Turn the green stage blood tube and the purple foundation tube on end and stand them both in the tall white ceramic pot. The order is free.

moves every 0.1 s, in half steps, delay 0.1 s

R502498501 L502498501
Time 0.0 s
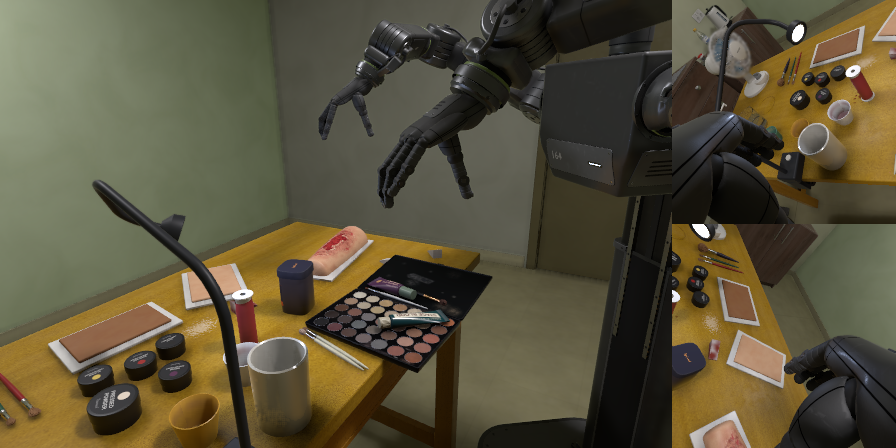C517 R505517472500600500400500494081t513490603i518589604m503590605r489590602l476588586e570470539 L526527370500600500600500507081t513510603i518411604m503410605r489410602l476412586e611468330

R502494501 L502494501
R502484501e499486498 L502484501e498484501
R504468501e498470499 L504468501e498468501
R504452501e498454499 L504452501e498452501
R503438503e500444500 L504436501e498442501
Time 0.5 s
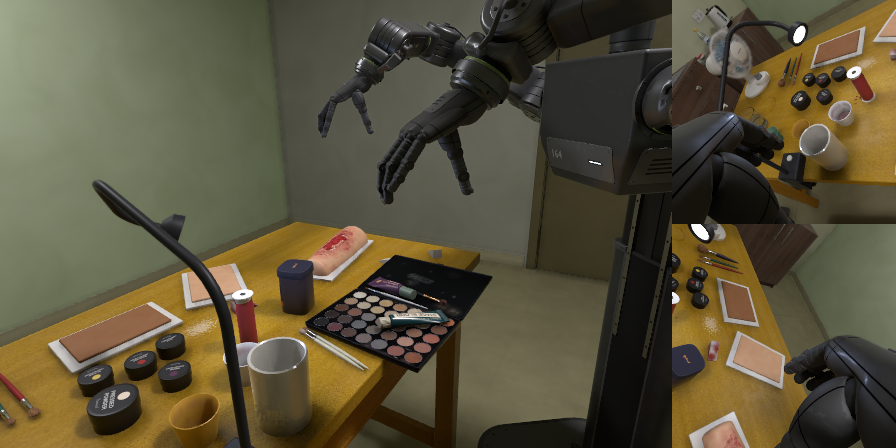C517 R505515472500600500400500494081t513490603i518589604m503590605r489590602l476588586e570469538 L526525370500600500600500507081t513510603i518411604m503410605r489410602l476412586e611466330

R503430503e501440498 L502430501e498438501
R501430502e501440498 L501430502e497438503
R502440501e499444498 L501440502e497442503
R502444501e499446498 L503444503e498444501
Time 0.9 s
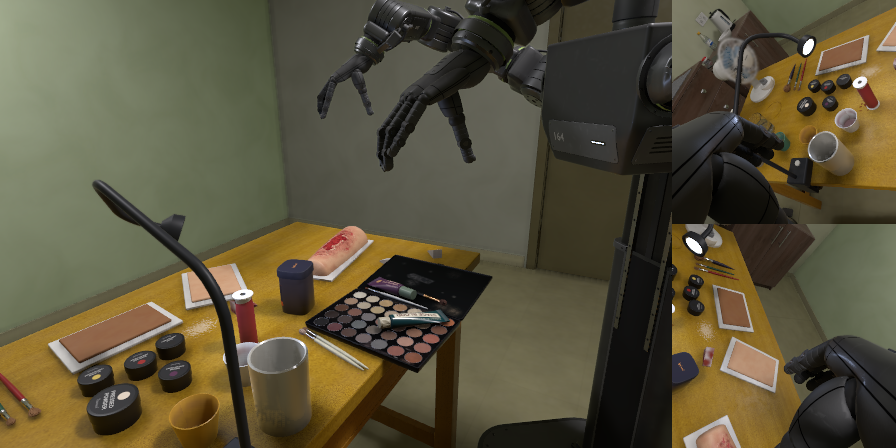C517 R506505472500600500400500494081t513490603i518589604m503590605r489590602l476588586e570459539 L526515370500600500600500507081t513510603i518411604m503410605r489410602l476412586e612457330

R502446501e498448499 L502446501e498446501
R502446501e498448499 L504446501e498446501
R504446501e498448499 L504446501e498446501
R504446501e498448499 L504444501e498446501
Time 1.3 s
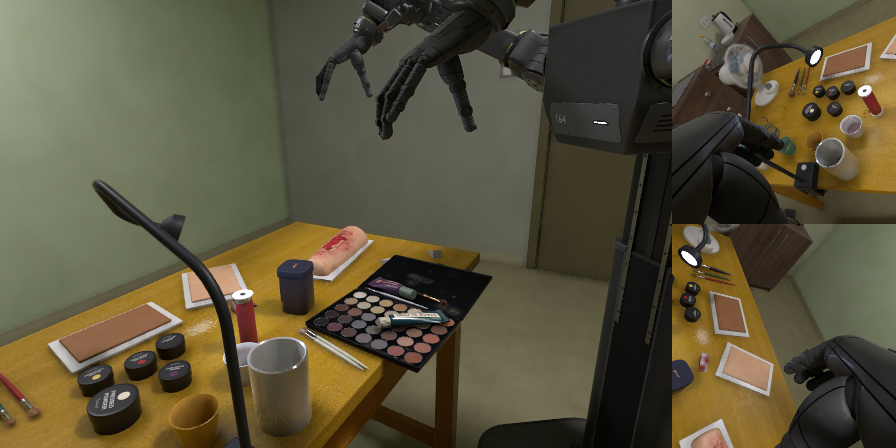C517 R505496472500600500400500494081t513490603i518589604m503590605r489590602l476588586e570450538 L526506370500600500600500507081t513510603i518411604m503410605r489410602l476412586e612448330

R504446501e498446499 L502446501e496446501
R502450501e498448499 L502450501e494446500
R501462502e496452499 L502460501e494450500
R501476502
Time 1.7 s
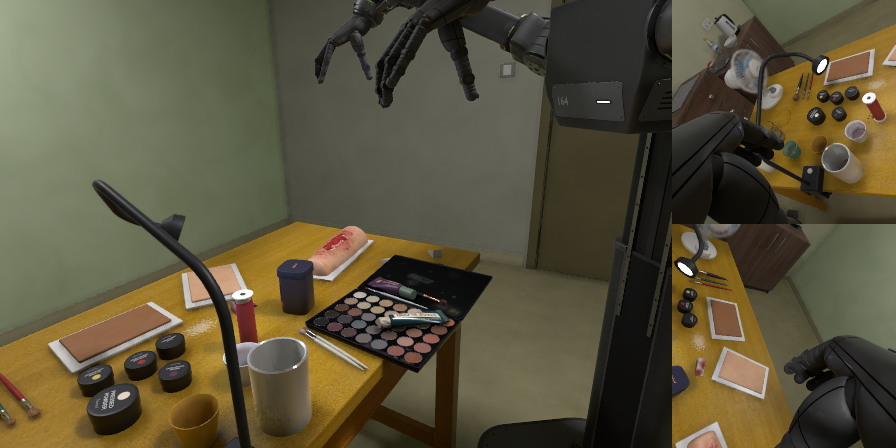C517 R506487472500600500400500494081t513490603i518589604m503590605r489590602l476588586e570442538 L526497370500600500600500507081t513510603i518411604m503410605r489410602l476412586e612440330

hold
hold
hold
hold
R504498501 Li499500500m500506500r500501500
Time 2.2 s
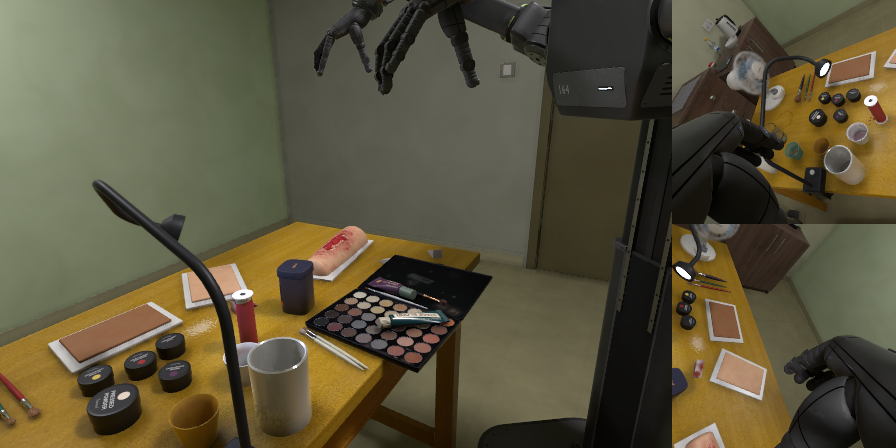C517 R505485472500600500400500494081t513490603i518589604m503590605r489590602l476588586e570438539 L526495370500600500600500507081t513510603i518411604m503410605r489410602l476412586e611436330

Li498500500m500528495r500517501l501507503
Li496500500m501547477r501544490l503531505
Li496500500m502544463r502554465l506551489
Lm502526466r502539456l505547465
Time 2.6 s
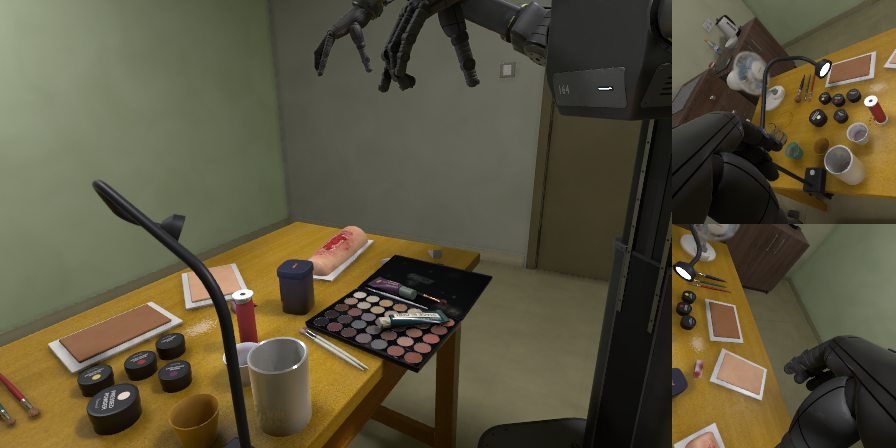C517 R505485472500600500400500494081t513490603i518589604m503590605r489590602l476588586e570438539 L526494370500600500600500507068t513510603i515411604m503448593r490440600l478431591e611436330

Lm502508480l503525460
Lm500502493l501505474
Lm500501495l500499491
L504498501499502502500t500498501i500503501r500499496l501500497
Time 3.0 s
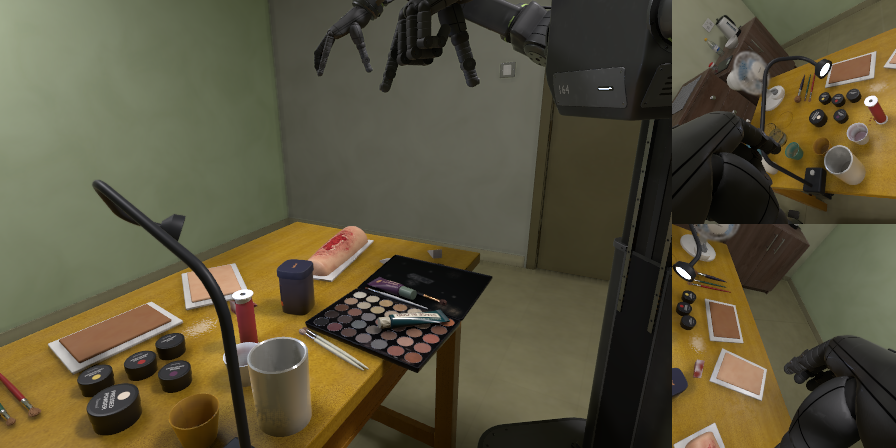C517 R505485472500600500400500494081t513490603i518589604m503590605r489590602l476588586e570438539 L526494370500600500600500507060t513511603i513412604m505463566r492467559l482467552e611436330

L511500499499508504500t500492501i500509501m500500497
L519504491499518510500t500489501i500512501l500500499
L532514482499534518500t500488501i500511500
L544524475499550527500
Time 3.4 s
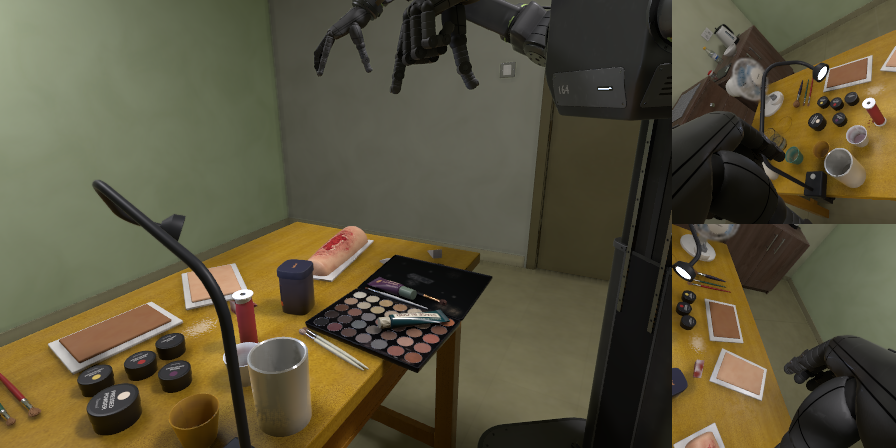C517 R505485472500600500400500494081t513490603i518589604m503590605r489590602l476588586e570438539 L527495369497600500600503501047t513503604i513423607m505464562r492466556l482467550e613437328

L550536476501562534500i500506499
L549548487503570536500t500497498i500510499
L540564505507574535500t500493499i500511500e560736477
L530578521509574534500t500490500i500505500e547706503
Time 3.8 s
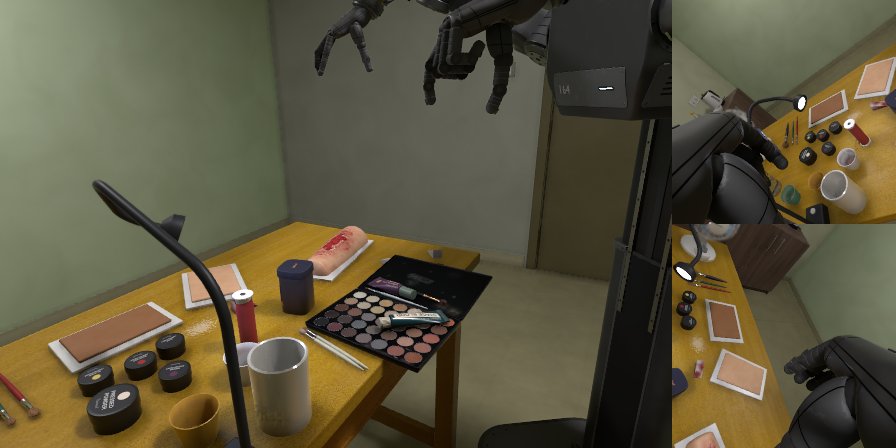C517 R506485472500600500400500494081t513490603i518589604m503590605r489590602l476588586e570438539 L534501365480598504593520468034t513495605i513433605m505463562r492466556l482467550e627462317

L518592538510572530500t500489500i500504500e529644514
L509600548511568526500t500497500i500505499e508596517
L499606558509562519500t501484497i502520495m500500498r500500498l500500499e480586521
L491608564508554515500t500498500i500501500m500500501r500500499l500499500
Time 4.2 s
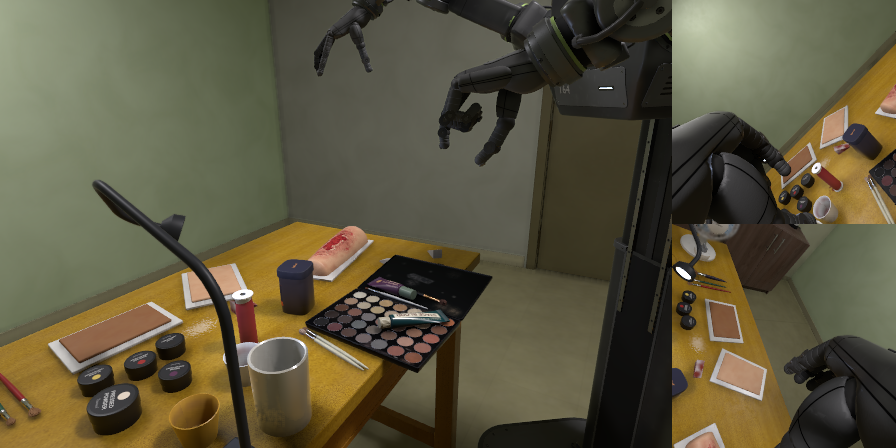C517 R505485472500600500400500494081t513490603i518589604m503590605r489590602l476588586e570438539 L536516371470593520569536437021t513486605i513440605m505464562r492466556l482467550e632490318

L484606572506548510500t500490498i500506499m500499500
L478606579505544505500t499503501i498490502m500500501r500500501l500500501
L475602582501540502500i499494501
L473598582498536499500
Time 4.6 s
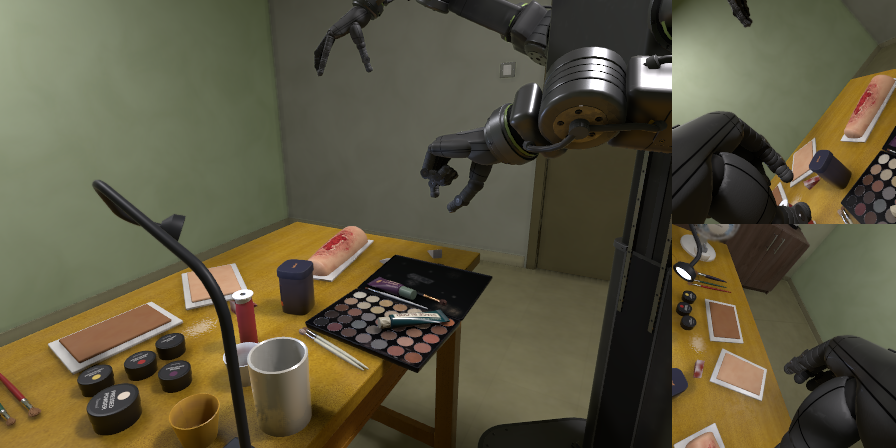C517 R505485472500600500400500494081t513490603i518589604m503590605r489590602l476588586e570438538 L533533382473591532549542423013t513479604i513444604m505463562r492466555l482467550e626507324

L472596579494532498500
L470594577493528496500t500501500
L469596576489524495500
L467598576485522494500
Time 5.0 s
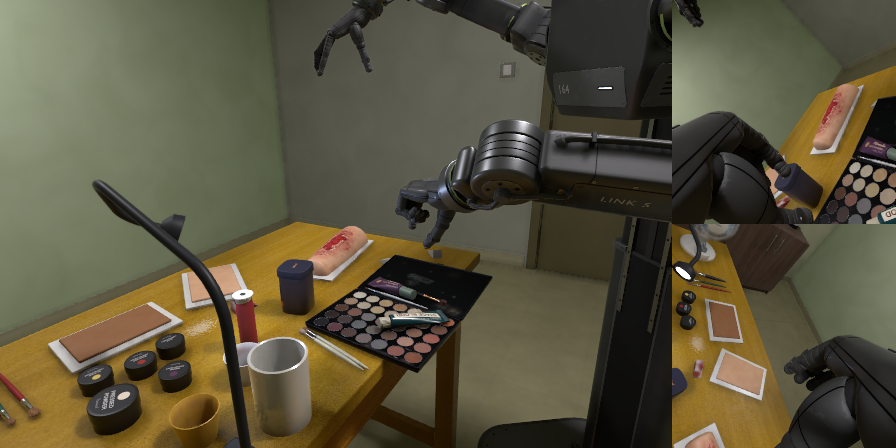C517 R505485472500600500400500494081t513490603i518589604m503590605r489590602l476588586e570438539 L528549395480592534535539415018t513481604i513439605m505463562r492466555l482467550e614521335

L465598575481520493500
L466598571478518490500
L465596567472516488500
L467592559468514487500
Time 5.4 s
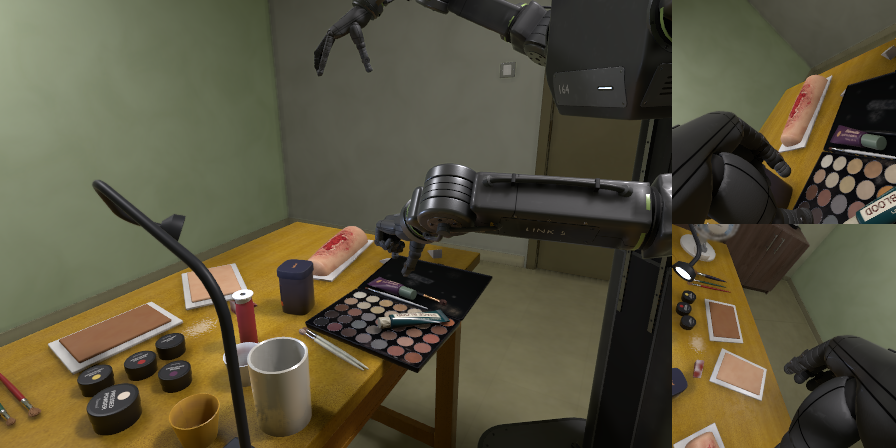C517 R505485472500600500400500494081t513490603i518589604m503590605r489590602l476588586e570438539 L523566406488596527526529408018t513482604i513439605m505463562r492466555l482467550e603527346

L470582548464510488500
L476572535464506488500
L482554522468504489500
L489536511475502491500
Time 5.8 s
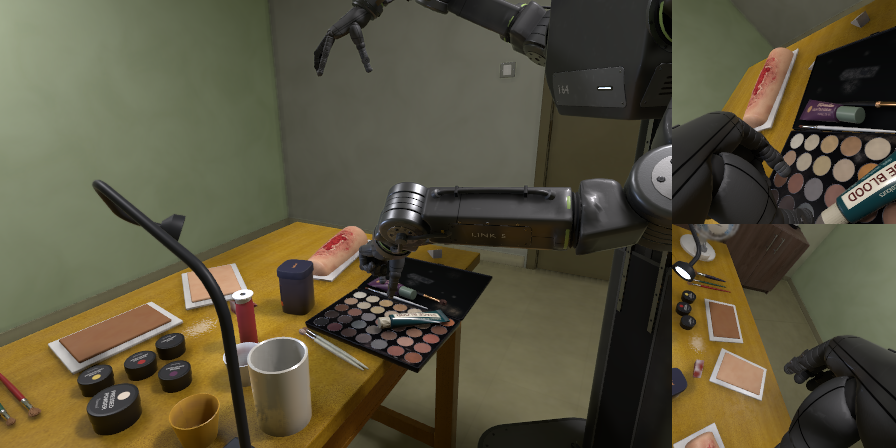C517 R505485472500600500400500494081t513490603i518589604m503590605r489590602l476588586e570438539 L518580413497600509522509403018t513482604i513439605m505463562r492466555l482467550e591529357

L496520505485502496500
hold
L502502499
hold
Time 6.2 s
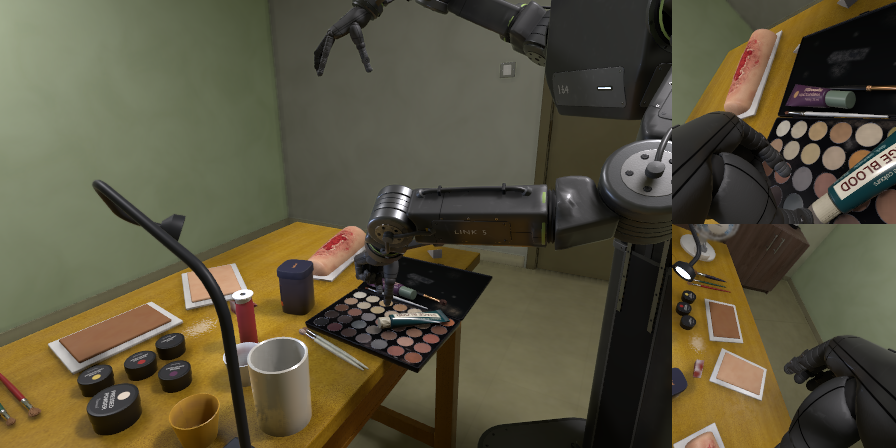C517 R505485472500600500400500494081t513490603i518589604m503590605r489590602l476588586e570438539 L517583414500600500521500402018t513482604i513439605m505463562r492466555l482467550e587528362

hold
hold
hold
L504498501
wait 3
L502504499
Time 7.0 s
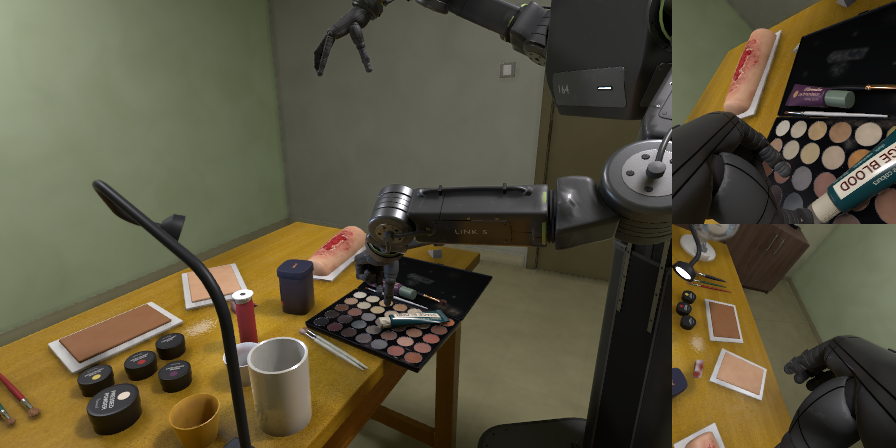C517 R505485472500600500400500494081t513490603i518589604m503590605r489590602l476588586e570438539 L517583414499600500521500402018t513482604i513439605m505463562r492466555l482467550e587528362

L502512499
L501524498501500498500
L501536496
L501542496
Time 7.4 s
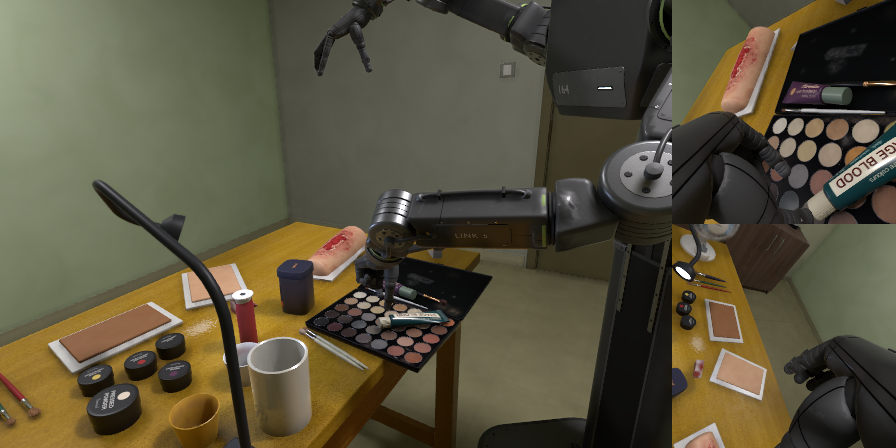C517 R505485472500600500400500494081t513490603i518589604m503590605r489590602l476588586e570438539 L517586414500600500521500402018t513482604i513439605m505463562r492466555l482467550e587528362

L501544498
L502540499
L502536501
L502528501
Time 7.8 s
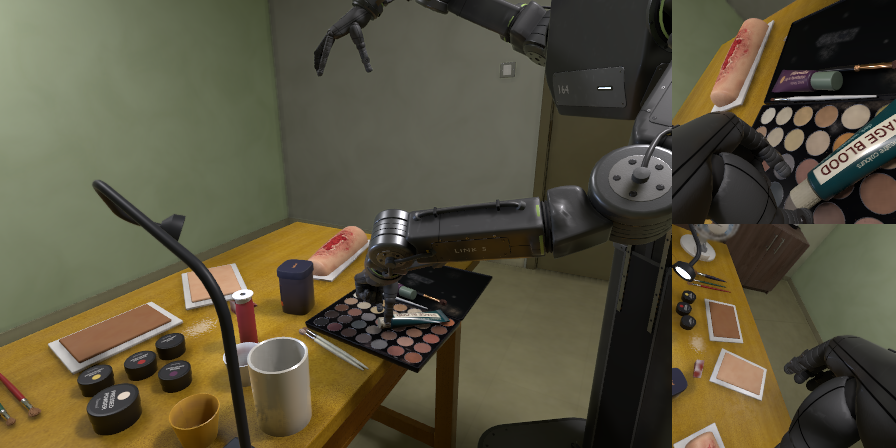C517 R505485472500600500400500494081t513490603i518589604m503590605r489590602l476588586e570438539 L517593413501600501521500402018t513482604i513439605m505463562r492466555l482467550e586530365

L502520501
hold
hold
L502500499
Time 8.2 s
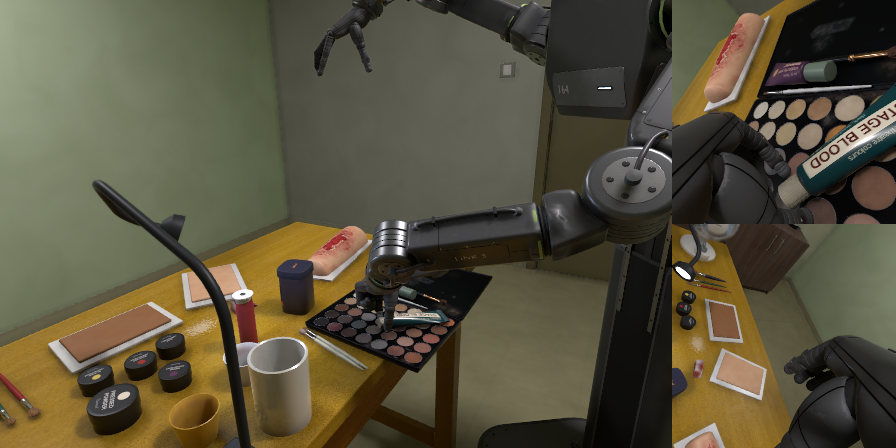C517 R505485472500600500400500494081t513490603i518589604m503590605r489590602l476588586e570438539 L517596413501600500521500402018t513482604i513439605m505463562r492466555l482467550e586530368

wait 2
Lt500495500i500504500
hold
Lt500495500i500504500
Lt500496500i500504500
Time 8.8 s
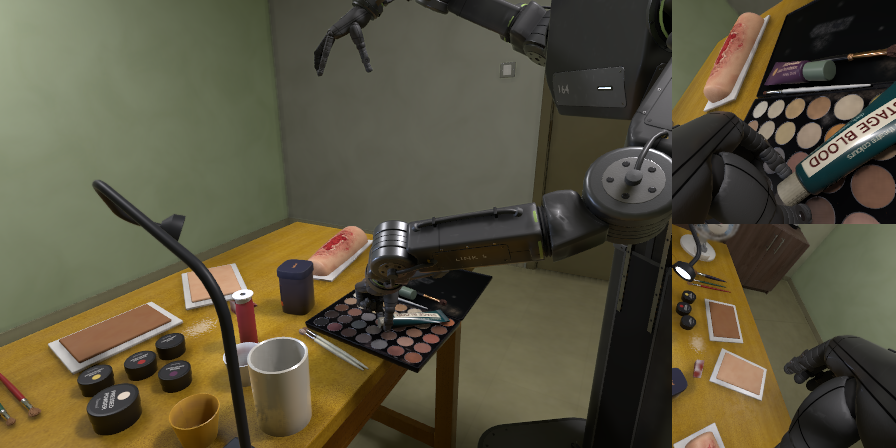C517 R505485472500600500400500494081t513490603i518589604m503590605r489590602l476588586e570438539 L517596413500600500521500402012t513478604i513442605m505464562r492466555l482467550e586530368

Lt500496500i500504500
Li500505500
Li500501500
Li500502499r500500499l500500499
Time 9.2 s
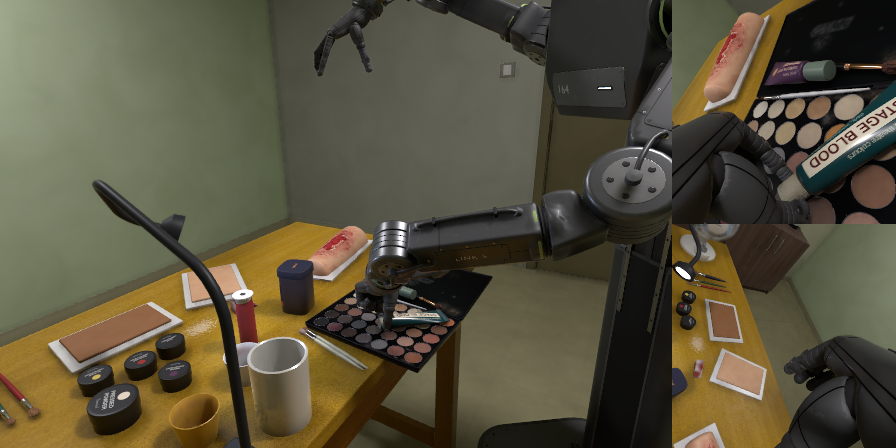C517 R505485472500600500400500494081t513490603i518589604m503590605r489590602l476588586e570438539 L517596413500600500521500402008t513475605i513445606m505464562r492466555l482467550e586530368

L502496501t500498499m500500499
L502492501t500497499i500504499m500500498r500500498l501500498
L504482501t500496499
L506472500
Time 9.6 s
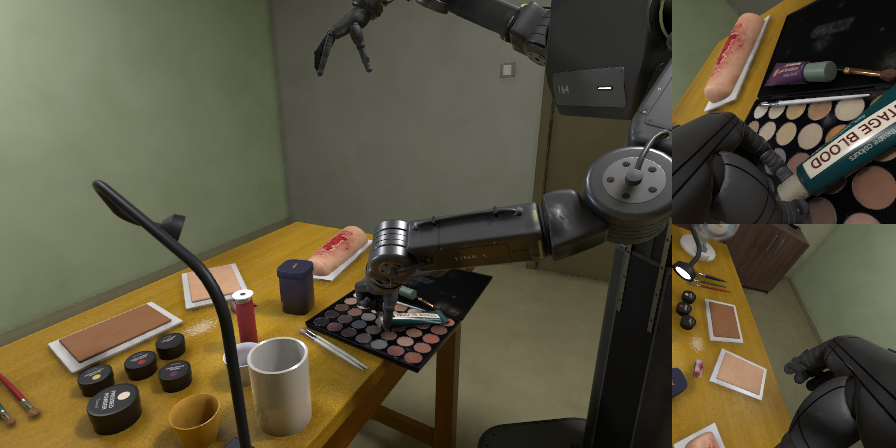C517 R505485472500600500400500494081t513490603i518589604m503590605r489590602l476588586e570438539 L517596413500600500521500402008t513475604i513446605m505463561r492466554l482467549e586530367

L510460501m500500499
L514452502r500499499
L518448503
L520448503
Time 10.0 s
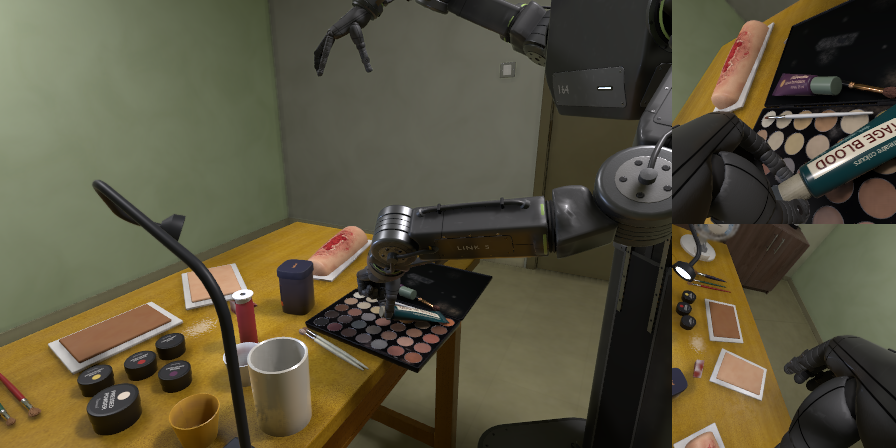C517 R505485472500600500400500494081t513490603i518589604m503590605r489590602l476588586e570438539 L518590414500600500521500402008t513475604i513446605m505463560r492466553l483467548e587530364

L520454503
L517464505
L513476504
hold
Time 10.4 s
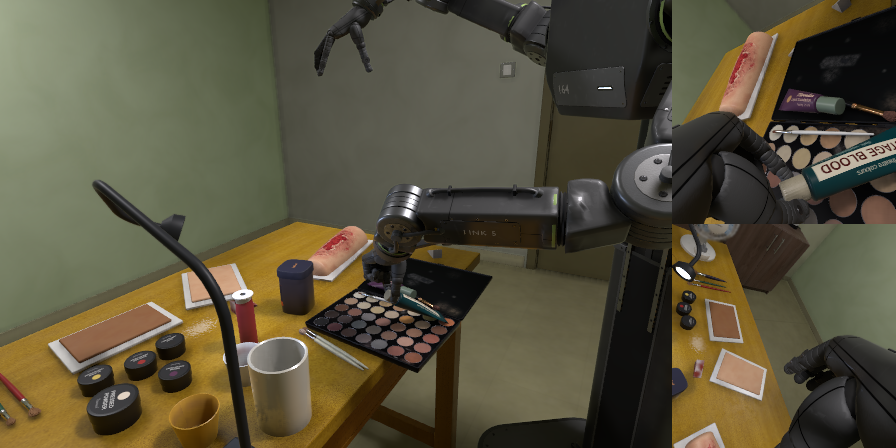C517 R505485472500600500400500494081t513490603i518589604m503590605r489590602l476588586e570438539 L520583414500600500521500402008t513475604i513446605m505463560r492466553l483467548e589529360

hold
hold
hold
L502492499t500493498i501507498e493492496
L502482499t501488497i502512497m500500498r500500498l500500498
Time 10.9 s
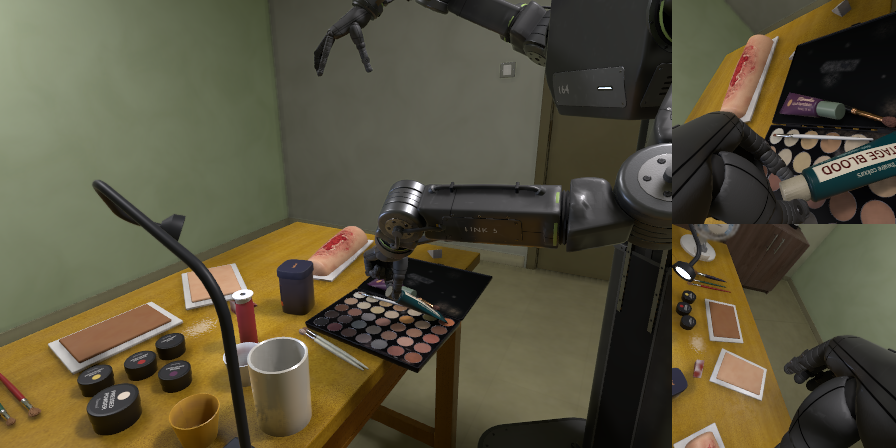C517 R505485472500600500400500494081t513490603i518589604m503590605r489590602l476588586e570438539 L521582414500600500521500402008t513475604i513446605m505463560r492466553l483467548e590529359

L499464496501498502500t501486496i502514496m500500497
L496448493504498507500r500500498
L486434482507494519500t501488497i502511497m500500497r500500498l500500498
L477424469510492530500t501493498i501507498r500500498
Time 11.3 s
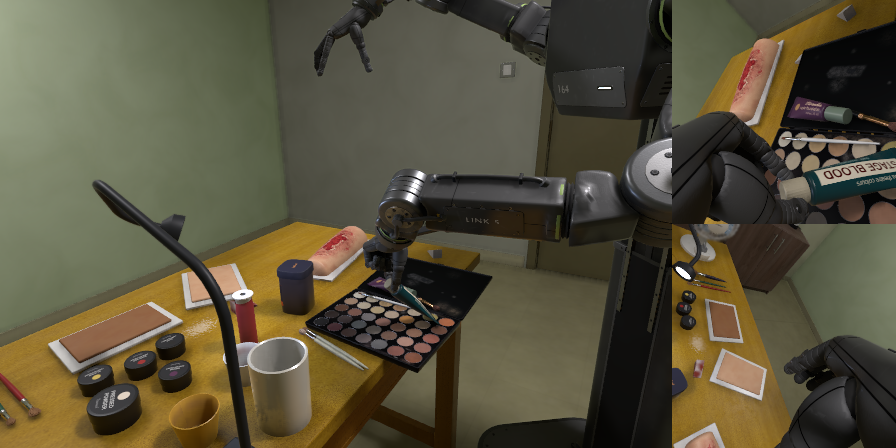C517 R505485472500600500400500494081t513490603i518589604m503590605r489590602l476588586e570438539 L520576414498600501522502402006t512474604i513447605m505463557r492466551l482467546e589527357

L465422453510488538500t501494498i501506498m500500498l500499498
L456420442507486543500i501507498r500499499
L449426436502484546500t501491498i501508498m500499499
L445430435498482545500t501490497i501509497m500499499r500499499l500499499
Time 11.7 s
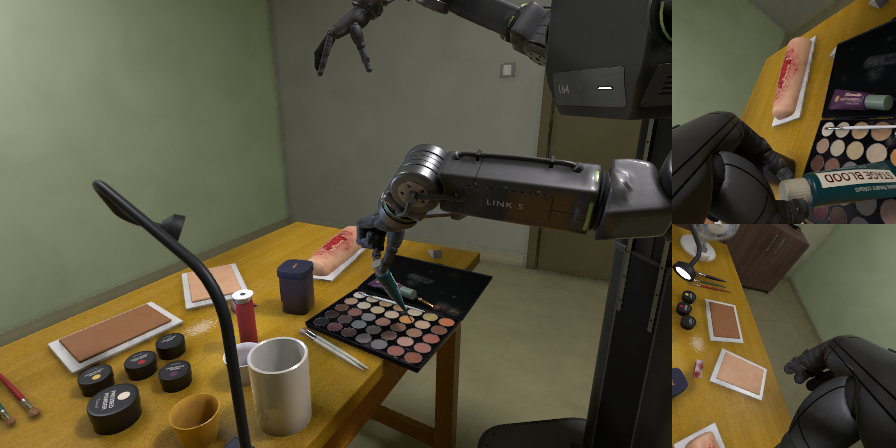C517 R506485472500600500400500494081t513490603i518589604m503590605r489590602l476588586e570438539 L514564406478597505527511404007t512474604i513447605m505463555r492465549l482466544e594525350

L442436432494482544500t501489497i501511497m500499498
L438440431492480545500t502488496i502512496r499499499
L436442431488480544500t501486496i502513496r499499499l500499499
L434446430484478543500
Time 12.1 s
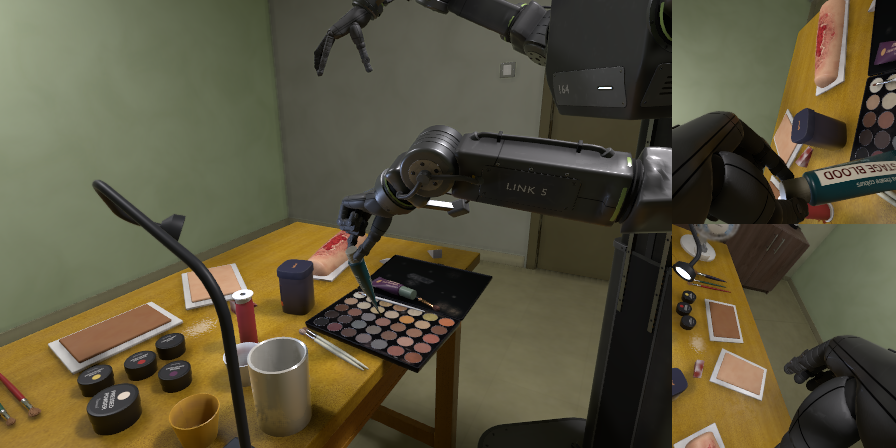C517 R505485472500600500400500494081t513490603i518589604m503590605r489590602l476588586e570438539 L503554395454589499533516407007t513473604i513447605m506462553r492464548l482465544e597522345

L433450428480478542500
L433456428479476540500t502487496
L431462427475476539500
L430468429471476536500
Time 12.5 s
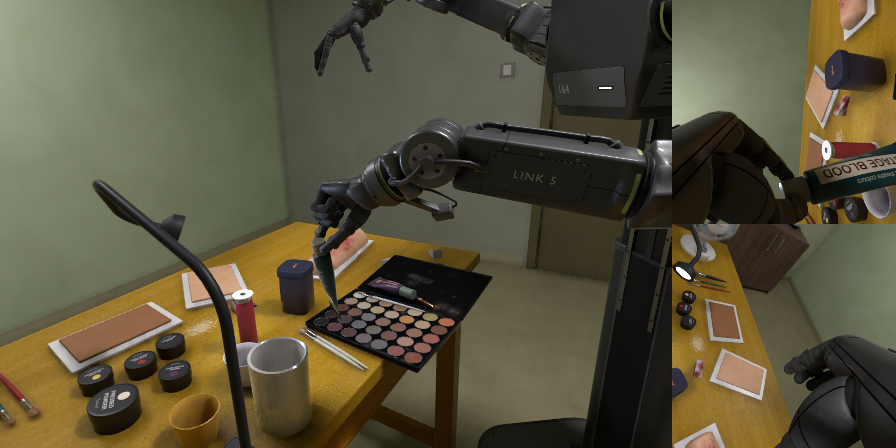C517 R505485472500600500400500494081t513490603i518589604m503590605r489590602l476588586e570438539 L491546383436575484541515410006t512473604i513447605m506462553r491464547l482465543e597521343

L435476434469476531500
L441484442468478526500
L451494451470480519500
L461502462472482513500
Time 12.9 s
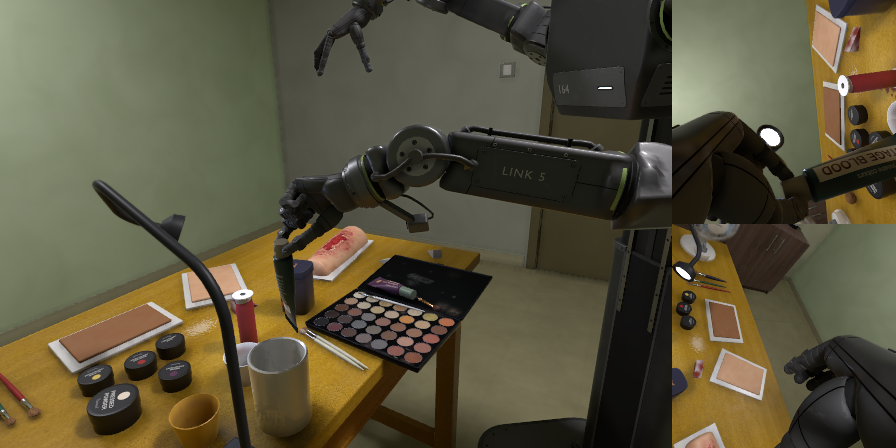C517 R505485472500600500400500494081t513490603i518589604m503590605r489590602l476588586e570438539 L480542372428560464550508414006t513473604i513447605m506462553r491464547l482465543e594521346

L472504474477486508500
L483504485484490504500
L493502494491494502500
L499502498t500491497i501510497r500500499
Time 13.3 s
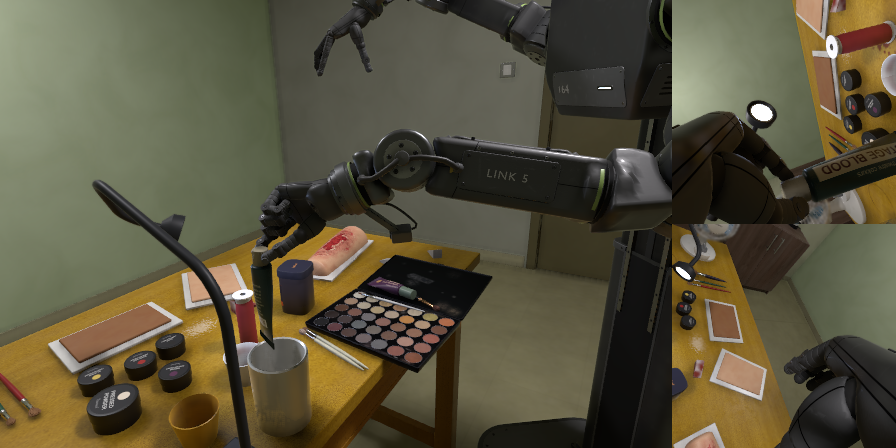C517 R505485472500600500400500494081t513490603i518589604m503590605r489590602l476588586e570438539 L475542367429552452556501417006t513473604i513447605m506462553r491464547l482465543e591523350

Lt500495498i501506498r501500500
Lm500501501r500500501l501501501
Lm500501502
Lt500493499i501506499
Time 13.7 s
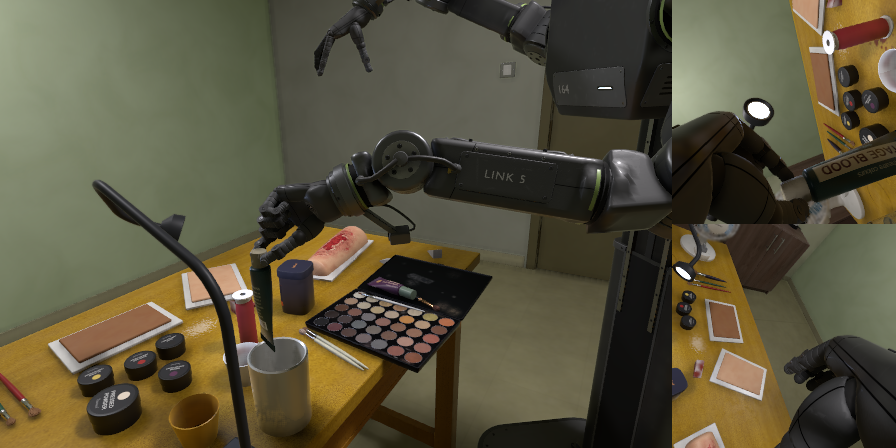C517 R505485472500600500400500494081t513490603i518589604m503590605r489590602l476588586e570438539 L475542367429551451557500418007t513474604i513447605m506463553r492464548l482465543e590523351

hold
L502500501
L502504501
L502514501i501507498m500500501r500501501l500500501
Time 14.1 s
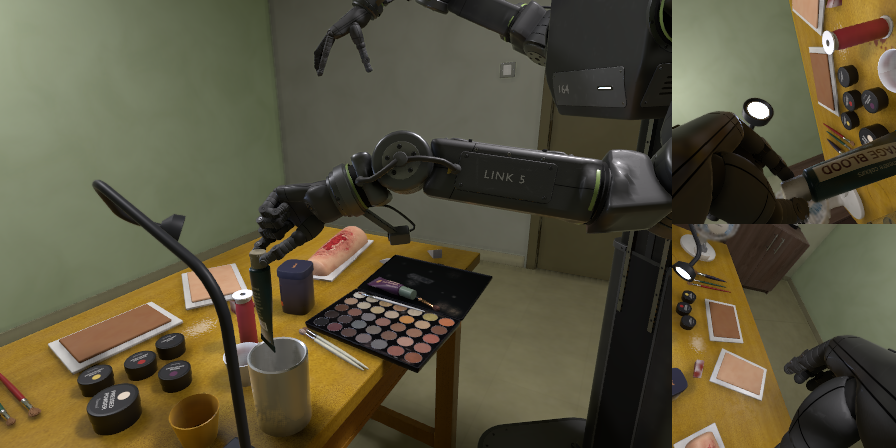C517 R505485472500600500400500494081t513490603i518589604m503590605r489590602l476588586e570438539 L475543367430551451557500418007t513474605i513446606m506463555r491464548l482466544e590523351

L504526501
L504536501
L502546499501500498500
L501552498502500499500
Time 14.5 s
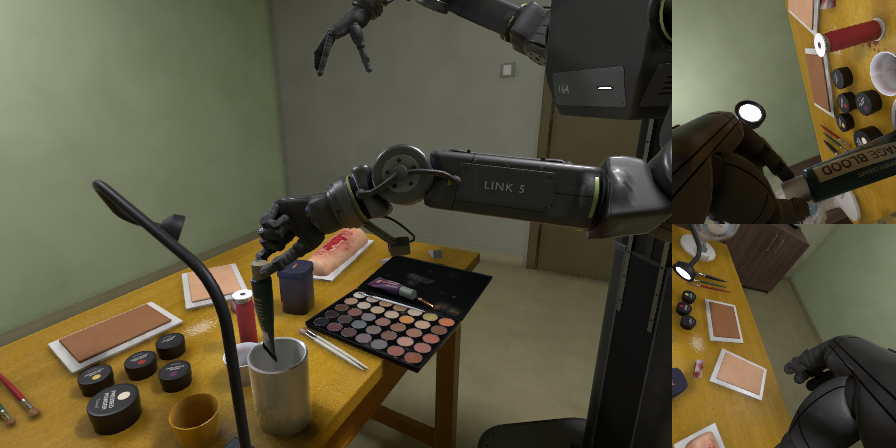C517 R505485472500600500400500494081t513490603i518589604m503590605r489590602l476588586e570438539 L475547367430551451557500418007t513474605i513446605m506463555r491465549l482466545e591524352

L501558498
L502560501503498497500
L504562501
L504562501503500497500
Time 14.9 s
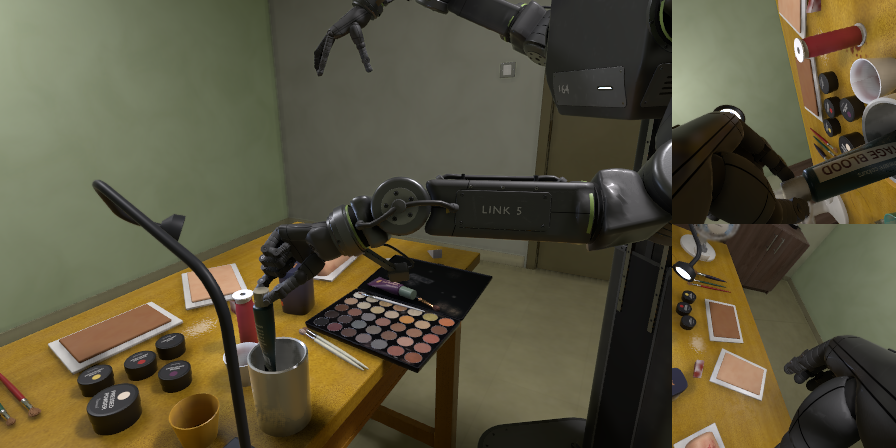C517 R505485472500600500400500494081t513490603i518589604m503590605r489590602l476588586e570438539 L475557366430553451557500418007t513474605i513446605m506463555r491465549l482466545e591526354

L506560502503500497500
L505554504
L505546504
L502538501503500497500
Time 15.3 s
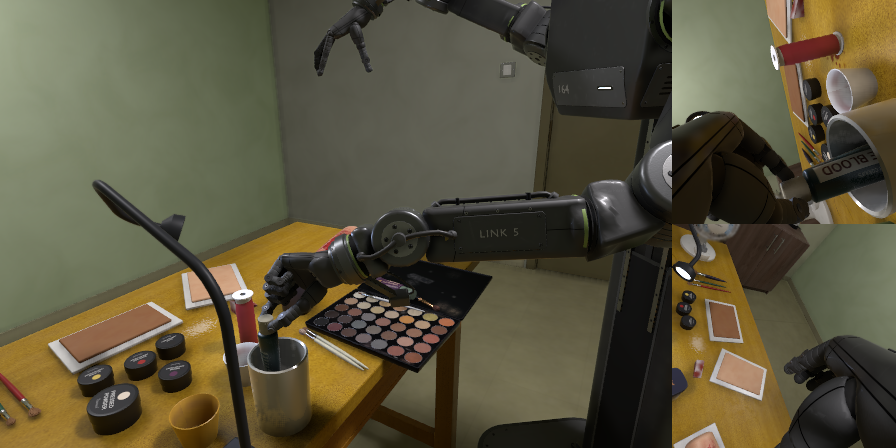C517 R505485472500600500400500494081t513490603i518589604m503590605r489590602l476588586e570438539 L475566366431555452557500418007t513474605i513446605m506463555r491465549l482466545e590527356

L499530498504500493500
L491520493508500488500
L486510490511500482500
L483502487511500482500t501493498
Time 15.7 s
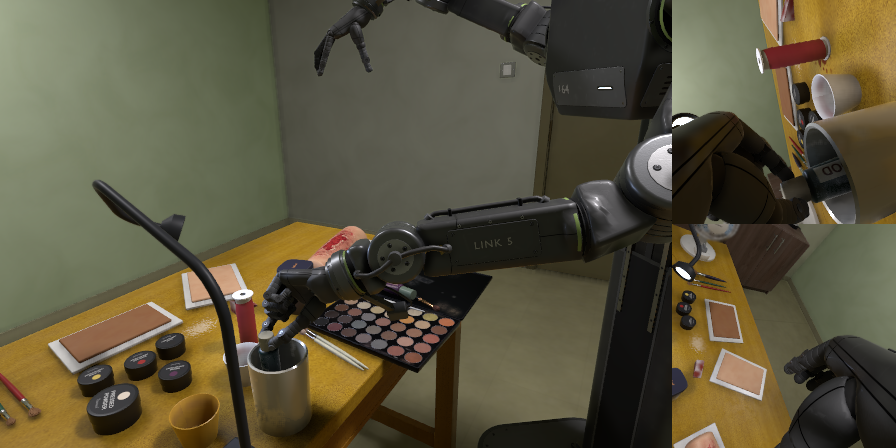C517 R505485472500600500400500494081t513490603i518589604m503590605r489590602l476588586e570438539 L474572366434559454557500418007t512474605i513447605m506463555r491465549l482466545e588526357

L485500487511500484500
L490500491508500488500
L495498495t503493498
Lt503491498i501508498m500500499
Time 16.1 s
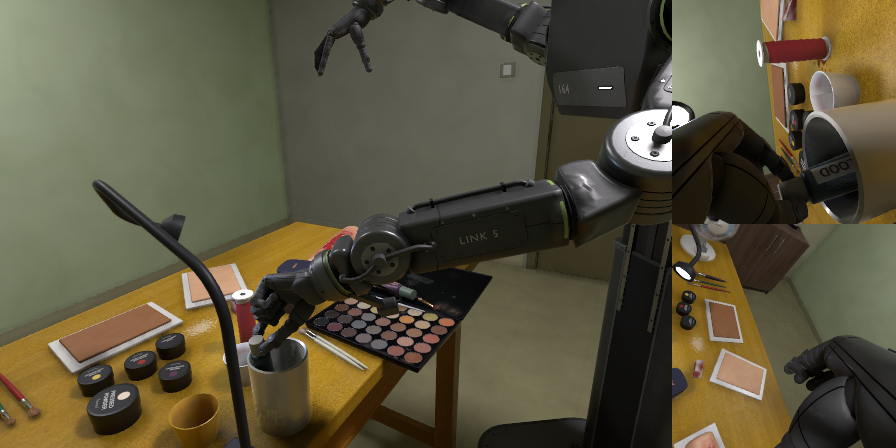C517 R505485472500600500400500494081t513490603i518589604m503590605r489590602l476588586e570438539 L472572364439566457557500418007t512474605i513447605m506463555r491465549l482466545e582520356

Lt503490497i501509497r500499499l500500499
L504500501t502489497i501511497m500499498r500499498
Lt502487496i502512496
Lt502489497i502510497
Lt501496499i501504499r500500501
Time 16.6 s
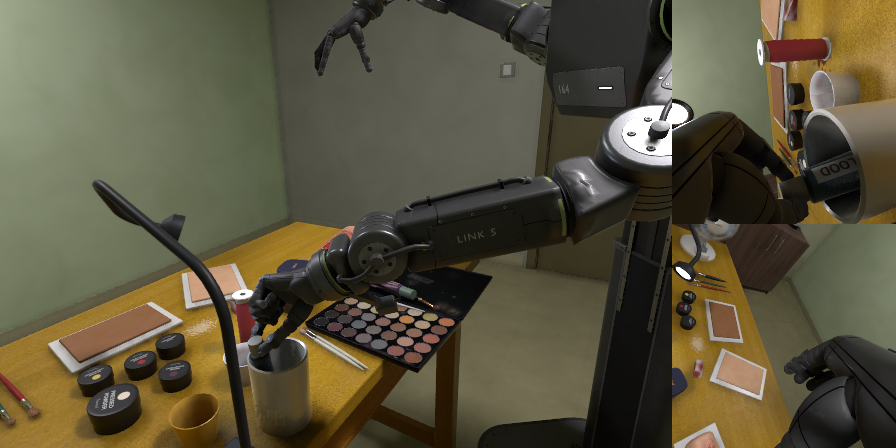C517 R506485472500600500400500494081t513490603i518589604m503590605r489590602l476588586e570438539 L472572364440567458557500418008t512474605i513446605m506462554r491464548l482466544e581519356

Lt500501500i500499500m500501501
Lt500502500
Lt500502500i499498500
Lt501502500i500498500
Lt501506500i500495500m500500501r500501501l500500501
Li500495500m500500502r500500502l500500502
Lm500500505r500502505l500501503
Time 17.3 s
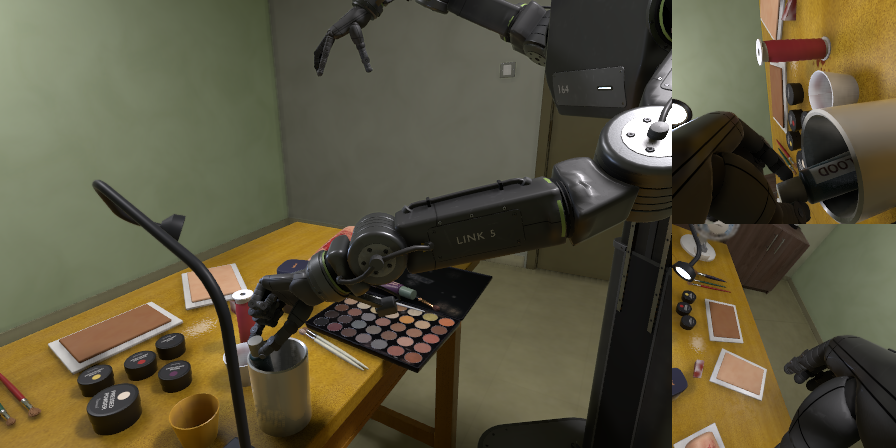C517 R505485472500600500400500494081t513490603i518589604m503590605r489590602l476588586e570438539 L471572364440567457557500418012t513477605i513443605m506463555r492464549l482466544e581519356

Lm500500505r500501504
Lm500500505r500500503l501502503
Lr500500502l501501503
L503496503
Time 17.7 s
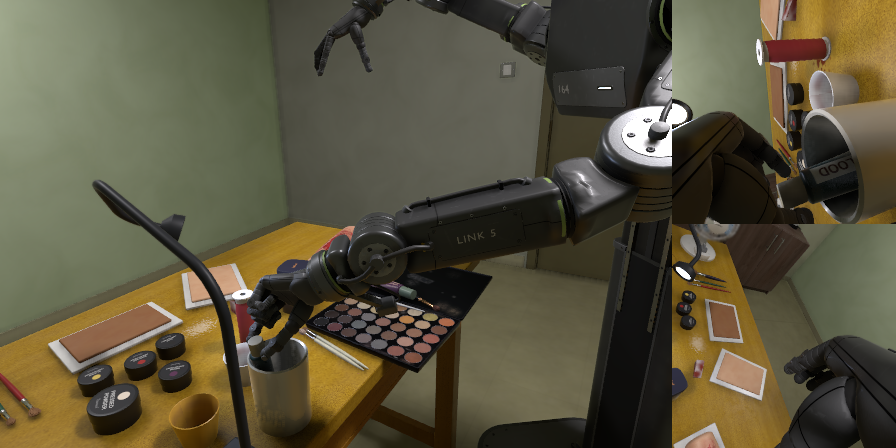C517 R505485472500600500400500494081t513490603i518589604m503590605r489590602l476588586e570438539 L471572364440567457557500418018t513482605i512439605m506463560r492466553l482467547e581519356

L509492505m500500501
L512488508r500501501l500500501
L522478512
L531468517503500497500
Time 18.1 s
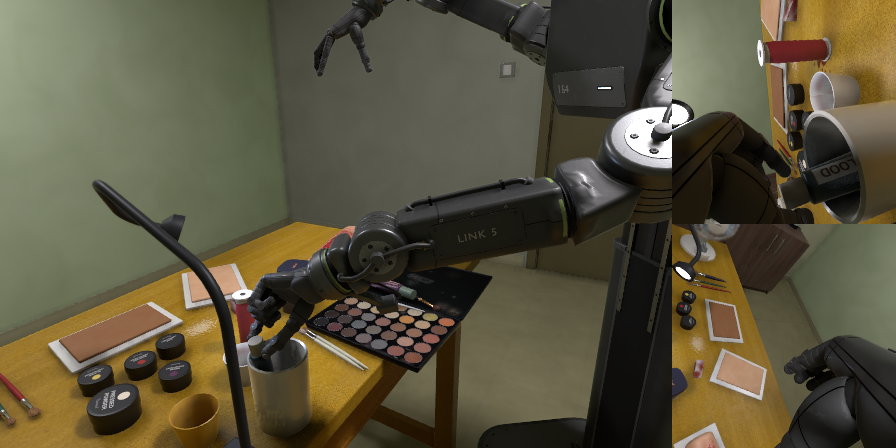C517 R505485472500600500400500494081t513490603i518589604m503590605r489590602l476588586e570438539 L472572364440567457557499418018t513482605i512439605m506464562r492466555l482467549e582519356

L542458522510496492500
L550452528517492484500
L560450539525486476500
L569452552531478471500
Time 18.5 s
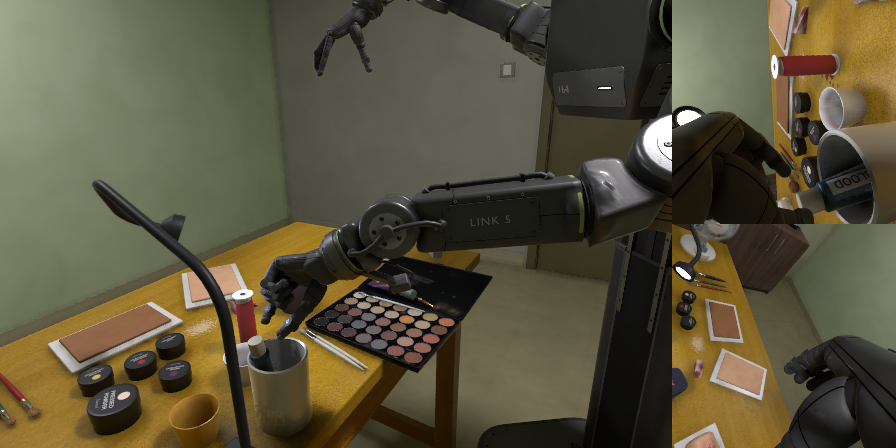C517 R505485472500600500400500494081t513490603i518589604m503590605r489590602l476588586e570438539 L478566368443571460559501419018t513482605i512439605m506464562r492467556l482468550e587521351

L578460565533468470500
L583468575533462470500
L587478582531458471500
L586488586530454475500
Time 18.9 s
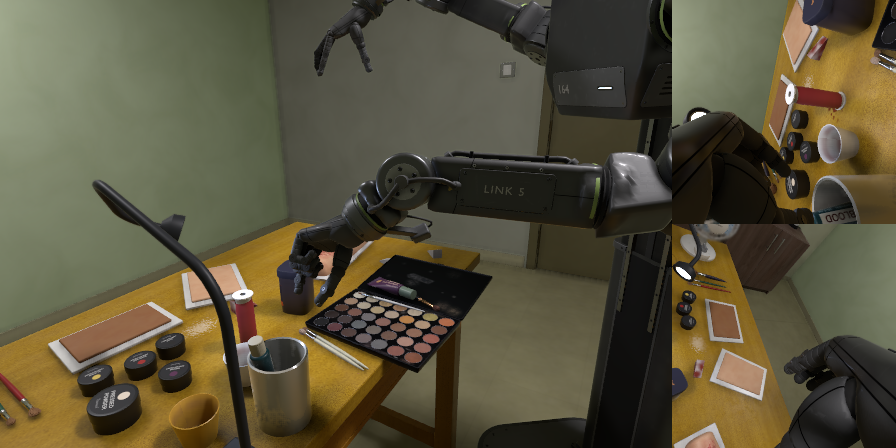C517 R505485472500600500400500494081t513490603i518589604m503590605r489590602l476588586e570438539 L489560377461585466570504429018t513482605i512439605m506464562r492467556l482468550e592523349

L586496588529450477500
L586502588529448479500
L585510590531446479500
L585514592532444482500
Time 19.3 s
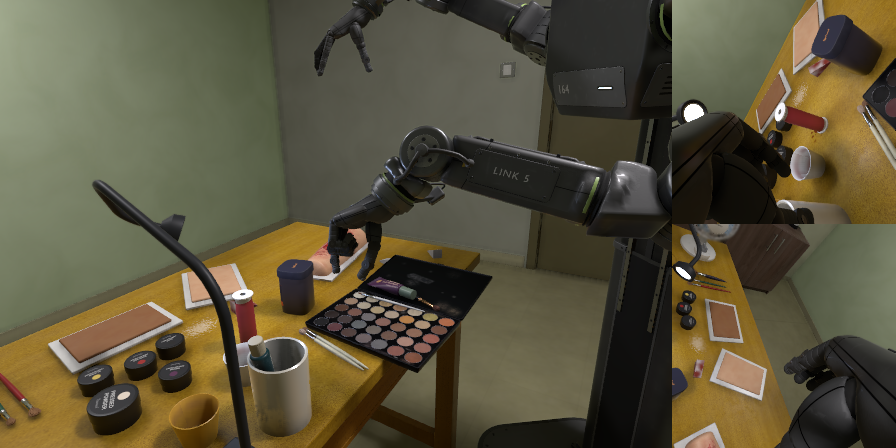C517 R505485472500600500400500494081t513490603i518589604m503590605r489590602l476588586e570438539 L503559391480594473586504450018t513482605i512439605m506464562r492467556l482468550e596530354

L583520591534442482500
L580522593535440485500e517532542
L577528590539438486500e488490490
L574534585541438488500e463456454
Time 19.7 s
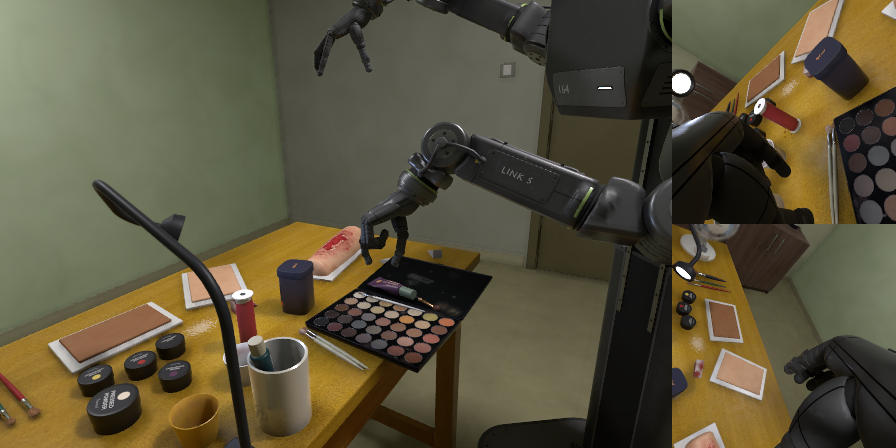C517 R505485472500600500400500494081t513490603i518589604m503590605r489590602l476588586e570438539 L517562406496599488598501480018t513482605i512439605m506464562r492467556l482468550e601538363

L570542575544436489500e466458457
L566548568548436492500e486482482
L561552565551436497500e518516509
L553554562551436502500e544540529
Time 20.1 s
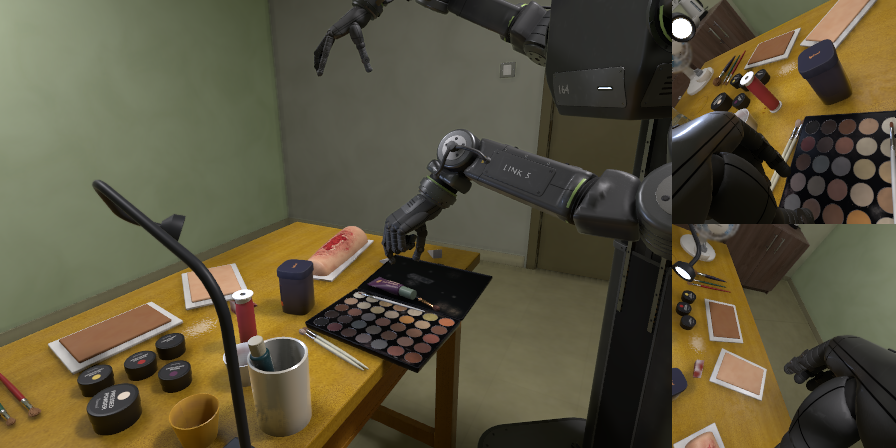C517 R505485472500600500400500494081t513490603i518589604m503590605r489590602l476588586e570438539 L528568420502599511599497515018t513482605i512439605m506464562r492467556l482468550e597533358

L544558558554438507500e566550539
L534560549556440509500e577552544
L525558538553444512500e578546540
L517554528546450515500
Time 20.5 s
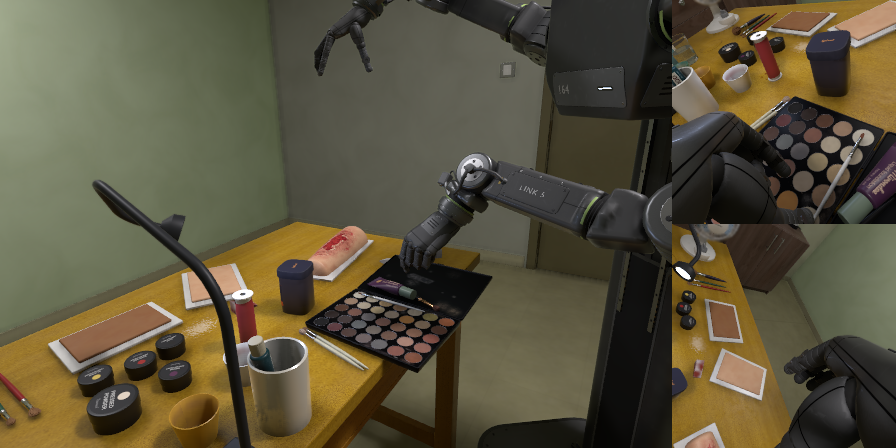C517 R506485472500600500400500494081t513490603i518589604m503590605r489590602l476588586e570438539 L535577430491592538588490546018t513482605i512439605m506464562r492467556l482468550e606540363

L511542520536462514500
L508532510526474511500
L505518505
L504508501507492504500
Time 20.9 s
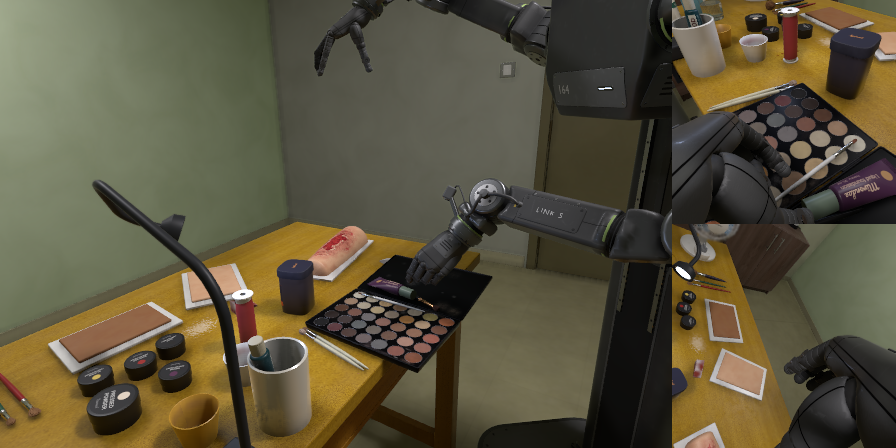C517 R505485472500600500400500494081t513490603i518589604m503590605r489590602l476588586e570438538 L536585435474581553577484562018t513482605i512439605m506464562r492467556l482468550e616545368

hold
L502500501
hold
hold
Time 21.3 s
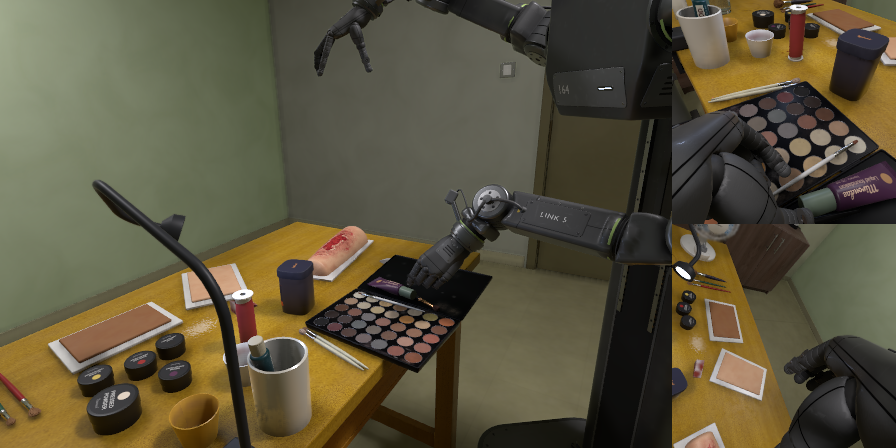C517 R505485472500600500400500494081t513490603i518589604m503590605r489590602l476588586e570438538 L537586435471578555575483564018t513482605i512439605m506464562r492467556l482468550e617546369

L499504502
L497510503
L493518509
L492526512499502502500
L492532514
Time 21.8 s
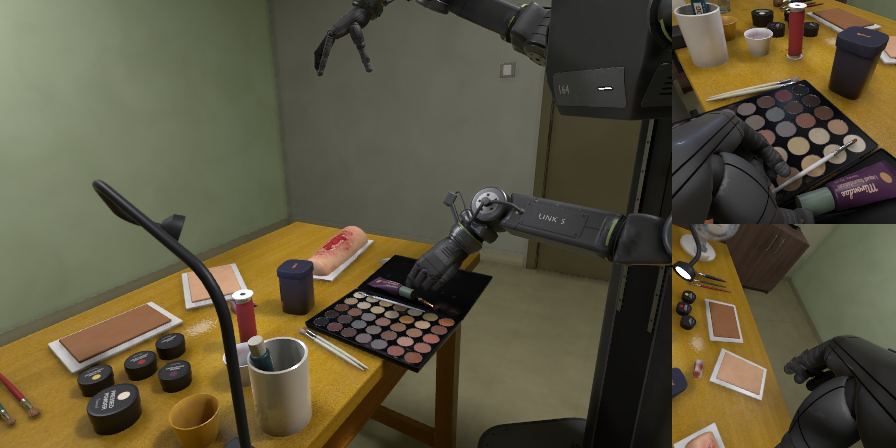C517 R505485472500600500400500494081t513490603i518589604m503590605r489590602l476588586e570438538 L536587436471578555575483564018t513482605i512439605m506464562r492467556l482468550e617546370

L494534513
L494534513
L497530510
L498524508
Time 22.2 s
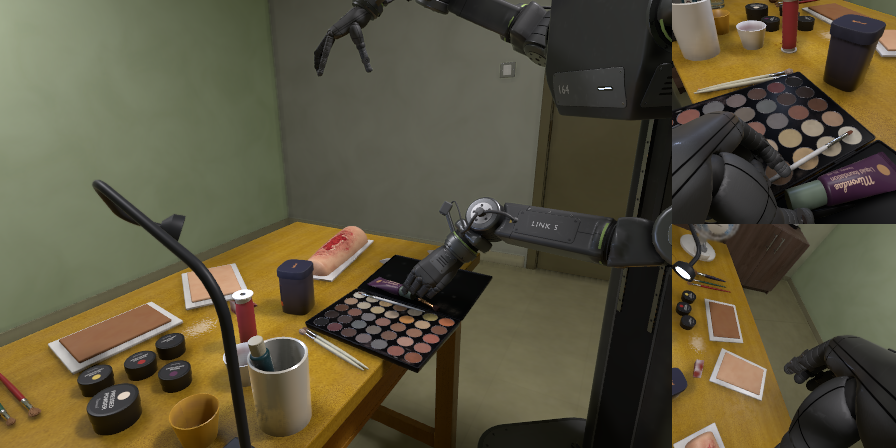C517 R505485472500600500400500494081t513490603i518589604m503590605r489590602l476588586e570438538 L534593438471578555575484564018t513482605i512439605m506464562r492467556l482468550e616547374

L498516506
hold
hold
hold
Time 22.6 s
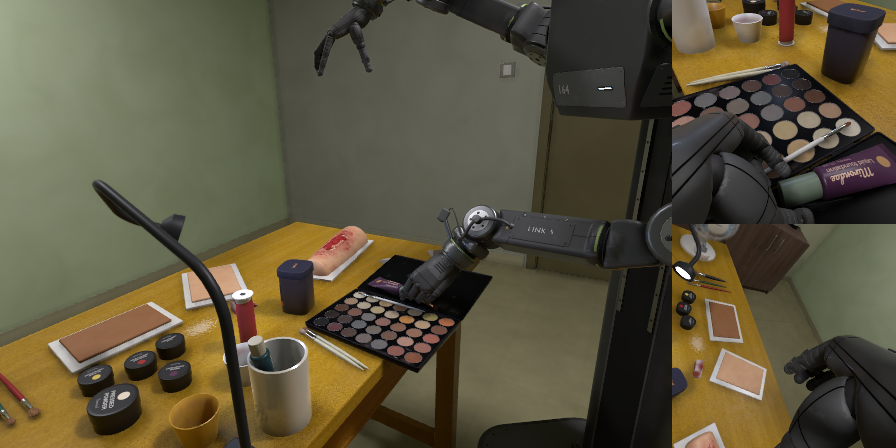C517 R505485472500600500400500494081t513490603i518589604m503590605r489590602l476588586e570438538 L534596439471578555575484564018t513482605i512439605m506464562r492467556l482468550e616547376

hold
Lt500495500i500506500
hold
Lt500495500i500506500
Lt500495500i501506500
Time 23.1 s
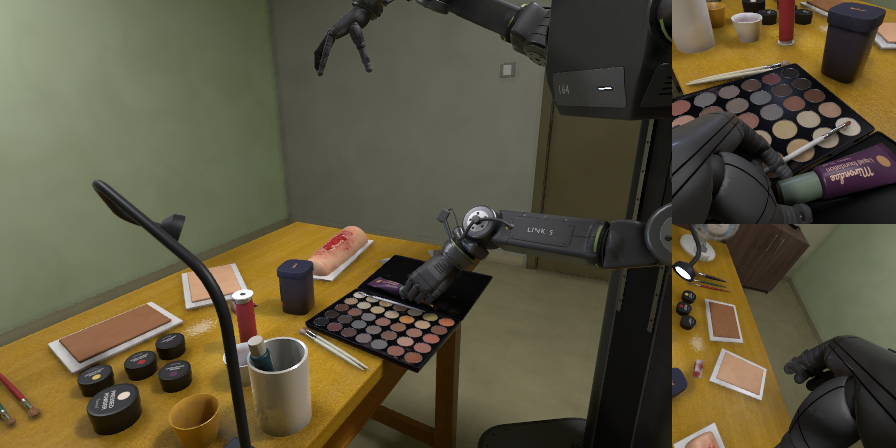C517 R505485472500600500400500494081t513490603i518589604m503590605r489590602l476588586e570438538 L534596439471578555575484564012t513478605i512444606m506464562r492467556l482468550e616547376

Li501506500
Lt500500499i500502500
Lt500498499i500504499m500500499r500499499l500500499
Lt500497499r500499498
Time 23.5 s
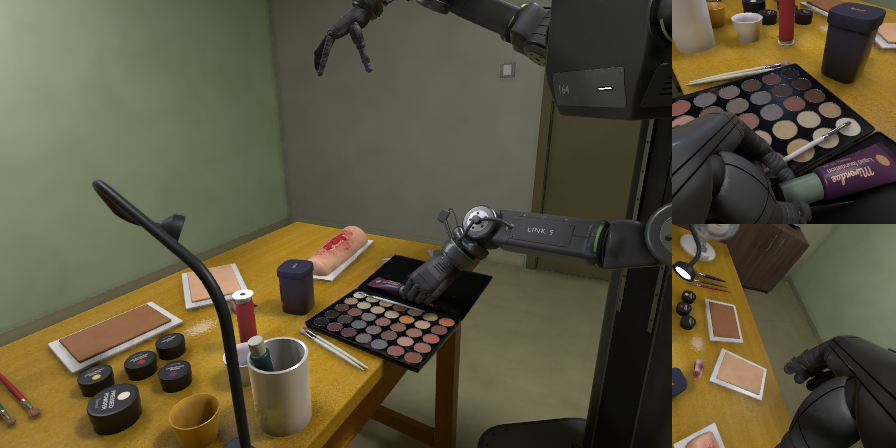C517 R505485472500600500400500494081t513490603i518589604m503590605r489590602l476588586e570438538 L534596439471578555575484564010t513477605i513446606m506463562r492467556l482468550e616547376

Lt500494500i501505499m500500498l500499498
L502496501t500494499r500500498
L500488500t500495499e491496495
L498478499e488496492
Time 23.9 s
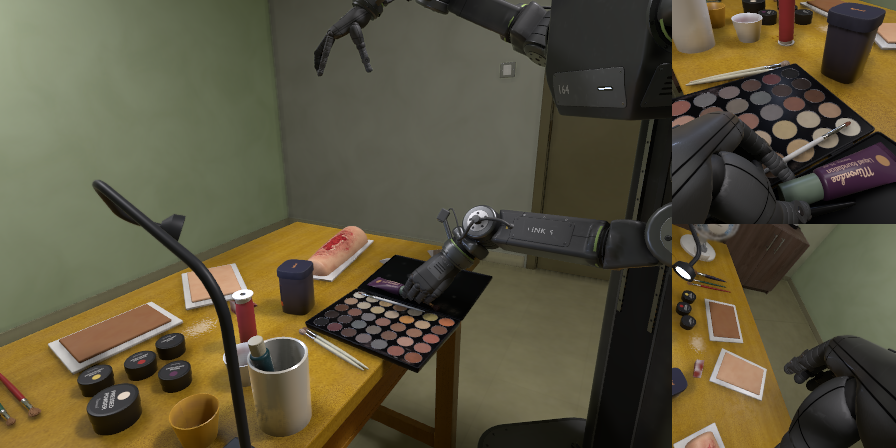C517 R505485472500600500400500494081t513490603i518589604m503590605r489590602l476588586e570438538 L534596439471578555575484564009t513476605i513447606m506463560r492466553l482467548e616547376

L494468500
L492462500
L489460501
L491468502
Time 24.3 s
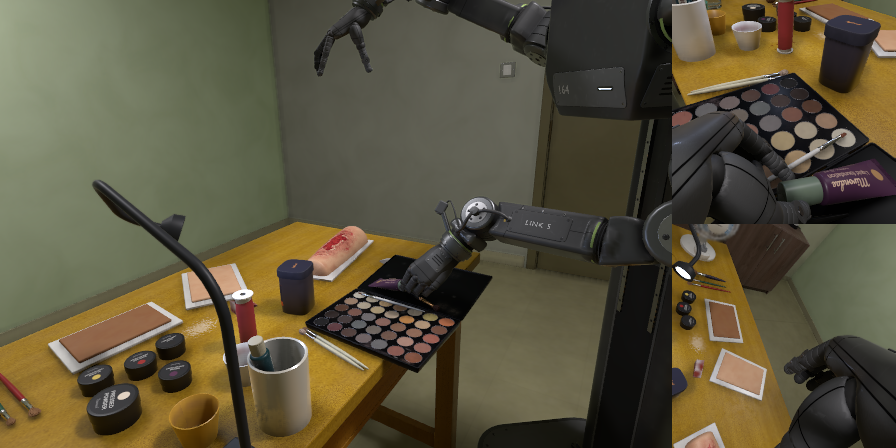C517 R505485472500600500400500494081t513490603i518589604m503590605r489590602l476588586e570438538 L533591440471578555575484564009t513476605i513447606m506463560r492466553l482467548e615547375

L495476503
hold
hold
hold
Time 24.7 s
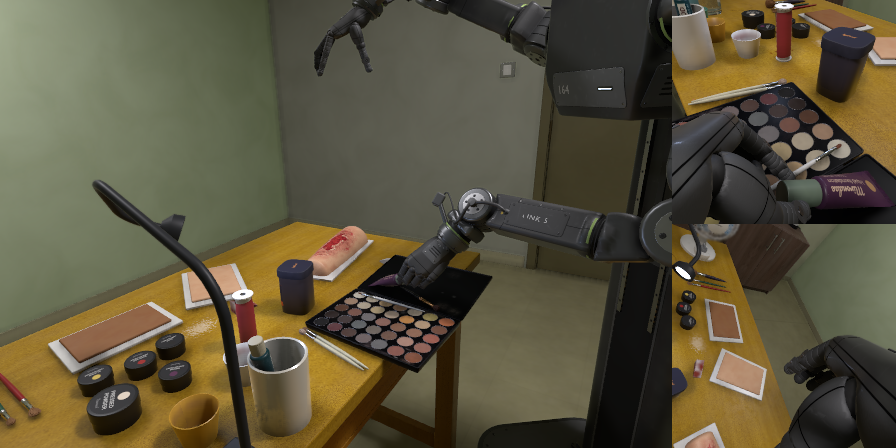C517 R505485472500600500400500494081t513490603i518589604m503590605r489590602l476588586e570438538 L531588440471578555575484564009t513476605i513447606m506463560r492466553l482467548e613547375

hold
L502490499t501494499i501506498m500500499
L501480498t501493499i501507498m500500498r500500499l501500499
L498462493499506502500i501508498r500500498l501500498
L492448485496516501500t501492498m500500498
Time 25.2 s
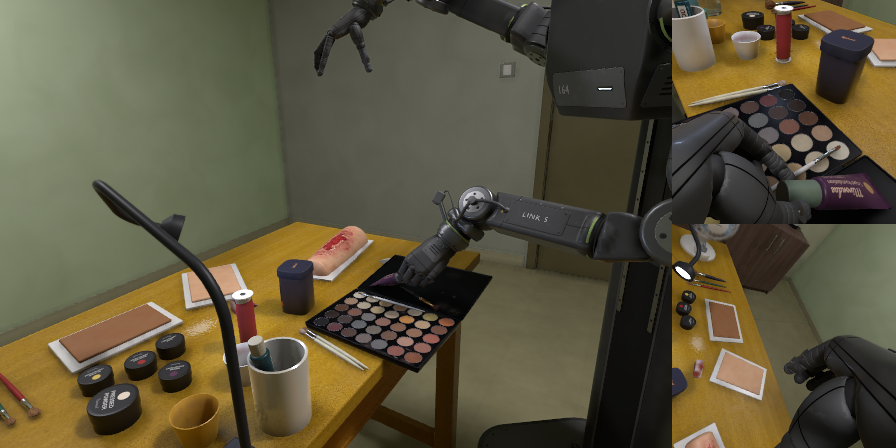C517 R505485472500600500400500494081t513490603i518589604m503590605r489590602l476588586e570438538 L531586440471578555575484564008t513476605i513447606m506463559r492466553l482467548e613547375

L477434469489530501500m500500498r500499498e456466442
L463426453481544501500l500499499
L449424436473556499500m500500498
L442424424468560497500t501491498i501510497r500499498l500499499
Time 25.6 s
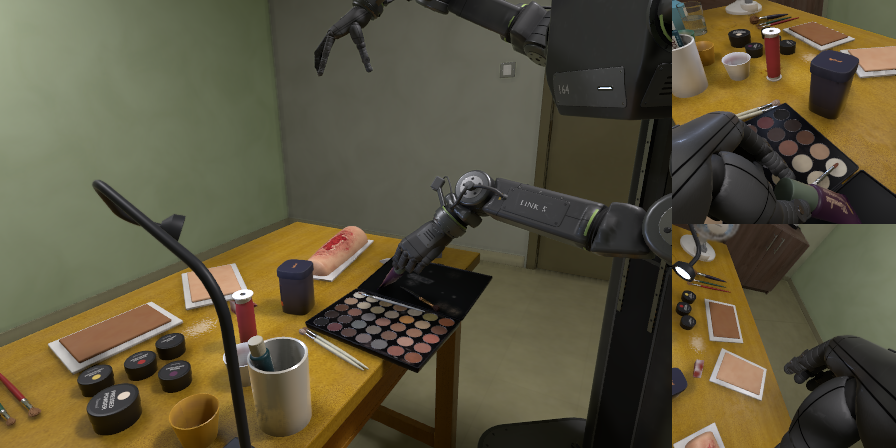C517 R506485472500600500400500494081t513490603i518589604m503590605r489590602l476588586e570438539 L529577436478581554583487554008t513475605i513447606m506463557r492465550l482466546e608542367

L437426418463562498500t501490497i501511496m500500498l500500498
L434428415461560498500t501488497i502512496r500500498l500500498
L432430415459558499500t501487496i502513495m500499498r500499498
L433432413458556501500t501485495i502514495l500499499
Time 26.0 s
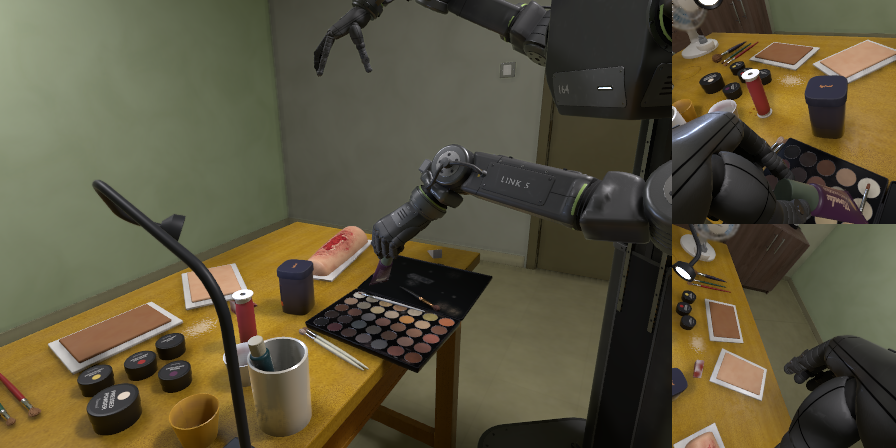C517 R505485472500600500400500494081t513490603i518589604m503590605r489590602l476588586e570438539 L519566423495591542597494525007t513475605i513448606m506463555r492465549l482466544e595529354

L433436413455554504500
L431440411455554506500t501487496i502512496m500500499
L431444411452554509500t501486496i502514495
L432446409451554513500
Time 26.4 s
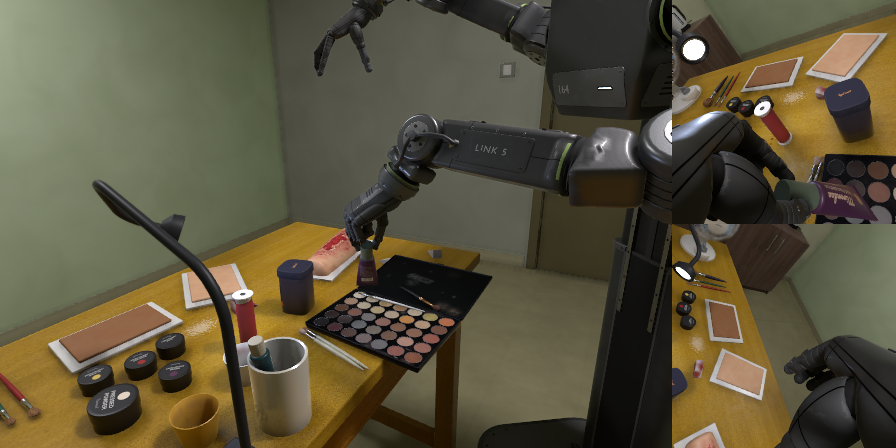C517 R505485472500600500400500494081t513490603i518589604m503590605r489590602l476588586e570438539 L508557409504598519600497496007t513475604i513448605m506462553r492464547l482465543e586516348

L432450409450552517500
L432454407451552520500
L431460404452554524500e481448486
L431466404451554526500
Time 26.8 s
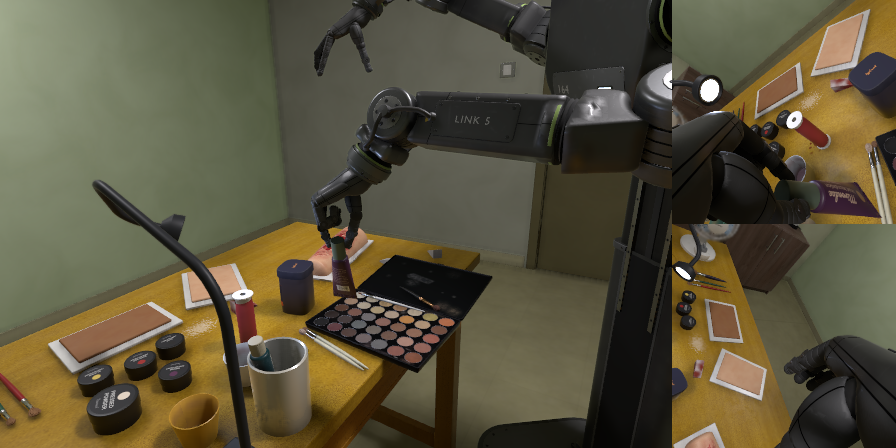C517 R505485472500600500400500494081t513490603i518589604m503590605r489590602l476588586e570438539 L496549393497600492594500467007t513475604i513448605m506462553r492464547l482465543e581506345

L436474408455552529500
L444484416459548528500
L455494430466540526500
L464502442473534522500
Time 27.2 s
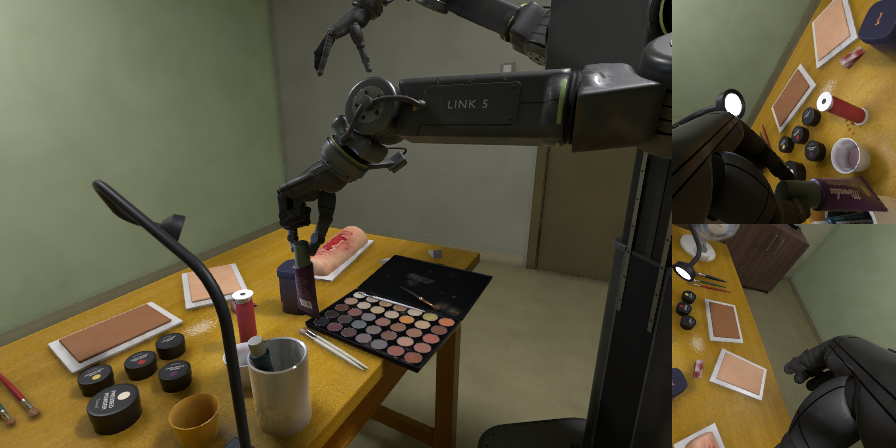C517 R505485472500600500400500494081t513490603i518589604m503590605r489590602l476588586e570438539 L485545378478593471581501441007t513475604i513448605m506462553r492464547l482465543e580500343

L476506460481524517500
L485506473486516513500
hold
Lt501490497i502510497
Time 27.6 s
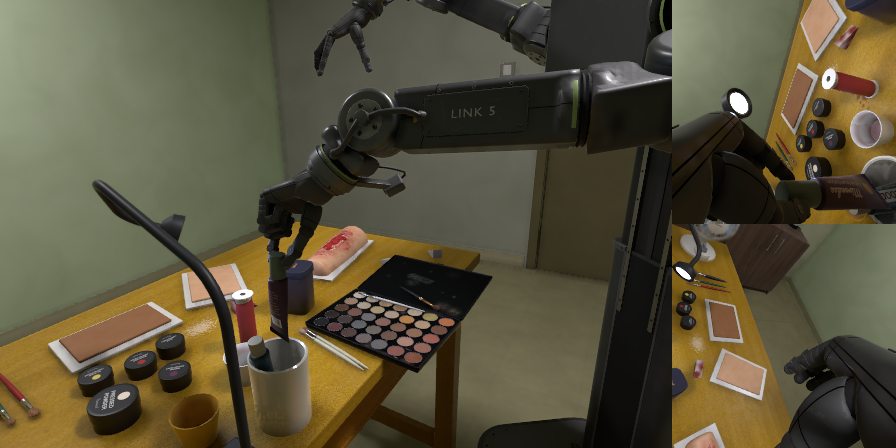C517 R505485472500600500400500494081t513490603i518589604m503590605r489590602l476588586e570438539 L479545370463586464570501429007t513475604i513448605m506462553r492464547l482465543e580499342

Lt501493498i501506498
Lm499500501r500501501l500501501
Lm499500502
hold
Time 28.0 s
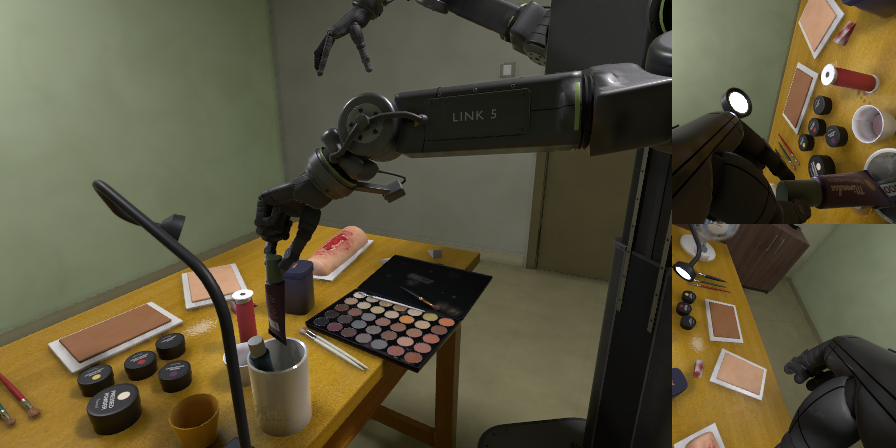C517 R505485472500600500400500494081t513490603i518589604m503590605r489590602l476588586e570438539 L479545369461585464569501428008t514475604i513447605m506462553r492464547l482465543e580500342

L502498501500502500500
hold
L504502501500504500500
L504506501501506498500
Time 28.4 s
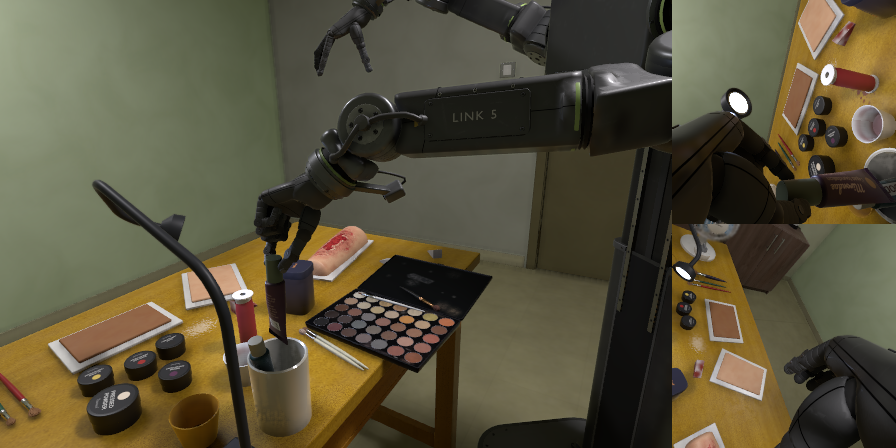C517 R505485472500600500400500494081t513490603i518589604m503590605r489590602l476588586e570438539 L479545369461585464569501427008t514475604i513447605m505463554r492465548l482466544e580500342

L506516502501510498500
L506528502501516498500
L505540504501516498500
L507550504500514500500
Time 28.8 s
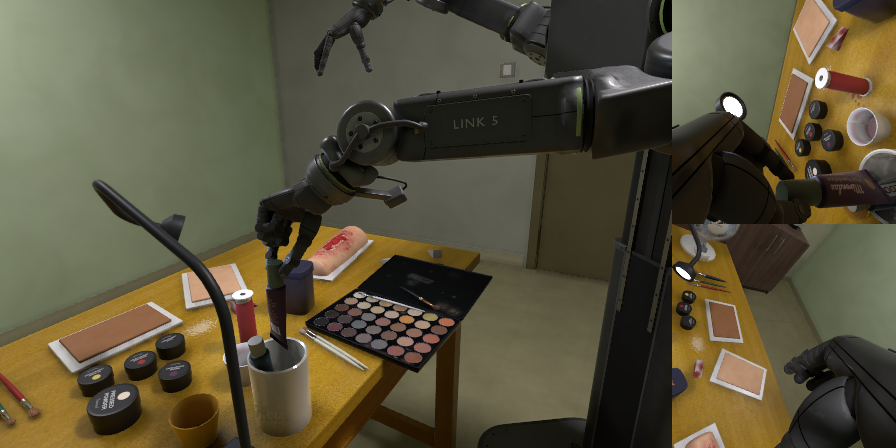C517 R505485472500600500400500494081t513490603i518589604m503590605r489590602l476588586e570438539 L479548369460585466565500424008t514475604i513447605m505463554r492465548l482466544e580500342

L507556504t500494498i501508498m500500501r500500501l501500501
L507560504499504502500
L507562504
L507562504498500501500
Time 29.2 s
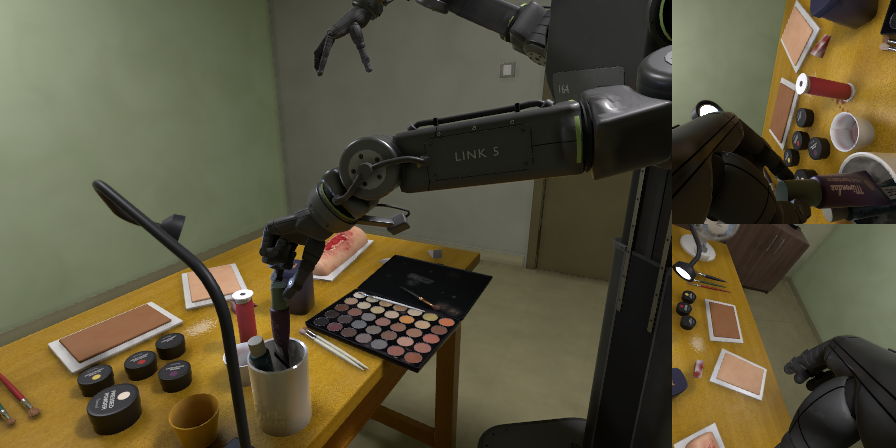C517 R505485472500600500400500494081t513490603i518589604m503590605r489590602l476588586e570438539 L479557369459585469560500420008t514475604i513447605m505463555r492465549l482466544e581503344

L505562504
L503560503
L503554503
L503546503
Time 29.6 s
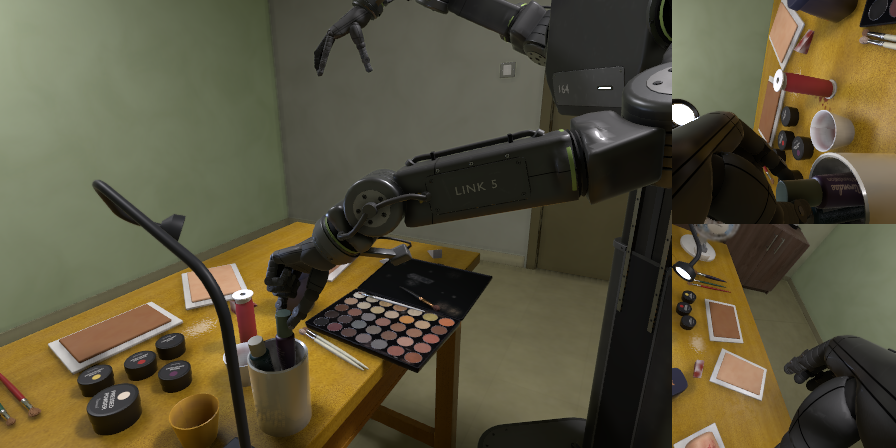C517 R505485472500600500400500494081t513490603i518589604m503590605r489590602l476588586e570438539 L480567370458585468560500420008t514476604i513447605m505463555r492465549l482466545e580508347

L505538504498500501500
L511530505495500505500
L512520508493500509500
L514510508493500511500e510508494
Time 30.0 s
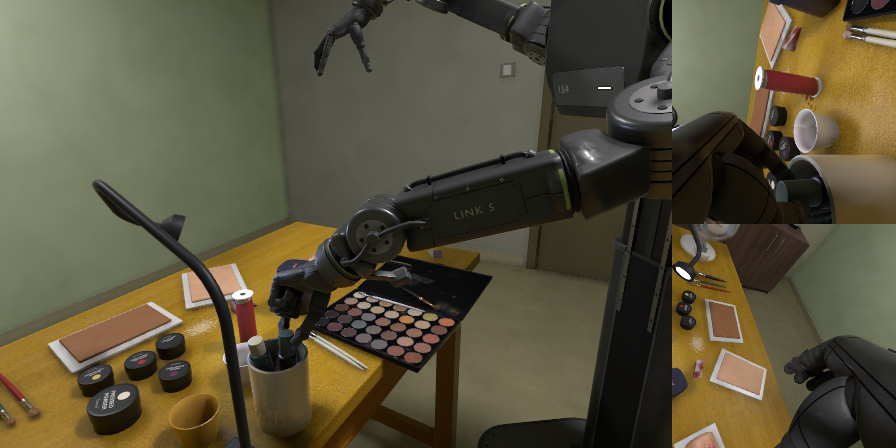C517 R505485472500600500400500494081t513490603i518589604m503590605r489590602l476588586e570438539 L480574370458584467560499420008t514476604i513447605m505463555r492465549l482466545e580511350

L512504508
L509500505496500505500
hold
hold
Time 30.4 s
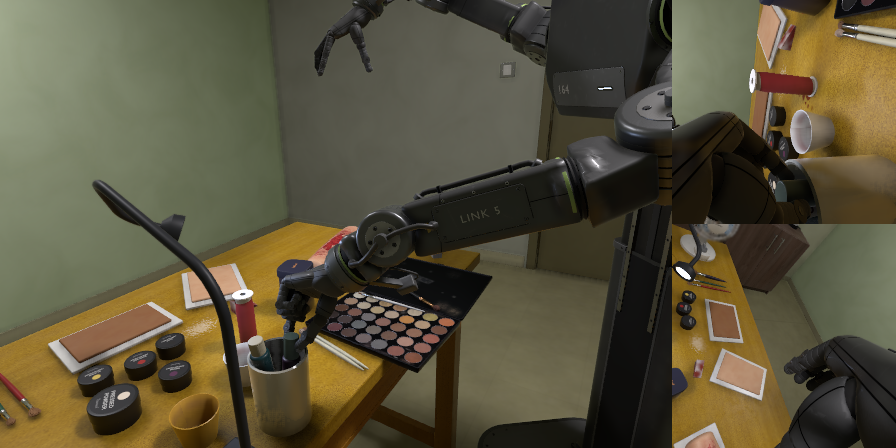C517 R506485472500600500400500494081t513490603i518589604m503590605r489590602l476588586e570438539 L482576371454581464560499420008t513476604i513447605m505463555r492465549l482466545e582512349

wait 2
Lt500495499i501506499
L504498501t500498500i500502500
Lt500501500i500499500
Lt500501500
Lt500502500i500498500
Lt500503500i500498500
Lt500505500i500494500m500500501r500500501l500500501
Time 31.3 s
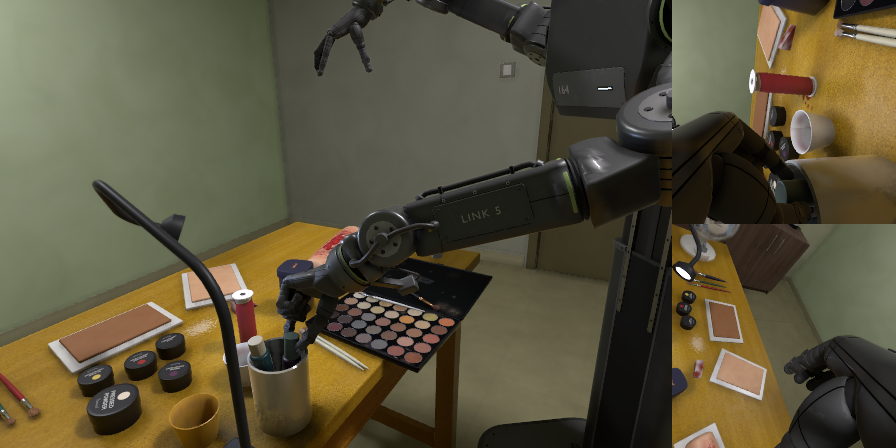C517 R505485472500600500400500494081t513490603i518589604m503590605r489590602l476588586e570438539 L482576371453581464560499420011t513477604i513445606m505463555r492465549l482466545e582512348

Lt500504500m500501503r500502502l500500502
Lm500501503r500502503l500500503
Lm500501504r500502503
Lm500500504
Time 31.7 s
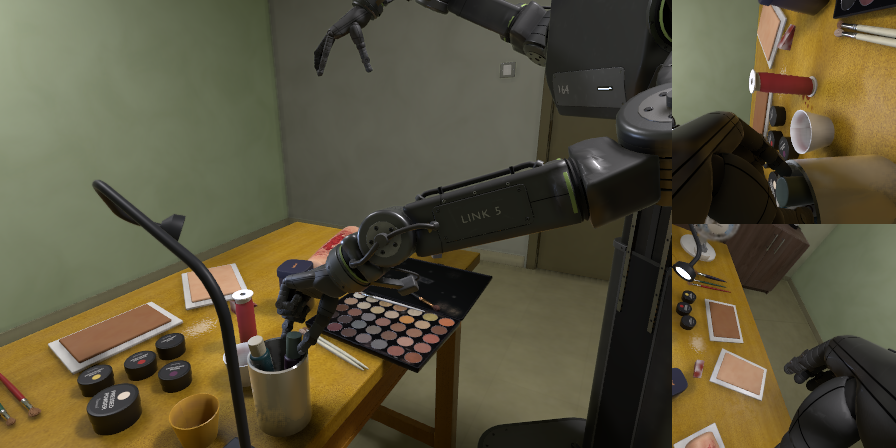C517 R505485472500600500400500494081t513490603i518589604m503590605r489590602l476588586e570438539 L482576371453581464560499420017t513481604i513440606m505463558r492466551l482466546e582512348

Lm500500503r500500502l500500501
L503496503
L507492504m500500501
L513484506r500499502l500501502
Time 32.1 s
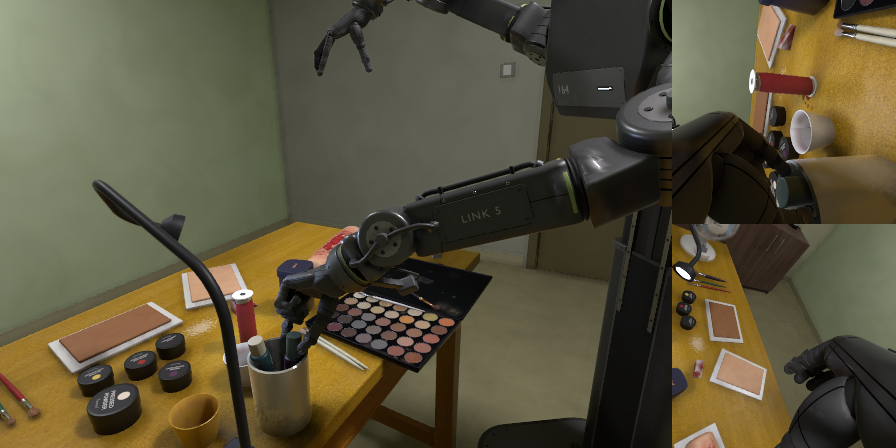C517 R505485472500600500400500494081t513490603i518589604m503590605r489590602l476588586e570438539 L482576371453581464560499420018t513482604i513439606m505464561r492467554l482466548e582512348

L525472509
L534458512
L549440511
L557426512
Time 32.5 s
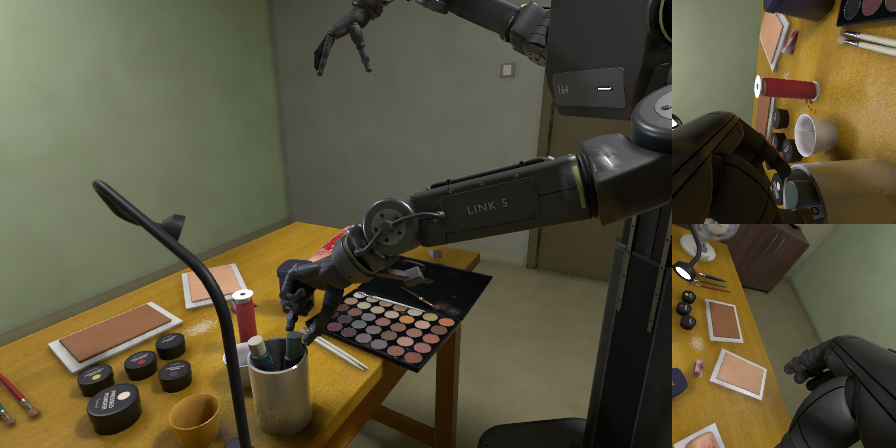C517 R505485472500600500400500494081t513490603i518589604m503590605r489590602l476588586e570438539 L484572372453581464560499420018t513482604i513439606m505464562r492466556l482467550e584512345

L563416511
L566416510
L558428510
L544446506
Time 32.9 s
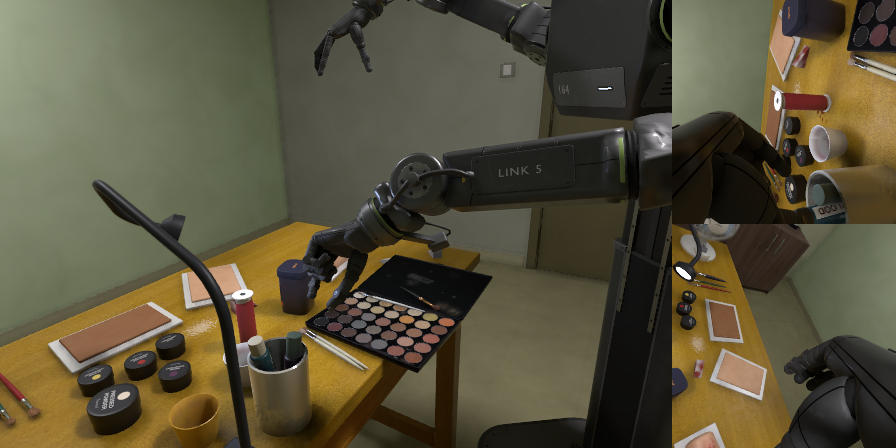C517 R506485472500600500400500494081t513490603i518589604m503590605r489590602l476588586e570438539 L493560374453581464561500420018t513482604i513439606m505464562r492466556l482467550e592508337

L528466506
hold
hold
hold
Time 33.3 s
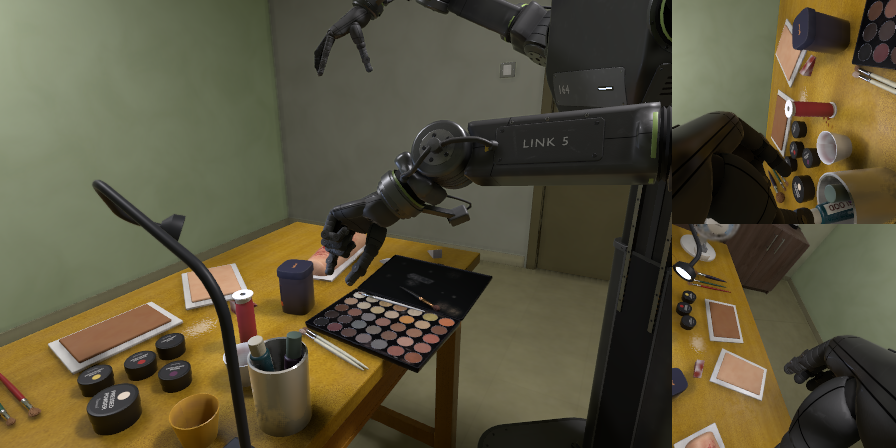C517 R505485472500600500400500494081t513490603i518589604m503590605r489590602l476588586e570438539 L499553375453581464560499420018t513482604i513439606m505464562r492466556l482467550e595506333

L502498501
hold
hold
hold
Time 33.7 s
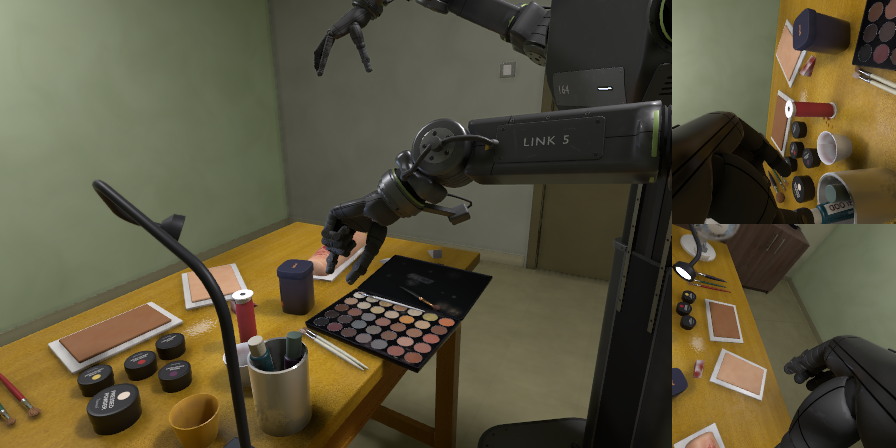C517 R505485472500600500400500494081t513490603i518589604m503590605r489590602l476588586e570438539 L499553375453581464560499420018t513482604i513439606m505464562r492466556l482467550e595506333

hold
hold
hold
hold
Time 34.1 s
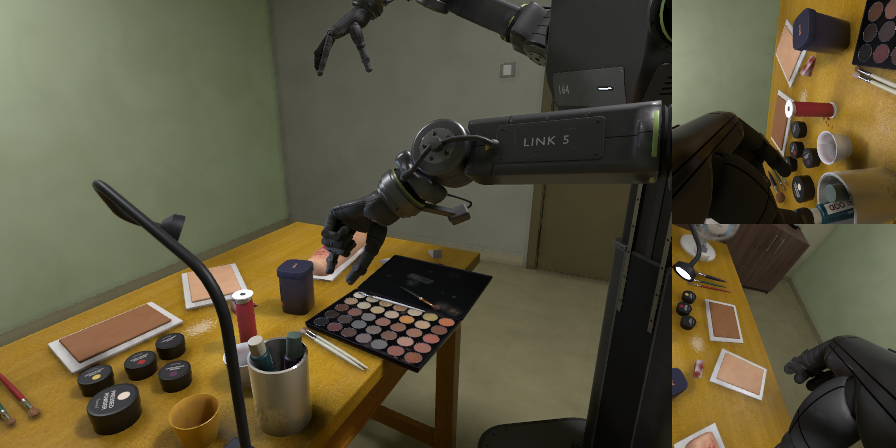C517 R505485472500600500400500494081t513490603i518589604m503590605r489590602l476588586e570438539 L499553375453581464560499420018t513482604i513439606m505464562r492466556l482467550e595506333

done
